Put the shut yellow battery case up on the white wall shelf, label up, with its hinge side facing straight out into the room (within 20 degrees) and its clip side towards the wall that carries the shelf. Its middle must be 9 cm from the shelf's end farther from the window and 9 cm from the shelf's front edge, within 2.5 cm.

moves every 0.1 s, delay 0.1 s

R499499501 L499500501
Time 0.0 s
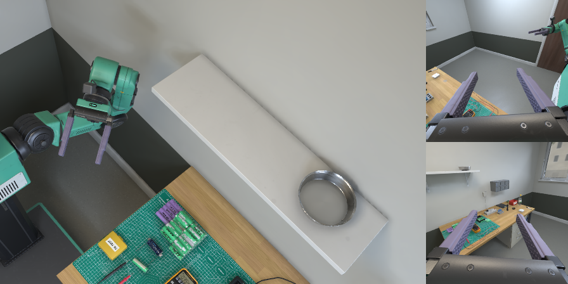C559 R352786252600507503502513401080e293823311 L448762380483529406401497517080e457815450

L502505499501499500500
L507514496502497500500
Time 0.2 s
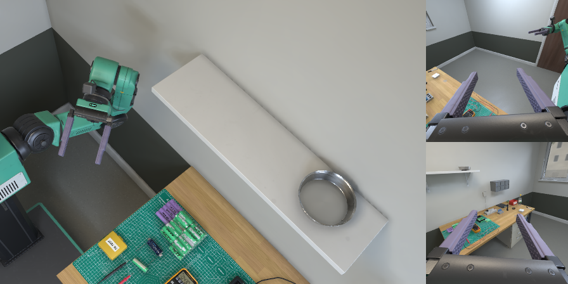C559 R352786252600507503502513401080e293823311 L448762380483529406401497516080e457815450

L513525492504495499500
L517535489505493499500
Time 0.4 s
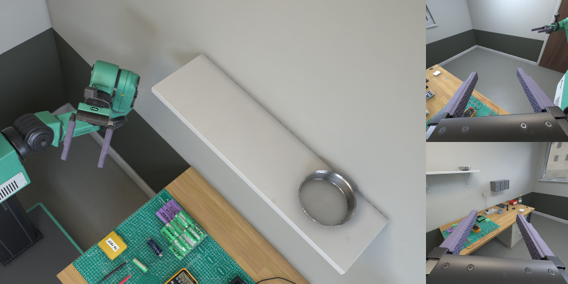C559 R352786252600507503502513401080e293823311 L450766379486531406401496514080e457817450

L519542487506492499500
L521547486508491499500
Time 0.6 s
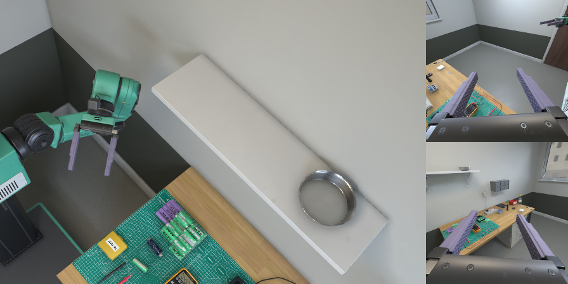C559 R352786252600507503502513401080e293823311 L454774376491535407400497508080e455822448

L521550487508490499500
L519550489508490499500
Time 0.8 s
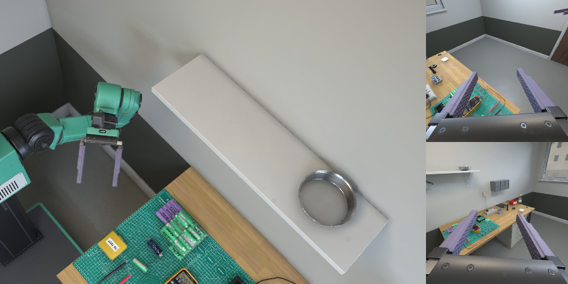C559 R352786252600507503502513401080e293823311 L459785372498541409400497501080e452828447

L517551490508490500500
L516552491508490500500
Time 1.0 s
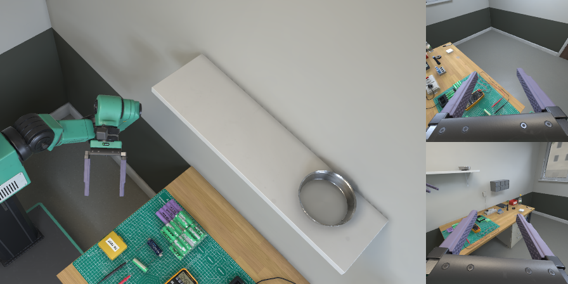C559 R352786252600507503502513401080e293823311 L463797369505546411400497493080e448834446

L514552493508490501500
L513553494508490501500
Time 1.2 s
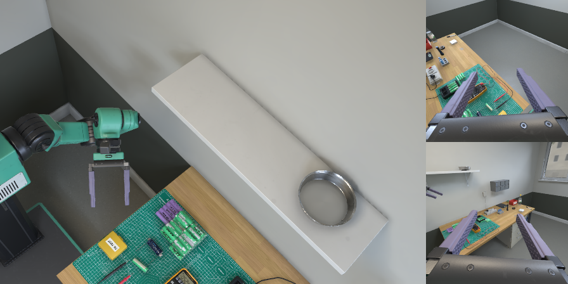C559 R352786252600507503502513401080e293823311 L467808367511550414401498486080e442840446

L511554496508490501500
L508554498508491501500
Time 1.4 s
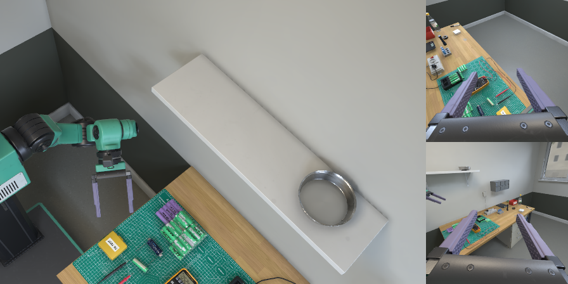C559 R352786252600507503502513401080e293823311 L470820366517556419402498478080e435844446

L505554500508491501500
L503554503508490502500
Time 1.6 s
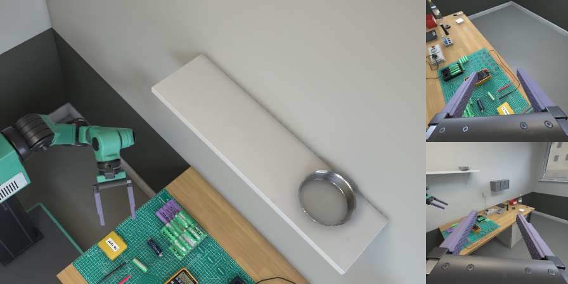C559 R352786252600507503502513401080e293823311 L471832365522560423404498471080e427847448

L500554505507490502500
L497555507507490503500
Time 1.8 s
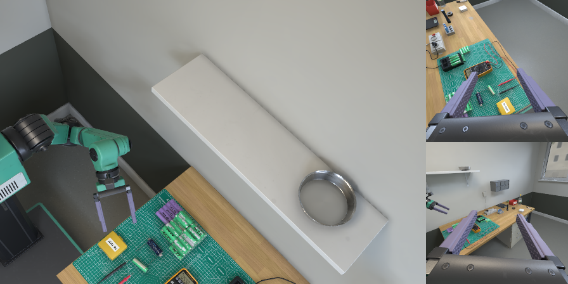C559 R352786252600507503502513401080e293823311 L472845365526565429407499464080e419849449

L493554510507490503500
L490553513507491503500
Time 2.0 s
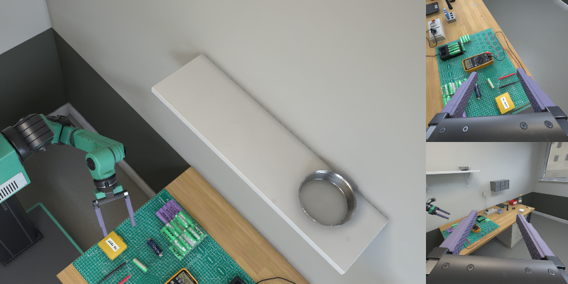C559 R352786252600507503502513401080e293823311 L471857367530569434410498457080e410849451

L487551515507491503500
L485550517507490504500e462491501
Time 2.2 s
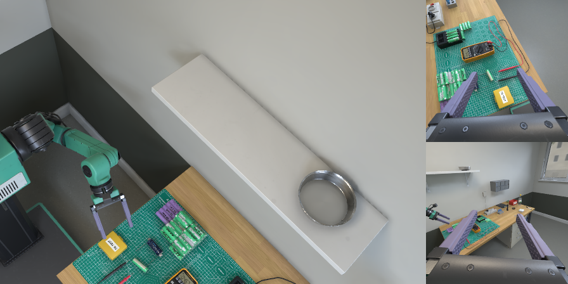C559 R352786252600507503502513401080e293823311 L469869369533573440413499451080e401848452

L482549519507490504500e463490499
L480548520507491504500
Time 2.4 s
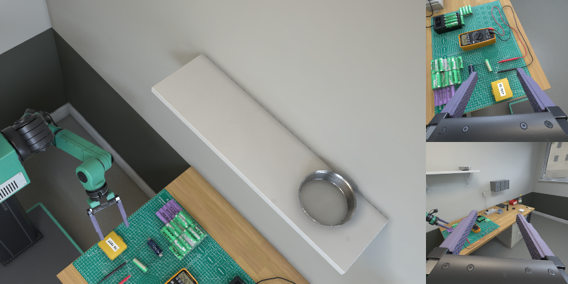C559 R352786252600507503502513401080e293823311 L465880373535577447417499444080e393846452

L479547520506491505500
L479547521506490505500
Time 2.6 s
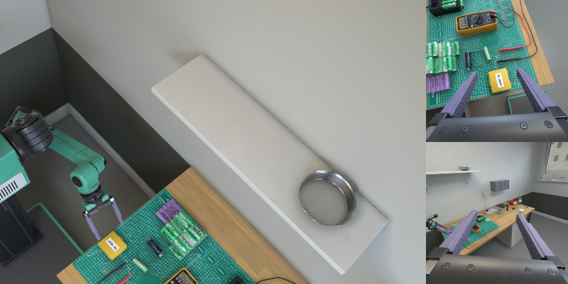C559 R351786252600507503502513401080e293823311 L460890377536581453421500439080e385843452

L482545518506491504500
L486542513505492504500
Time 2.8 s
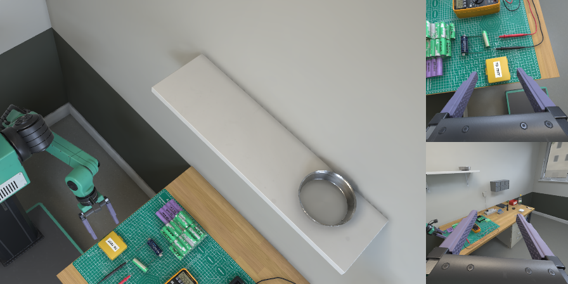C559 R351786252600507503502513401080e293823311 L456901381537584459426500433080e379840451

L493535507503495503500
L500526501501498502500
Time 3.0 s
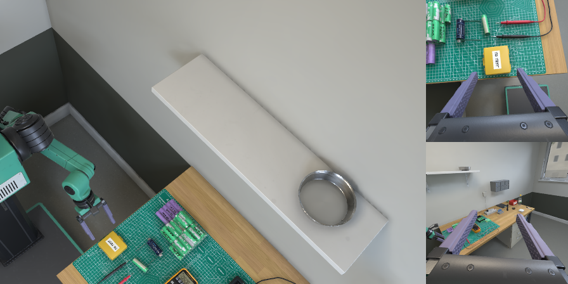C559 R351786252600507503502513401080e293823311 L453909383536586464429500429080e376840449

L503516499
R502499502
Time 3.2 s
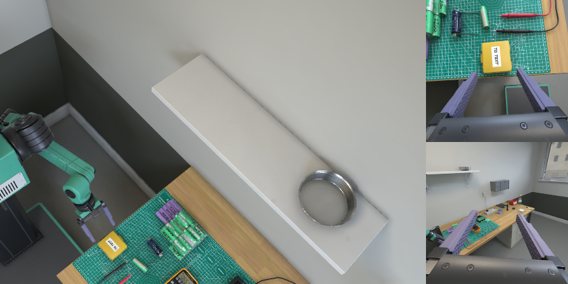C559 R351786252600507503502513401080e293823311 L453915383536586465430500429080e377841448

hold
hold
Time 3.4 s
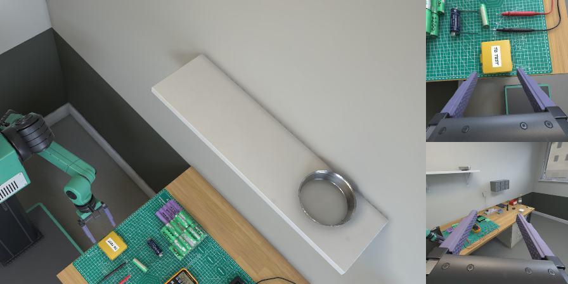C559 R352786252600507503503513401080e293823311 L454915383536587465430500429080e378842447

hold
hold
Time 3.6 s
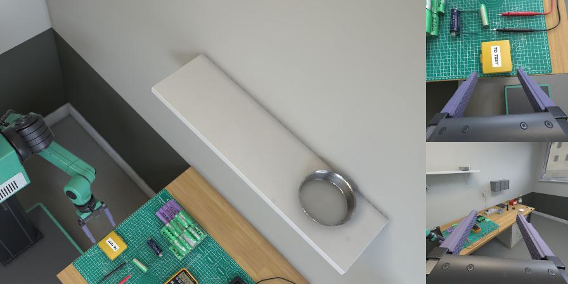C559 R352786252600507503503513401080e293823311 L453915383536587465430500429080e378842447

hold
hold
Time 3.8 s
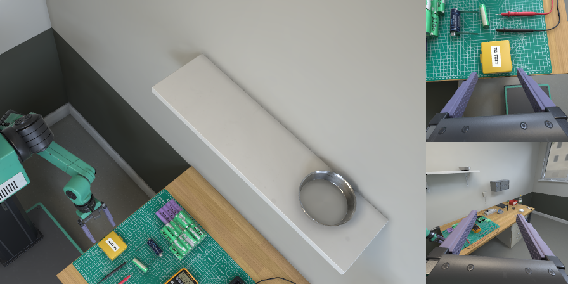C559 R352786252600507503503513401080e293823311 L453915383536587465430500429080e378842447

L501500501
hold
hold
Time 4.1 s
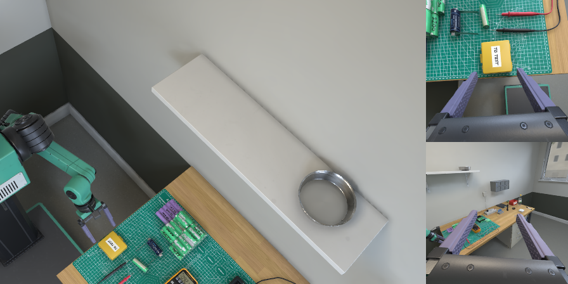C559 R352786252600507503503513401080e293823311 L453915383536587465430500429080e378842447

L501500501
L502504500
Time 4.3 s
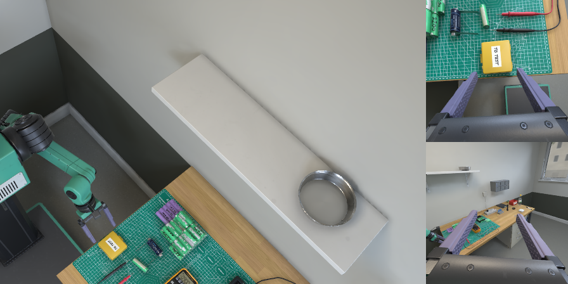C559 R352786252600507503503513401080e293823311 L454915383536587465430500429080e378842447

L504509498
L506513496
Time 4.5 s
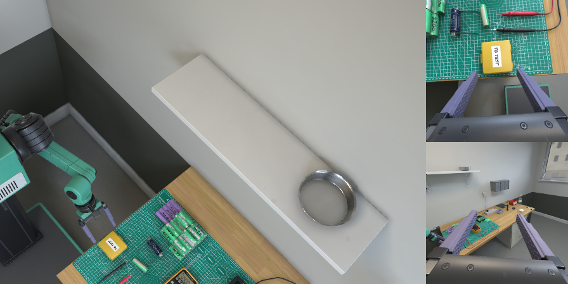C559 R352786252600507503503513401080e293823311 L454916383536587465430500429080e378843447

L507516495
L506516495
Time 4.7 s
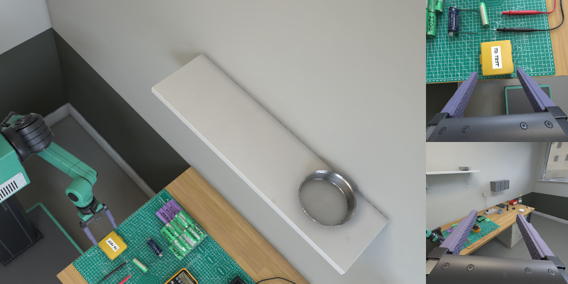C559 R352786252600507503502513401080e293823311 L455919382536586465430500429080e380844446

L506513495
L505511496
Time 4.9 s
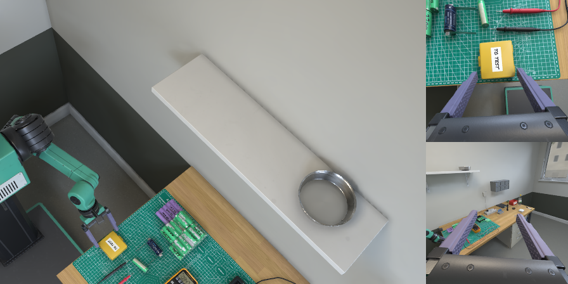C559 R352786252600507503502513401080e293823311 L456922381536587465430500429080e382846445

L504509497
L503506498
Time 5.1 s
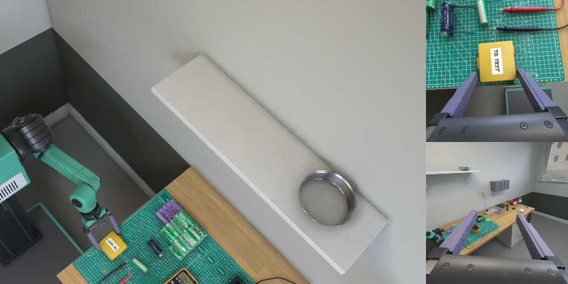C559 R352786252600507503502513401080e293823311 L458925379536587465430500429080e383848443

L502503499
L501501500
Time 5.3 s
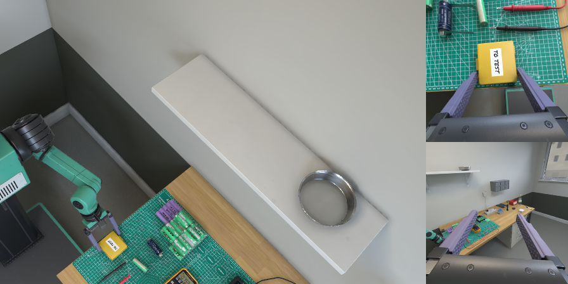C559 R352786252600507503502513401080e293823311 L458927379536587465430500429080e384848443

hold
L500500501500499500493
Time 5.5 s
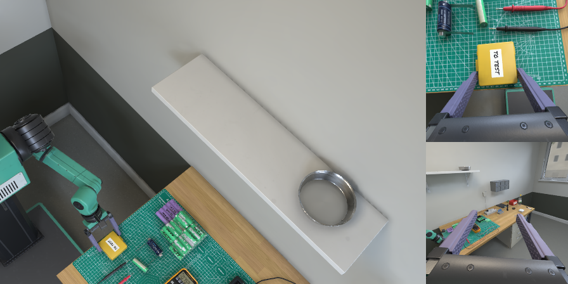C559 R352786252600507503502513401080e293823311 L458927379536586465430500429080e384849442

hold
hold
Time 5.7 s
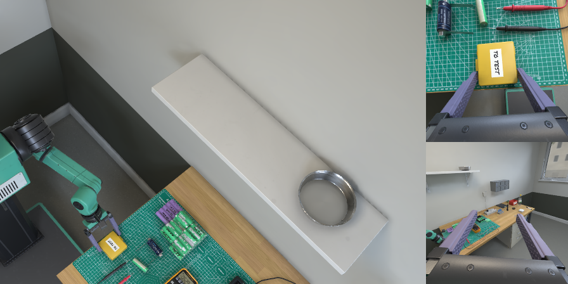C559 R352786252600507503503513401080e293823311 L458927379536587465430500428080e384849442

L500500501500500500493
hold
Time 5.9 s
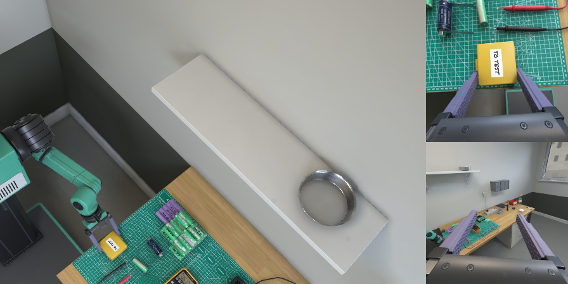C559 R352786252600507503502513401080e293823311 L458927379536587465431500428075e384849442

hold
hold
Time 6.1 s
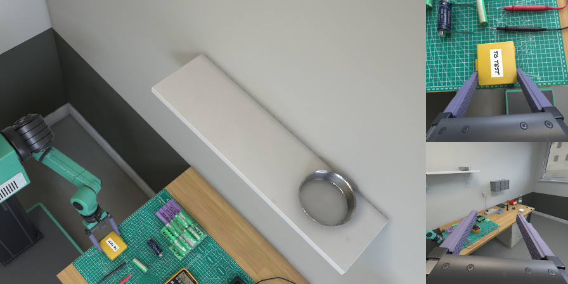C559 R352786252600507503503513401080e293823311 L458927379536586465431500428074e384849442

hold
R500497501 L500497501
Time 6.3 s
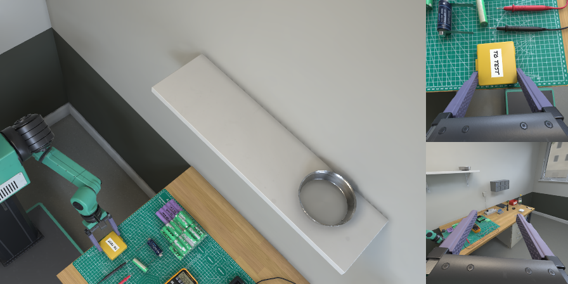C559 R352786252600507503503513401080e293823311 L458927379536586465431500428074e384849442

R500490501e500491500 L501491501e499491498
R501481502e500482500 L501483501e500482498
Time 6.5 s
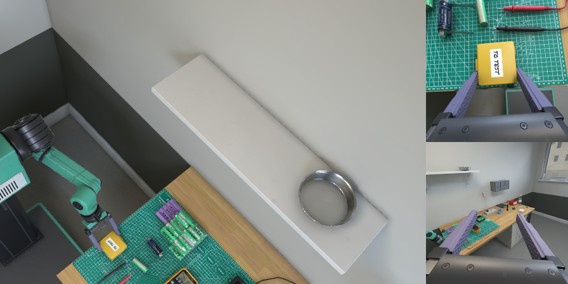C559 R352785252600507503502513401080e293823311 L458926379536587465431500428074e384849442

R501477502e500478500 L500477501e500478499
R501476502e500478500 L500476501e499479500
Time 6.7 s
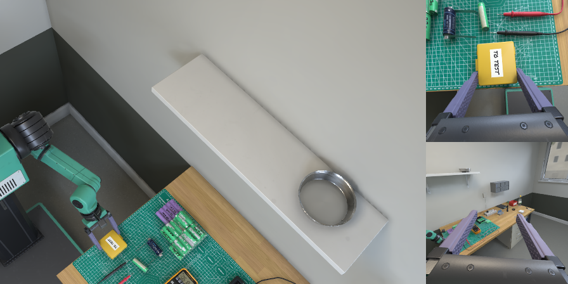C559 R352781252600507503503513401080e293819311 L458921379536587465431500428074e384845442

R500478502e500480500 L500479501e500480500
R500485502e500484502 L501486501e502483499
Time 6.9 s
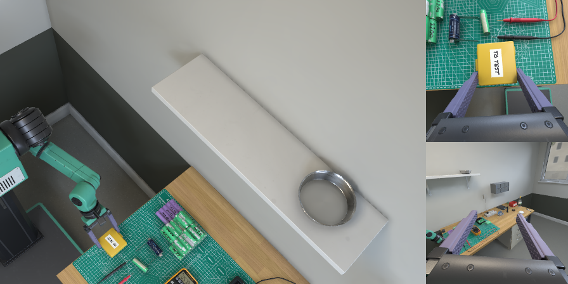C559 R352775252600507503503513401080e293814311 L458916379536587465431500428074e383840442

hold
R501499501
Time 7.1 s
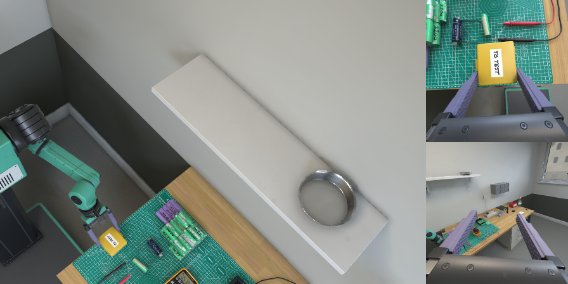C559 R351773252600507503502513401080e293810311 L458914379536587465431500428074e384836442

hold
hold
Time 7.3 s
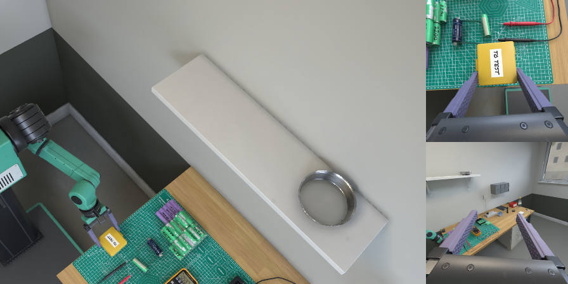C559 R352773252600507503502513401080e292810312 L459914379536587465431500428074e384836441

hold
L500489501
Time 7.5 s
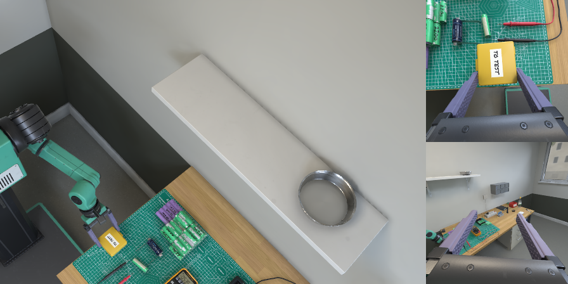C559 R352773252600507503503513401080e292810311 L458914379536587465431500428074e384836442

L501478501
L504468499
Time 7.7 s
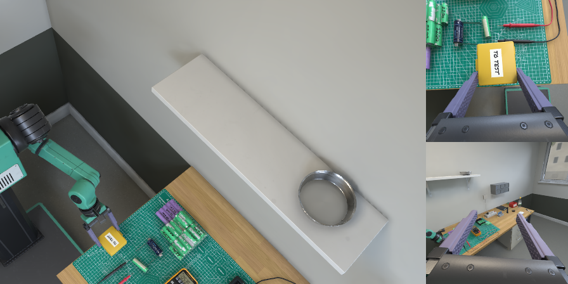C559 R352773252600507503503513401080e292810311 L458911379536587465431500428074e383835442

L507460498
L511454497
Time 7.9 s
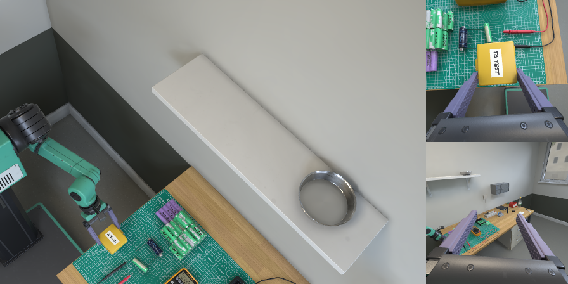C559 R352773252600507503503513401080e292810311 L459903378536587465431500428074e382835442

L514451495500501500500
L516451495
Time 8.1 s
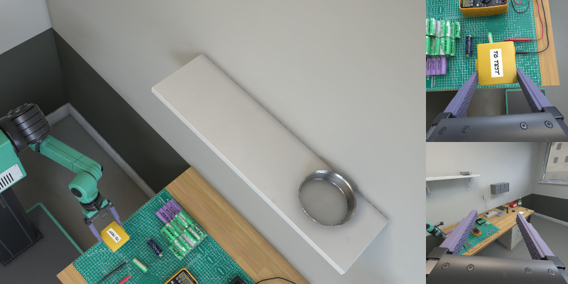C559 R351773252600507503503513401080e292810311 L462893377536587465431500428074e382835442

L518452495
L519452495e532513494
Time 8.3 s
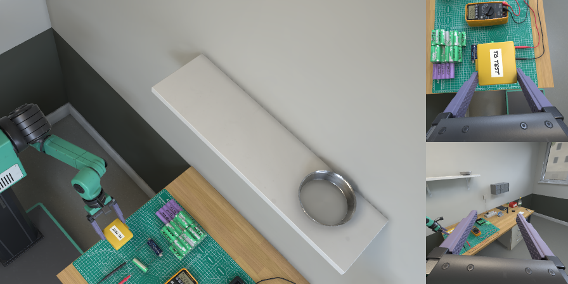C559 R352773252600507503503513401080e292810311 L465882376536587465430500429074e386836442

L520452494e547510502
L520453495e560503509
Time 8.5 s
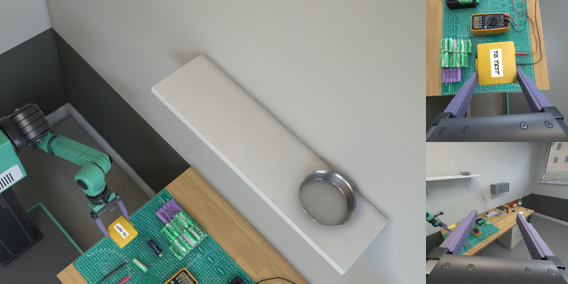C559 R352773252600507503503513401080e292810311 L469871375536587465430500428074e392839441

L520453496e566496511
L520452498e567488509
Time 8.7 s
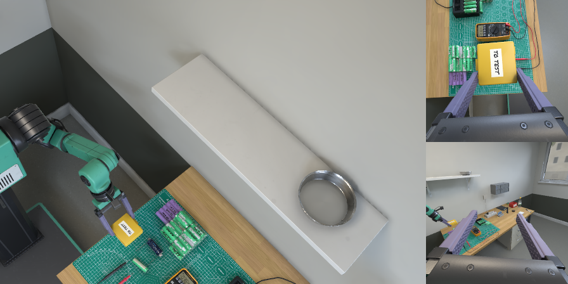C559 R352773251600507503503513401080e292810311 L474861373536587465430500428074e405840443

L520452498e565480507
L519452499e561472506
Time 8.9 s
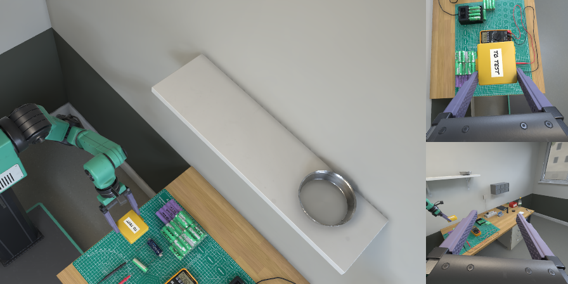C559 R352773252600507503503513401080e292810311 L478850373536587465430500428074e420838445

L518451501e555464508
L516450504e548457510
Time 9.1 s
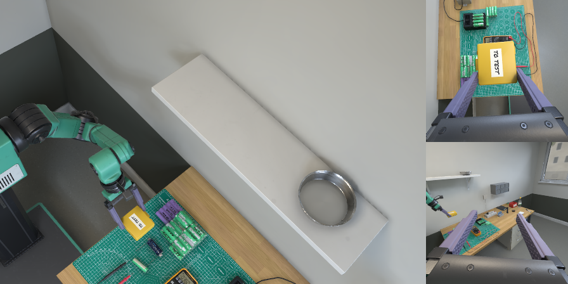C559 R352773252600507503502513401080e293810311 L482840372536587465430500428074e434832446

L514450506500501500500e539454510
L512450508e531459504
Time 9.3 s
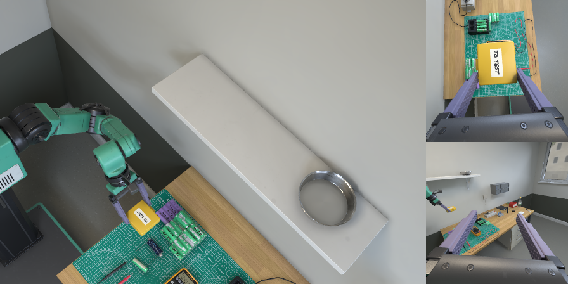C559 R352773252600507503502513401080e292810311 L486829373536587465430500428074e444823449

L511450510e524465500
L509450512
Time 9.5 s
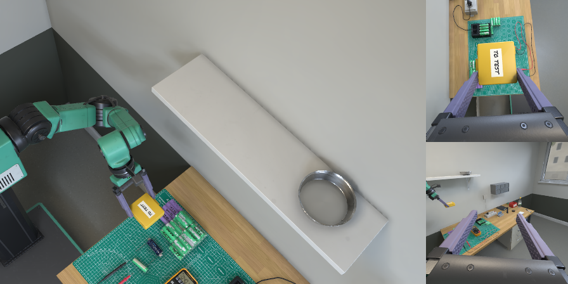C559 R352773252600507503502513401080e292810311 L488818375535587465430500429074e451813450

L507450514
L505451516
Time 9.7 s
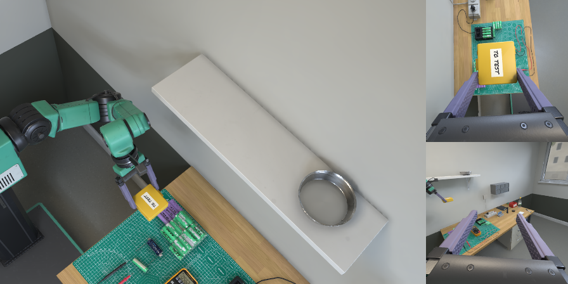C559 R352773252600507503502513401080e292810311 L490807377535587465430500429074e456806450

L504452517
L503452518
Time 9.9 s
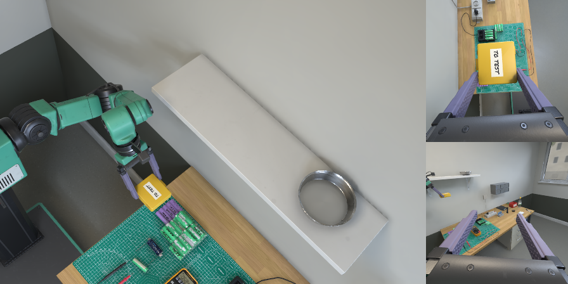C559 R352773252600507503502513401080e292810311 L491796381535587465430500429074e458797451

L502451519
L501451520
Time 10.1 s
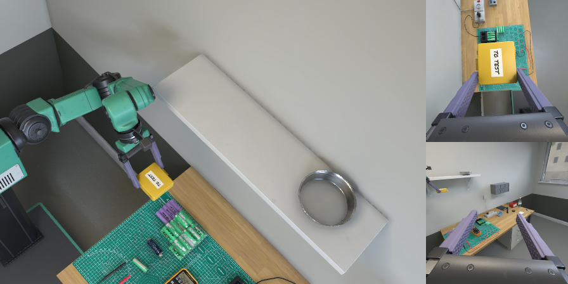C559 R352773252600507503502513401080e292810311 L492786385535587465430500429074e458787454

L502452520
L503452521
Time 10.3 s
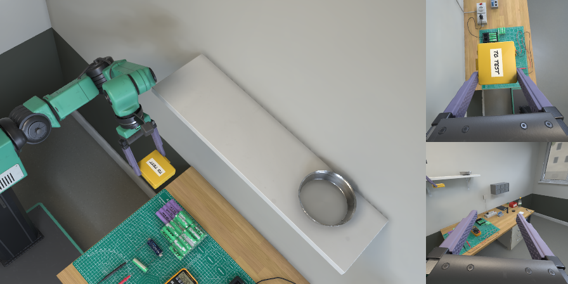C559 R352773252600507503503513401080e292810311 L492775389535587465430500429074e454776458

L504453523
L508459528
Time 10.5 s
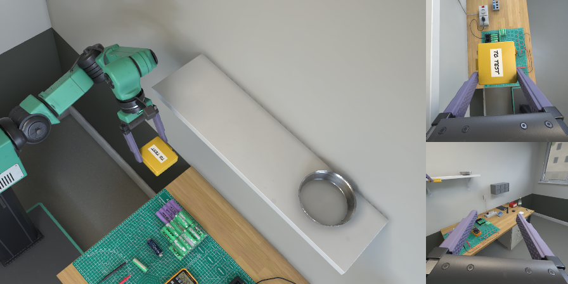C559 R352773252600507503503513401080e293810311 L493765394535587465429500429074e450766460

L513465533e486477500
L517474540e483480502
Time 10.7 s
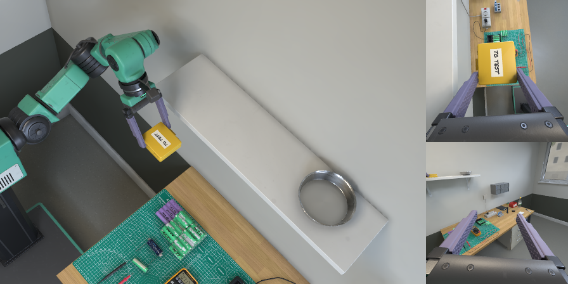C559 R352773252600507503502513401080e292810311 L495756400535587465429500429074e446759460

L519482545500500500500e482482503
L520488548e485485501
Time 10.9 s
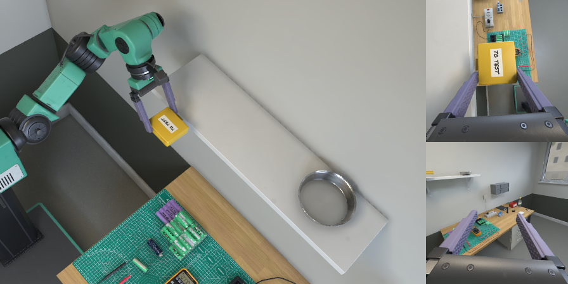C559 R352773252600507503503513401080e292810311 L499751409535587464429499430074e443754460

L522492549e492490498
L524497547
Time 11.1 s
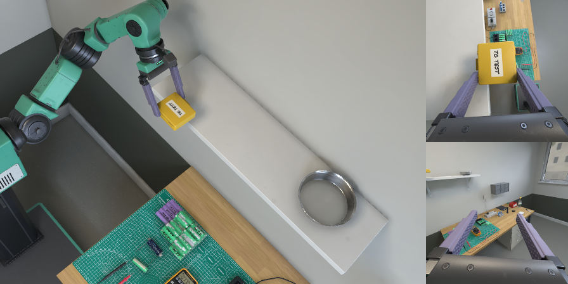C559 R352773252600507503503513401080e292810311 L502749416534587464429499430074e440751460

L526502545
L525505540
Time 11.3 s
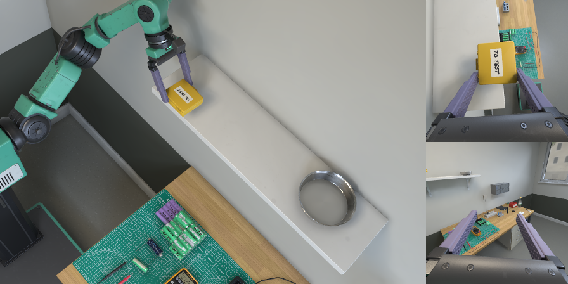C559 R352773252600507503503513401080e292810311 L507748427535586463429499430074e440749459

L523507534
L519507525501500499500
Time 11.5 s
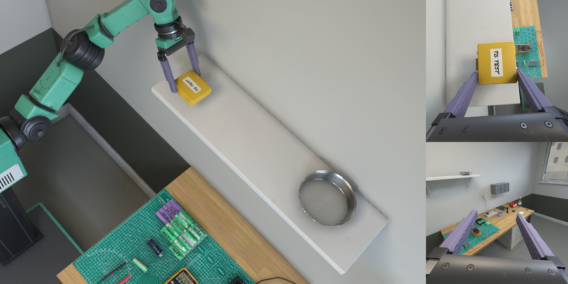C559 R352773252600507503503513401080e292810311 L514749437534587464429499430074e441748456

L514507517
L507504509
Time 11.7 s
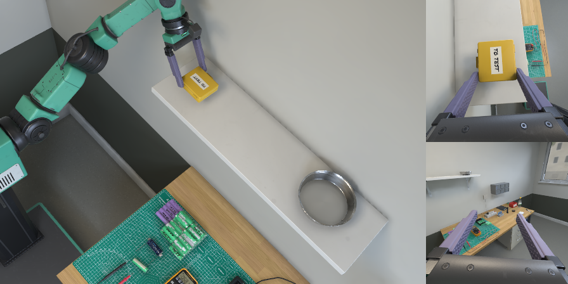C559 R352773252600507503502513401080e293810311 L518750442535586464429500430072e444747453

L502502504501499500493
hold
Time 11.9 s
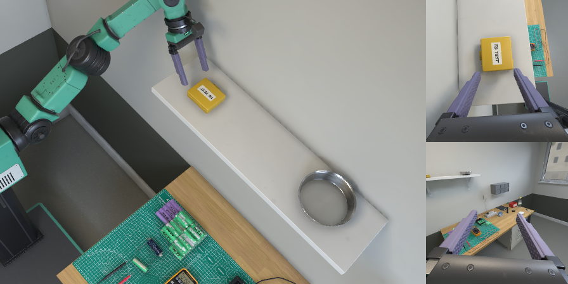C559 R352773252600507503502513401080e293810311 L519751444535586464429500430068e446747451

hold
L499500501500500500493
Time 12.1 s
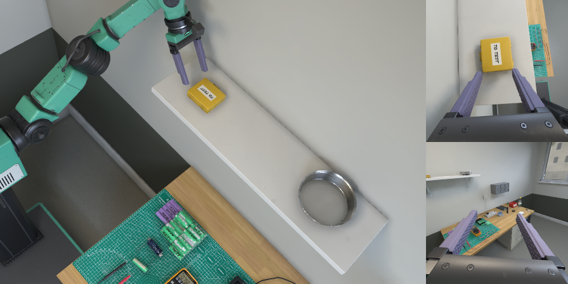C559 R352773252600507503502513401080e292810311 L519751444535587465429500430061e446747451

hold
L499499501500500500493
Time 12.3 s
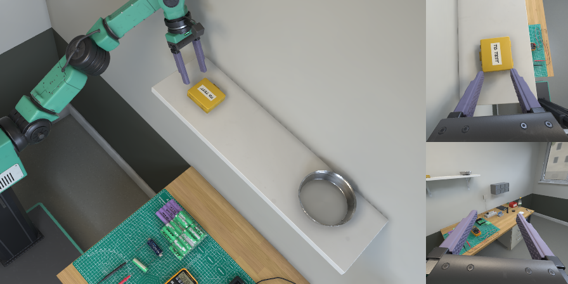C559 R352773252600507503502513401080e292810311 L519751444535587465429500430054e446747451

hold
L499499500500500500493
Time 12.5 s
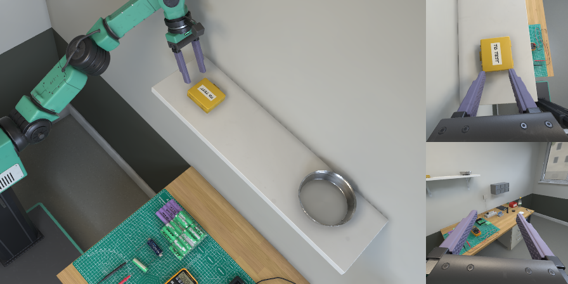C559 R352773252600507503502513401080e292810311 L519751444535587465429500430047e446747451

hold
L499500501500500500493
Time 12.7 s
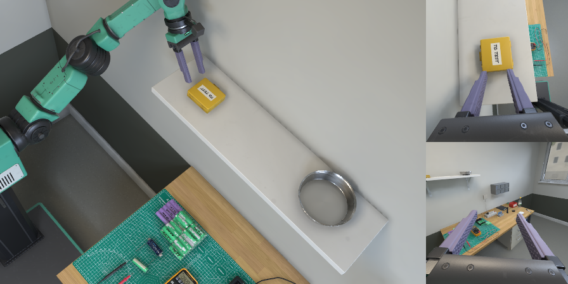C559 R352773252600507503502513401080e292810311 L519751443535587465429500430040e446747451

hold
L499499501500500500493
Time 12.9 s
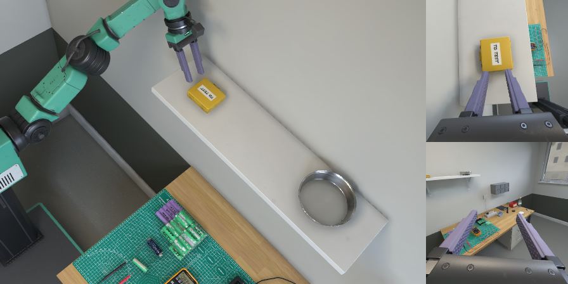C559 R352773252600507503502513401080e292810311 L519751444535587465429500430033e446747451

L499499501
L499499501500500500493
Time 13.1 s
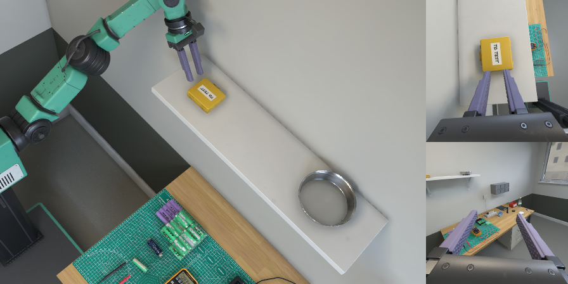C559 R352773252600507503502513401080e292810311 L519751444535587465429500430026e446747451

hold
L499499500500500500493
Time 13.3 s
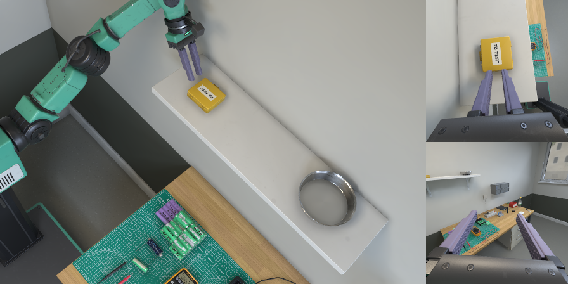C559 R352773252600507503502513401080e292810311 L519751444535587465429500430019e446747451

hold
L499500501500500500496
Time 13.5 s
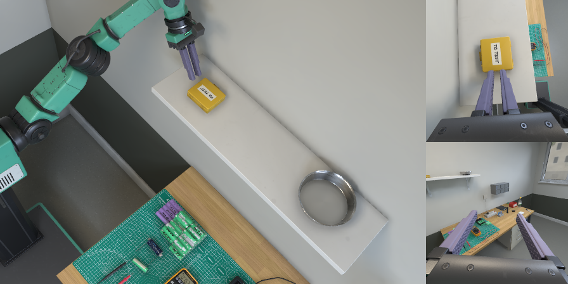C559 R352773252600507503502513401080e292810311 L519751444535587465429500430012e446747451

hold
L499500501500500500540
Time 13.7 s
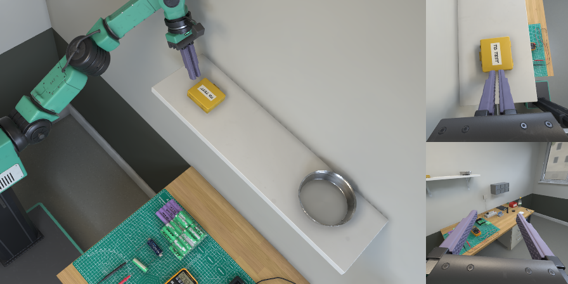C559 R352773252600507503502513401080e292810311 L519751444535587465429500430006e446747451

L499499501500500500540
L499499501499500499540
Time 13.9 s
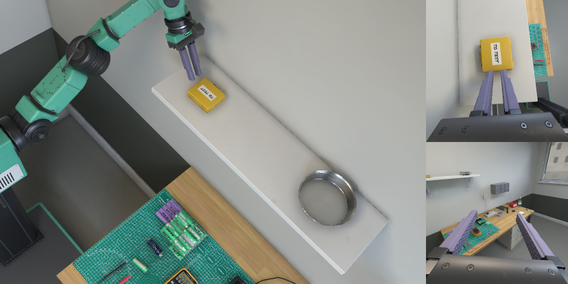C559 R352773252600507503502513401080e292810311 L519751444535587465429500430030e446747451

L499499500499500499536
L499500501500500500500
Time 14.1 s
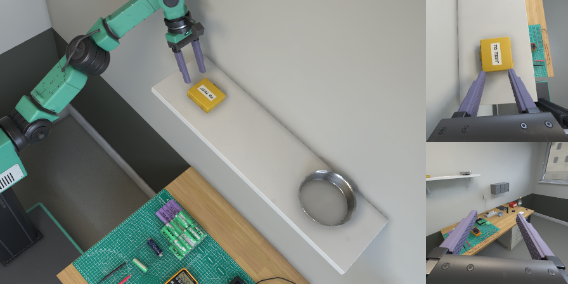C559 R352773252600507503502513401080e292810311 L519751444536586464429500430046e446747451

hold
hold
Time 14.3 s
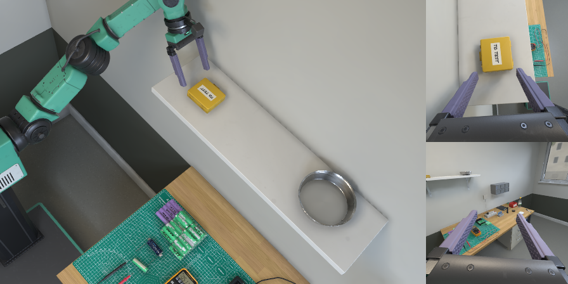C559 R352773252600507503502513401080e292810311 L519751444536586465429500430080e446747451

hold
hold
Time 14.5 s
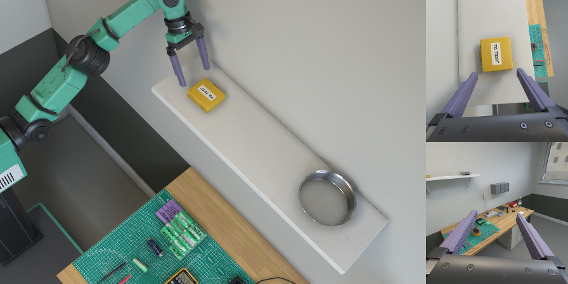C559 R352773252600507503502513401080e292810311 L519751444535587465429500430080e446747451

L502500498500499500500
L505502494500498500500
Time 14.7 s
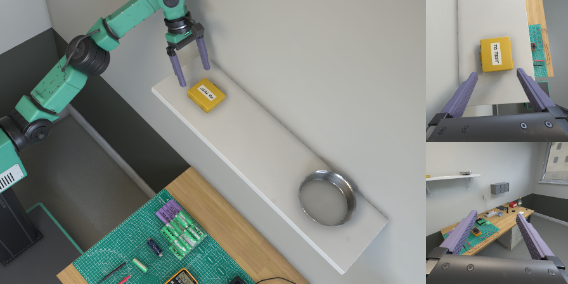C559 R352773252600507503502513401080e292810311 L519751443536587465429500429080e446747451

L506506494
L505510495
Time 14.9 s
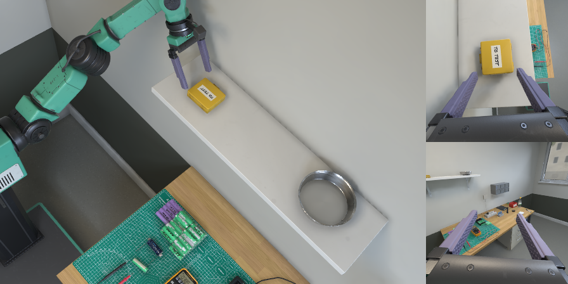C559 R352773252600507503502513401080e292810311 L520752442536587465430500428080e446747451

L504512495
L504512496
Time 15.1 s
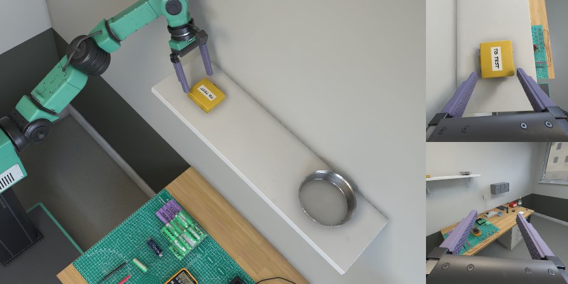C559 R352773252600507503502513401080e292810311 L522755440536587465430500428080e446749452

L504511497
L503509497
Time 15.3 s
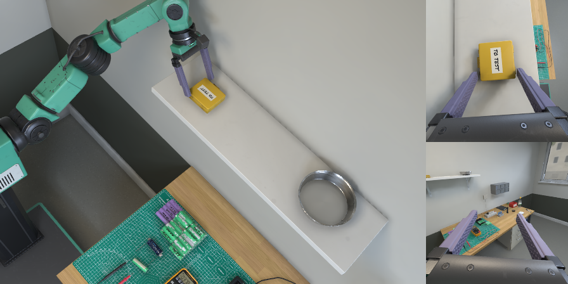C559 R352773252600507503503513401080e292810311 L523757440536587465430500428080e446750454

L502506497
L501504499
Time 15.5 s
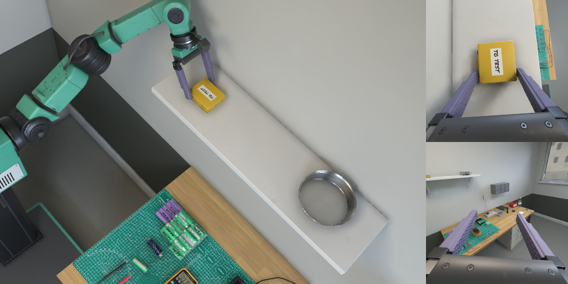C559 R352773252600507503502513401080e292810311 L524759439536587465430500428080e446752455

L500502500
hold
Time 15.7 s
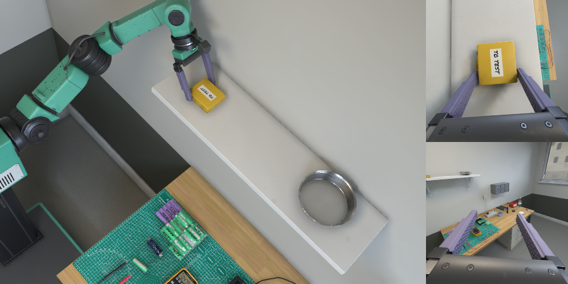C559 R352773252600507503502513401080e292810311 L524760438536587465430500428080e446753456

hold
L499499501500500500493
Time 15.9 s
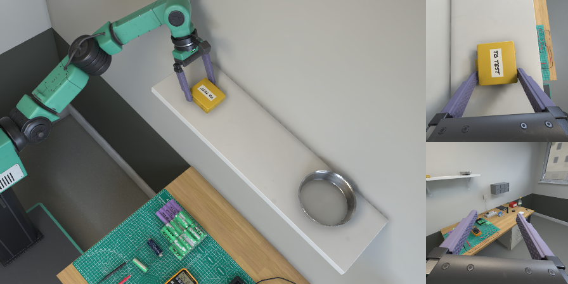C559 R352773252600507503502513401080e292810311 L524760438536587465430500428080e446753456

hold
hold
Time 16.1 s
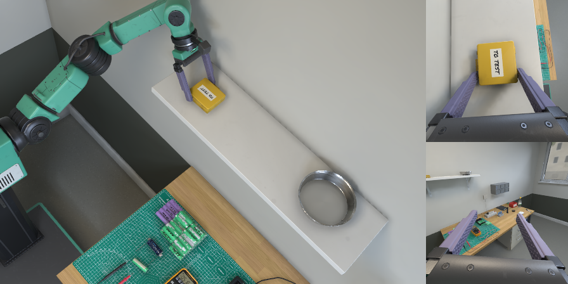C559 R352773252600507503502513401080e292810311 L524760438536587465430500428080e446753456

hold
L499499501500500500493
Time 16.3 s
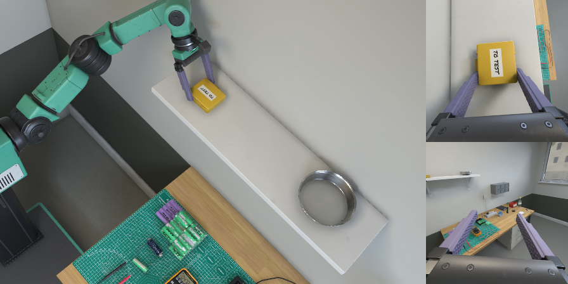C559 R352773252600507503502513401080e292810311 L524760438536587465430500428075e446753456

hold
hold
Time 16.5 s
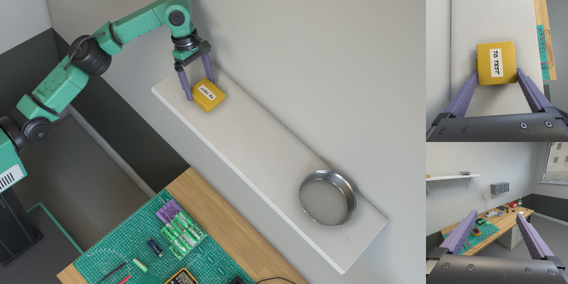C559 R352773252600507503502513401080e292810311 L524760438536587465430500428074e446753456

hold
hold
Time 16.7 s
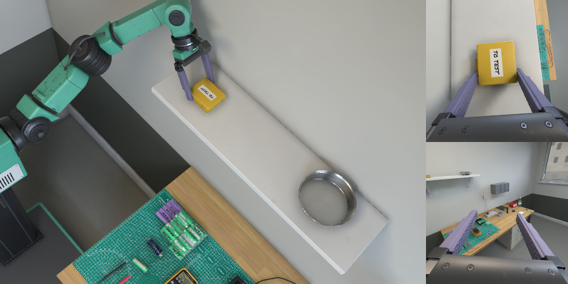C559 R352773252600507503502513401080e292810311 L524760438536587465430500428074e446752456

hold
L497499500
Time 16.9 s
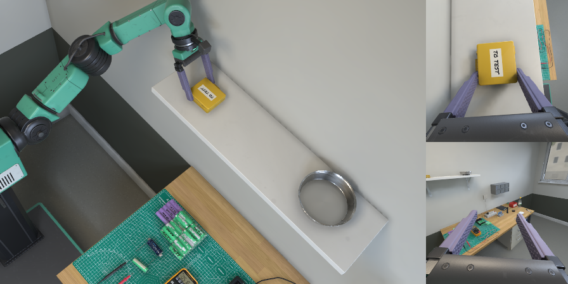C559 R352773252600507503502513401080e292810311 L524760438536587465430500428074e446752456

hold
hold
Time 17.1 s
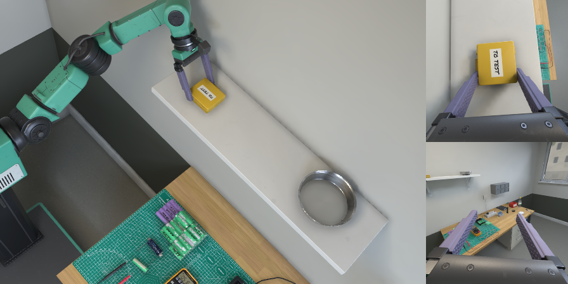C559 R352773252600507503502513401080e292810311 L524760438536587465430500428074e446753456

hold
L498497501
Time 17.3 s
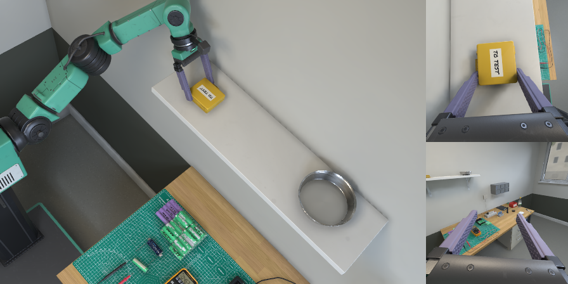C559 R352773252600507503502513401080e292810311 L524760438536587465430500428074e446753456

L498494502
L496493504
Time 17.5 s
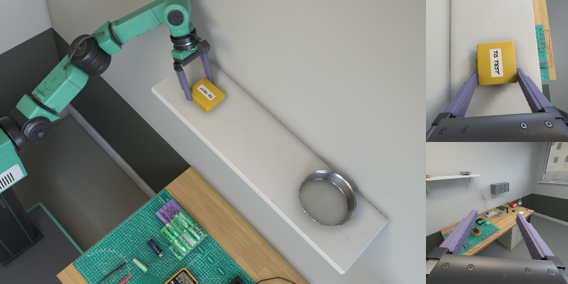C559 R352773252600507503502513401080e292810311 L523759438536587465430500428074e446752456

L493495506
L490497509500501500500
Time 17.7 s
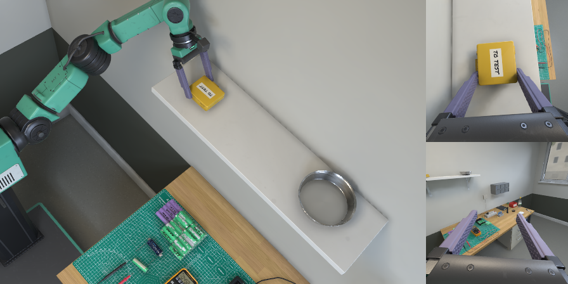C559 R352773252600507503502513401080e292810311 L523758439536587465430500428074e446752455

L489499511
L490502510500501500500
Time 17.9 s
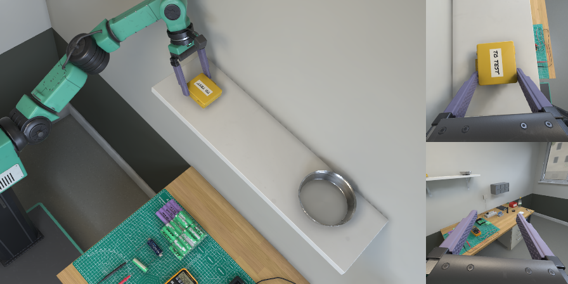C559 R352773252600507503503513401080e292810311 L521758441536587465430500429074e445752456

L492504508500501500500
L495504504
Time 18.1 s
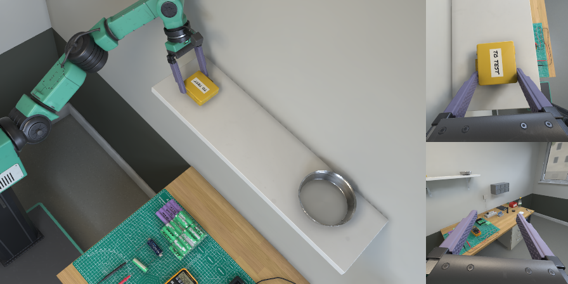C559 R352773252600507503503513401080e292810311 L519758443536587465429500429074e443753458

L497504502
L498503500
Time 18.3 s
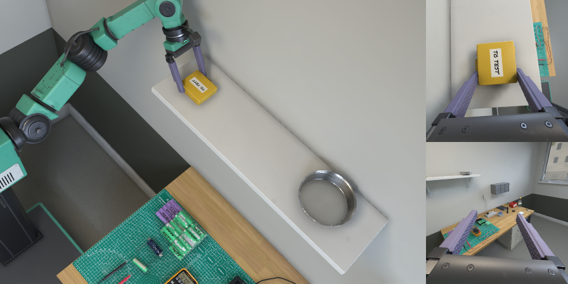C559 R352773252600507503503513401080e292810311 L518759444535587465429500430074e443754460

L499502500
hold
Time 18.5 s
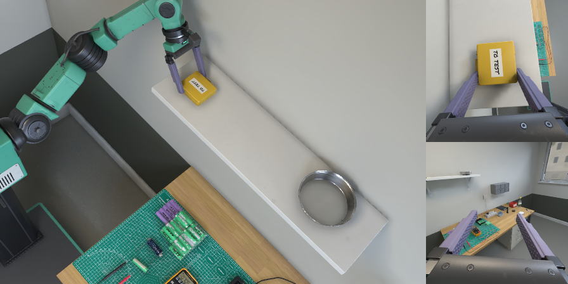C559 R352773252600507503503513401080e292810311 L518760444535587465429500430074e442755461

hold
hold
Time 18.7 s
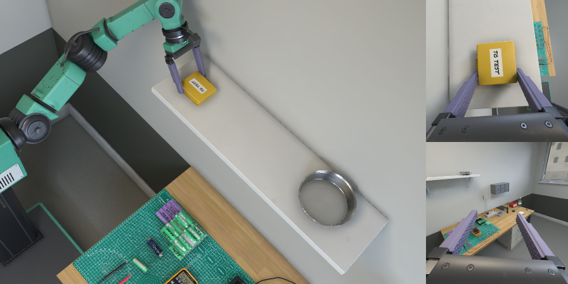C559 R352773252600507503503513401080e292810311 L518760444535587465429500430074e442755461

L500500501500500500510
hold
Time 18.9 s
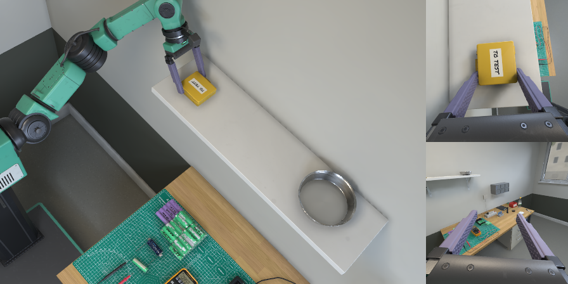C559 R352773252600507503503513401080e292810311 L518760444535587465429500430074e442755461

hold
hold
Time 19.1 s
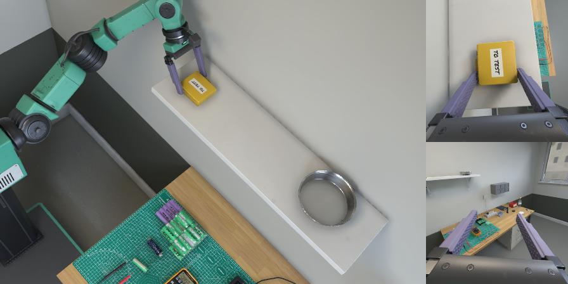C559 R352773252600507503502513401080e292810311 L518760444535587465429500430080e443755461

L498498501
L496494503
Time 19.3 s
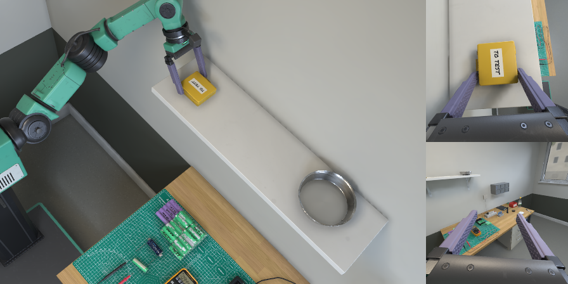C559 R352773252600507503502513401080e292810311 L518760444535587465429500430080e443755461

L494488505
L492482508
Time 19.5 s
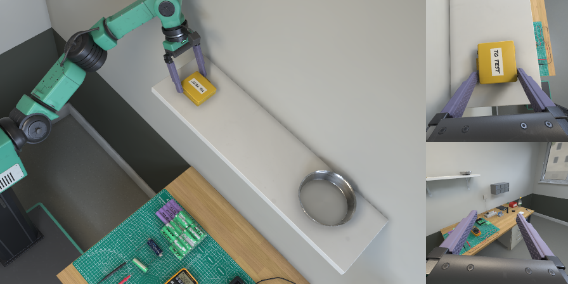C559 R352773252600507503502513401080e292810311 L517759444535587465429500430080e442755461

L489477509
L484478503
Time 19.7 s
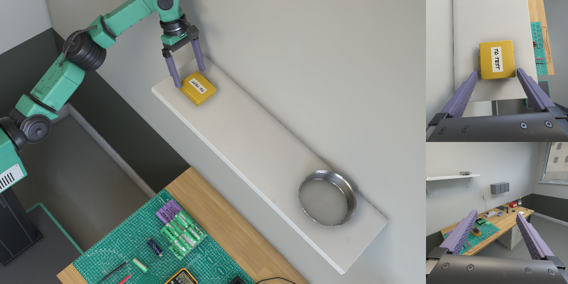C559 R352773252600507503502513401080e292810311 L515755446535587465429500430080e442752459

L478481495
L468486484
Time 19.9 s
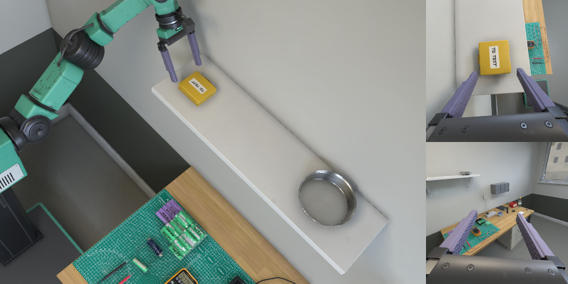C559 R352773252600507503502513401080e293810311 L512750446535587465429500430080e441749457

L461492475e473505522
L458496471e467503520
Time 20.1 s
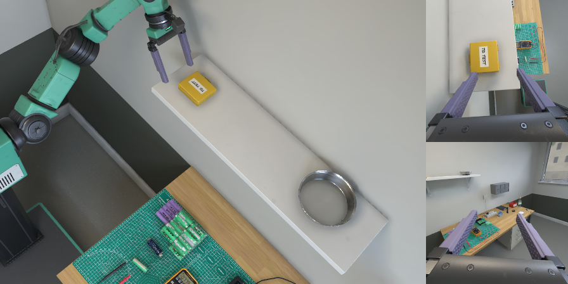C559 R352773252600507503502513401080e292810311 L505747442536587465429501429080e437749460

L457499470e467499515
L461501472e475502511
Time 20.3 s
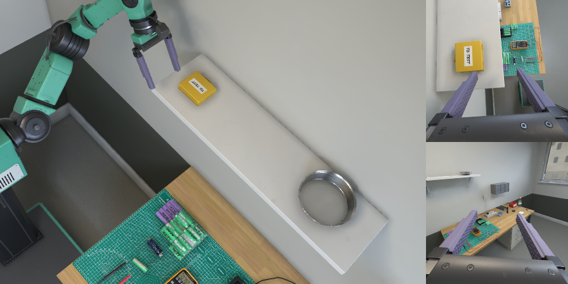C559 R352773252600507503502513401080e292810311 L496747435536587465429501429080e430750465

L467501475e484504508
L475501481
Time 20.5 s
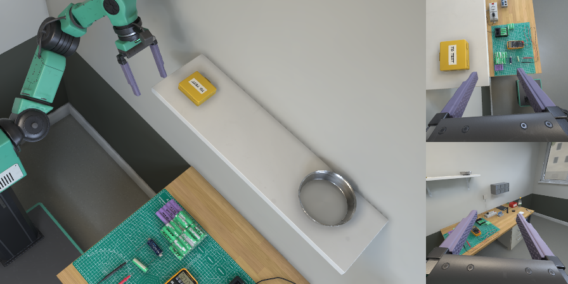C559 R351773252600507503502513401080e292810311 L487747429536587465429501429080e424750467

L483501487
L491501493
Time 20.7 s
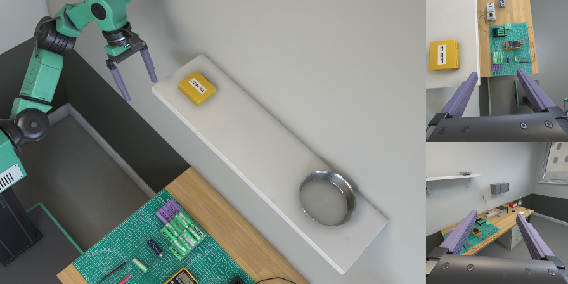C559 R352773252600507503502513401080e292810311 L482747425536587465429501429080e422751469

hold
hold
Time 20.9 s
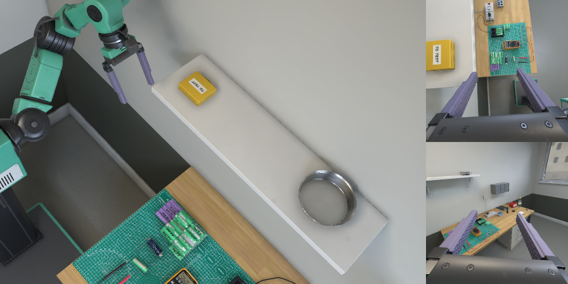C559 R352773252600507503502513401080e292810311 L481747424536587465429501429080e421751469

hold
hold
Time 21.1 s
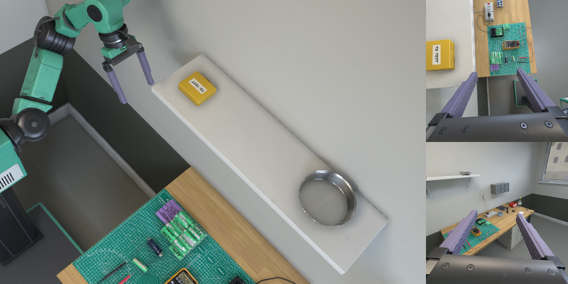C559 R352773252600507503503513401080e293810311 L481747424535587465429500430080e421751469

hold
L501500500
hold
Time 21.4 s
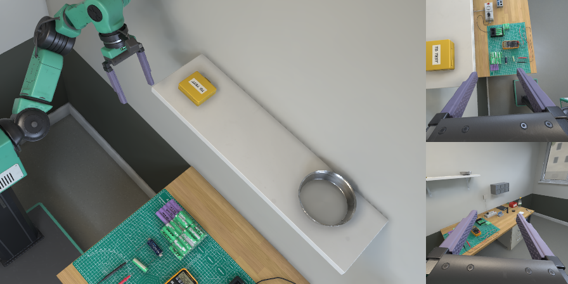C559 R352773252600507503502513401080e292810311 L481747424535587465429500430080e421751469

L501500501
hold
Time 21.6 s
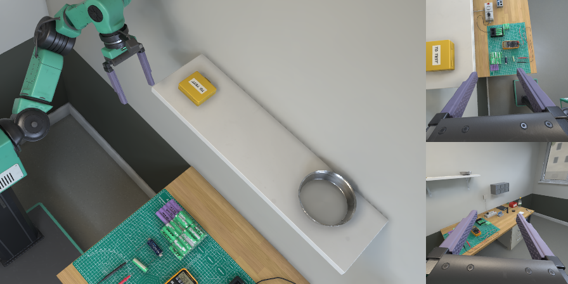C559 R352773252600507503502513401080e292810311 L481747424535587465429500430080e421751469

hold
hold
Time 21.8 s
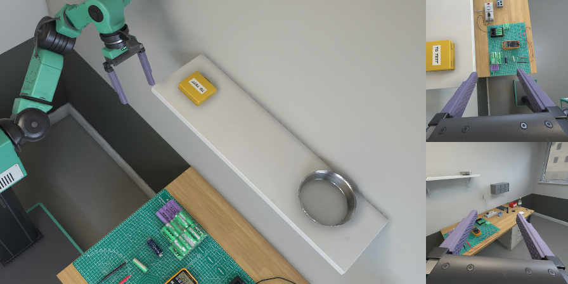C559 R352773252600507503502513401080e292810311 L481747424535587465429500430080e421751469

hold
hold
hold
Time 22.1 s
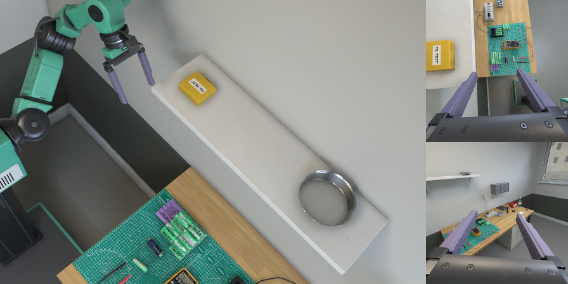C559 R352773252600507503502513401080e292810311 L481747424535587465429500430080e421751469

hold
hold
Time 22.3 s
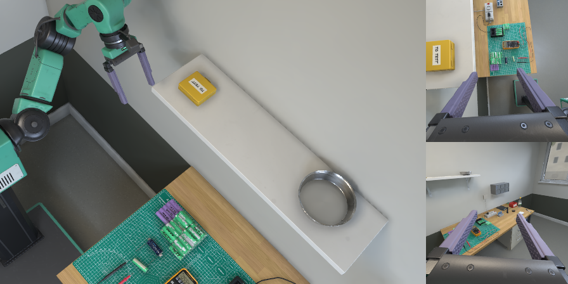C559 R352773252600507503502513401080e292810311 L481747424535587465429500430080e421751469

hold
hold
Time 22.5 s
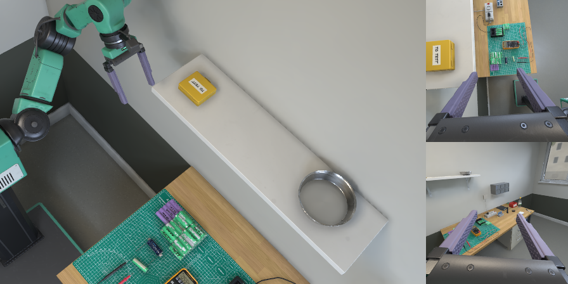C559 R352773252600507503502513401080e292810311 L481747424535587465429500430080e421751469

hold
hold
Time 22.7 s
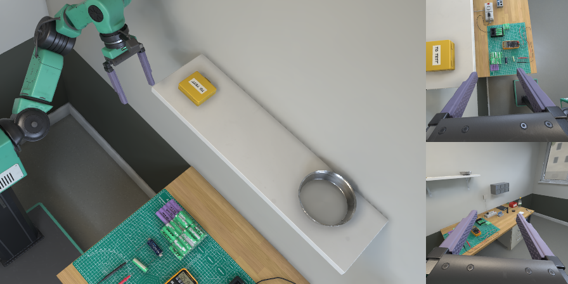C559 R352773252600507503502513401080e292810311 L481747424535587465429500430080e421751469

hold
hold
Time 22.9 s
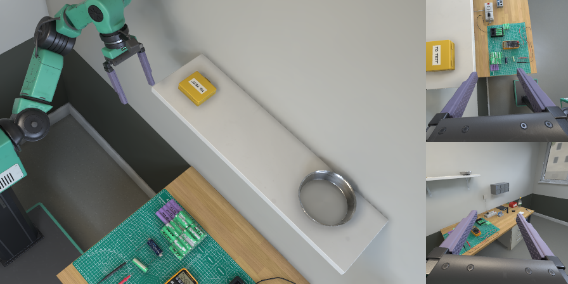C559 R352773252600507503502513401080e292810311 L481747424535587465429500430080e421751469

done
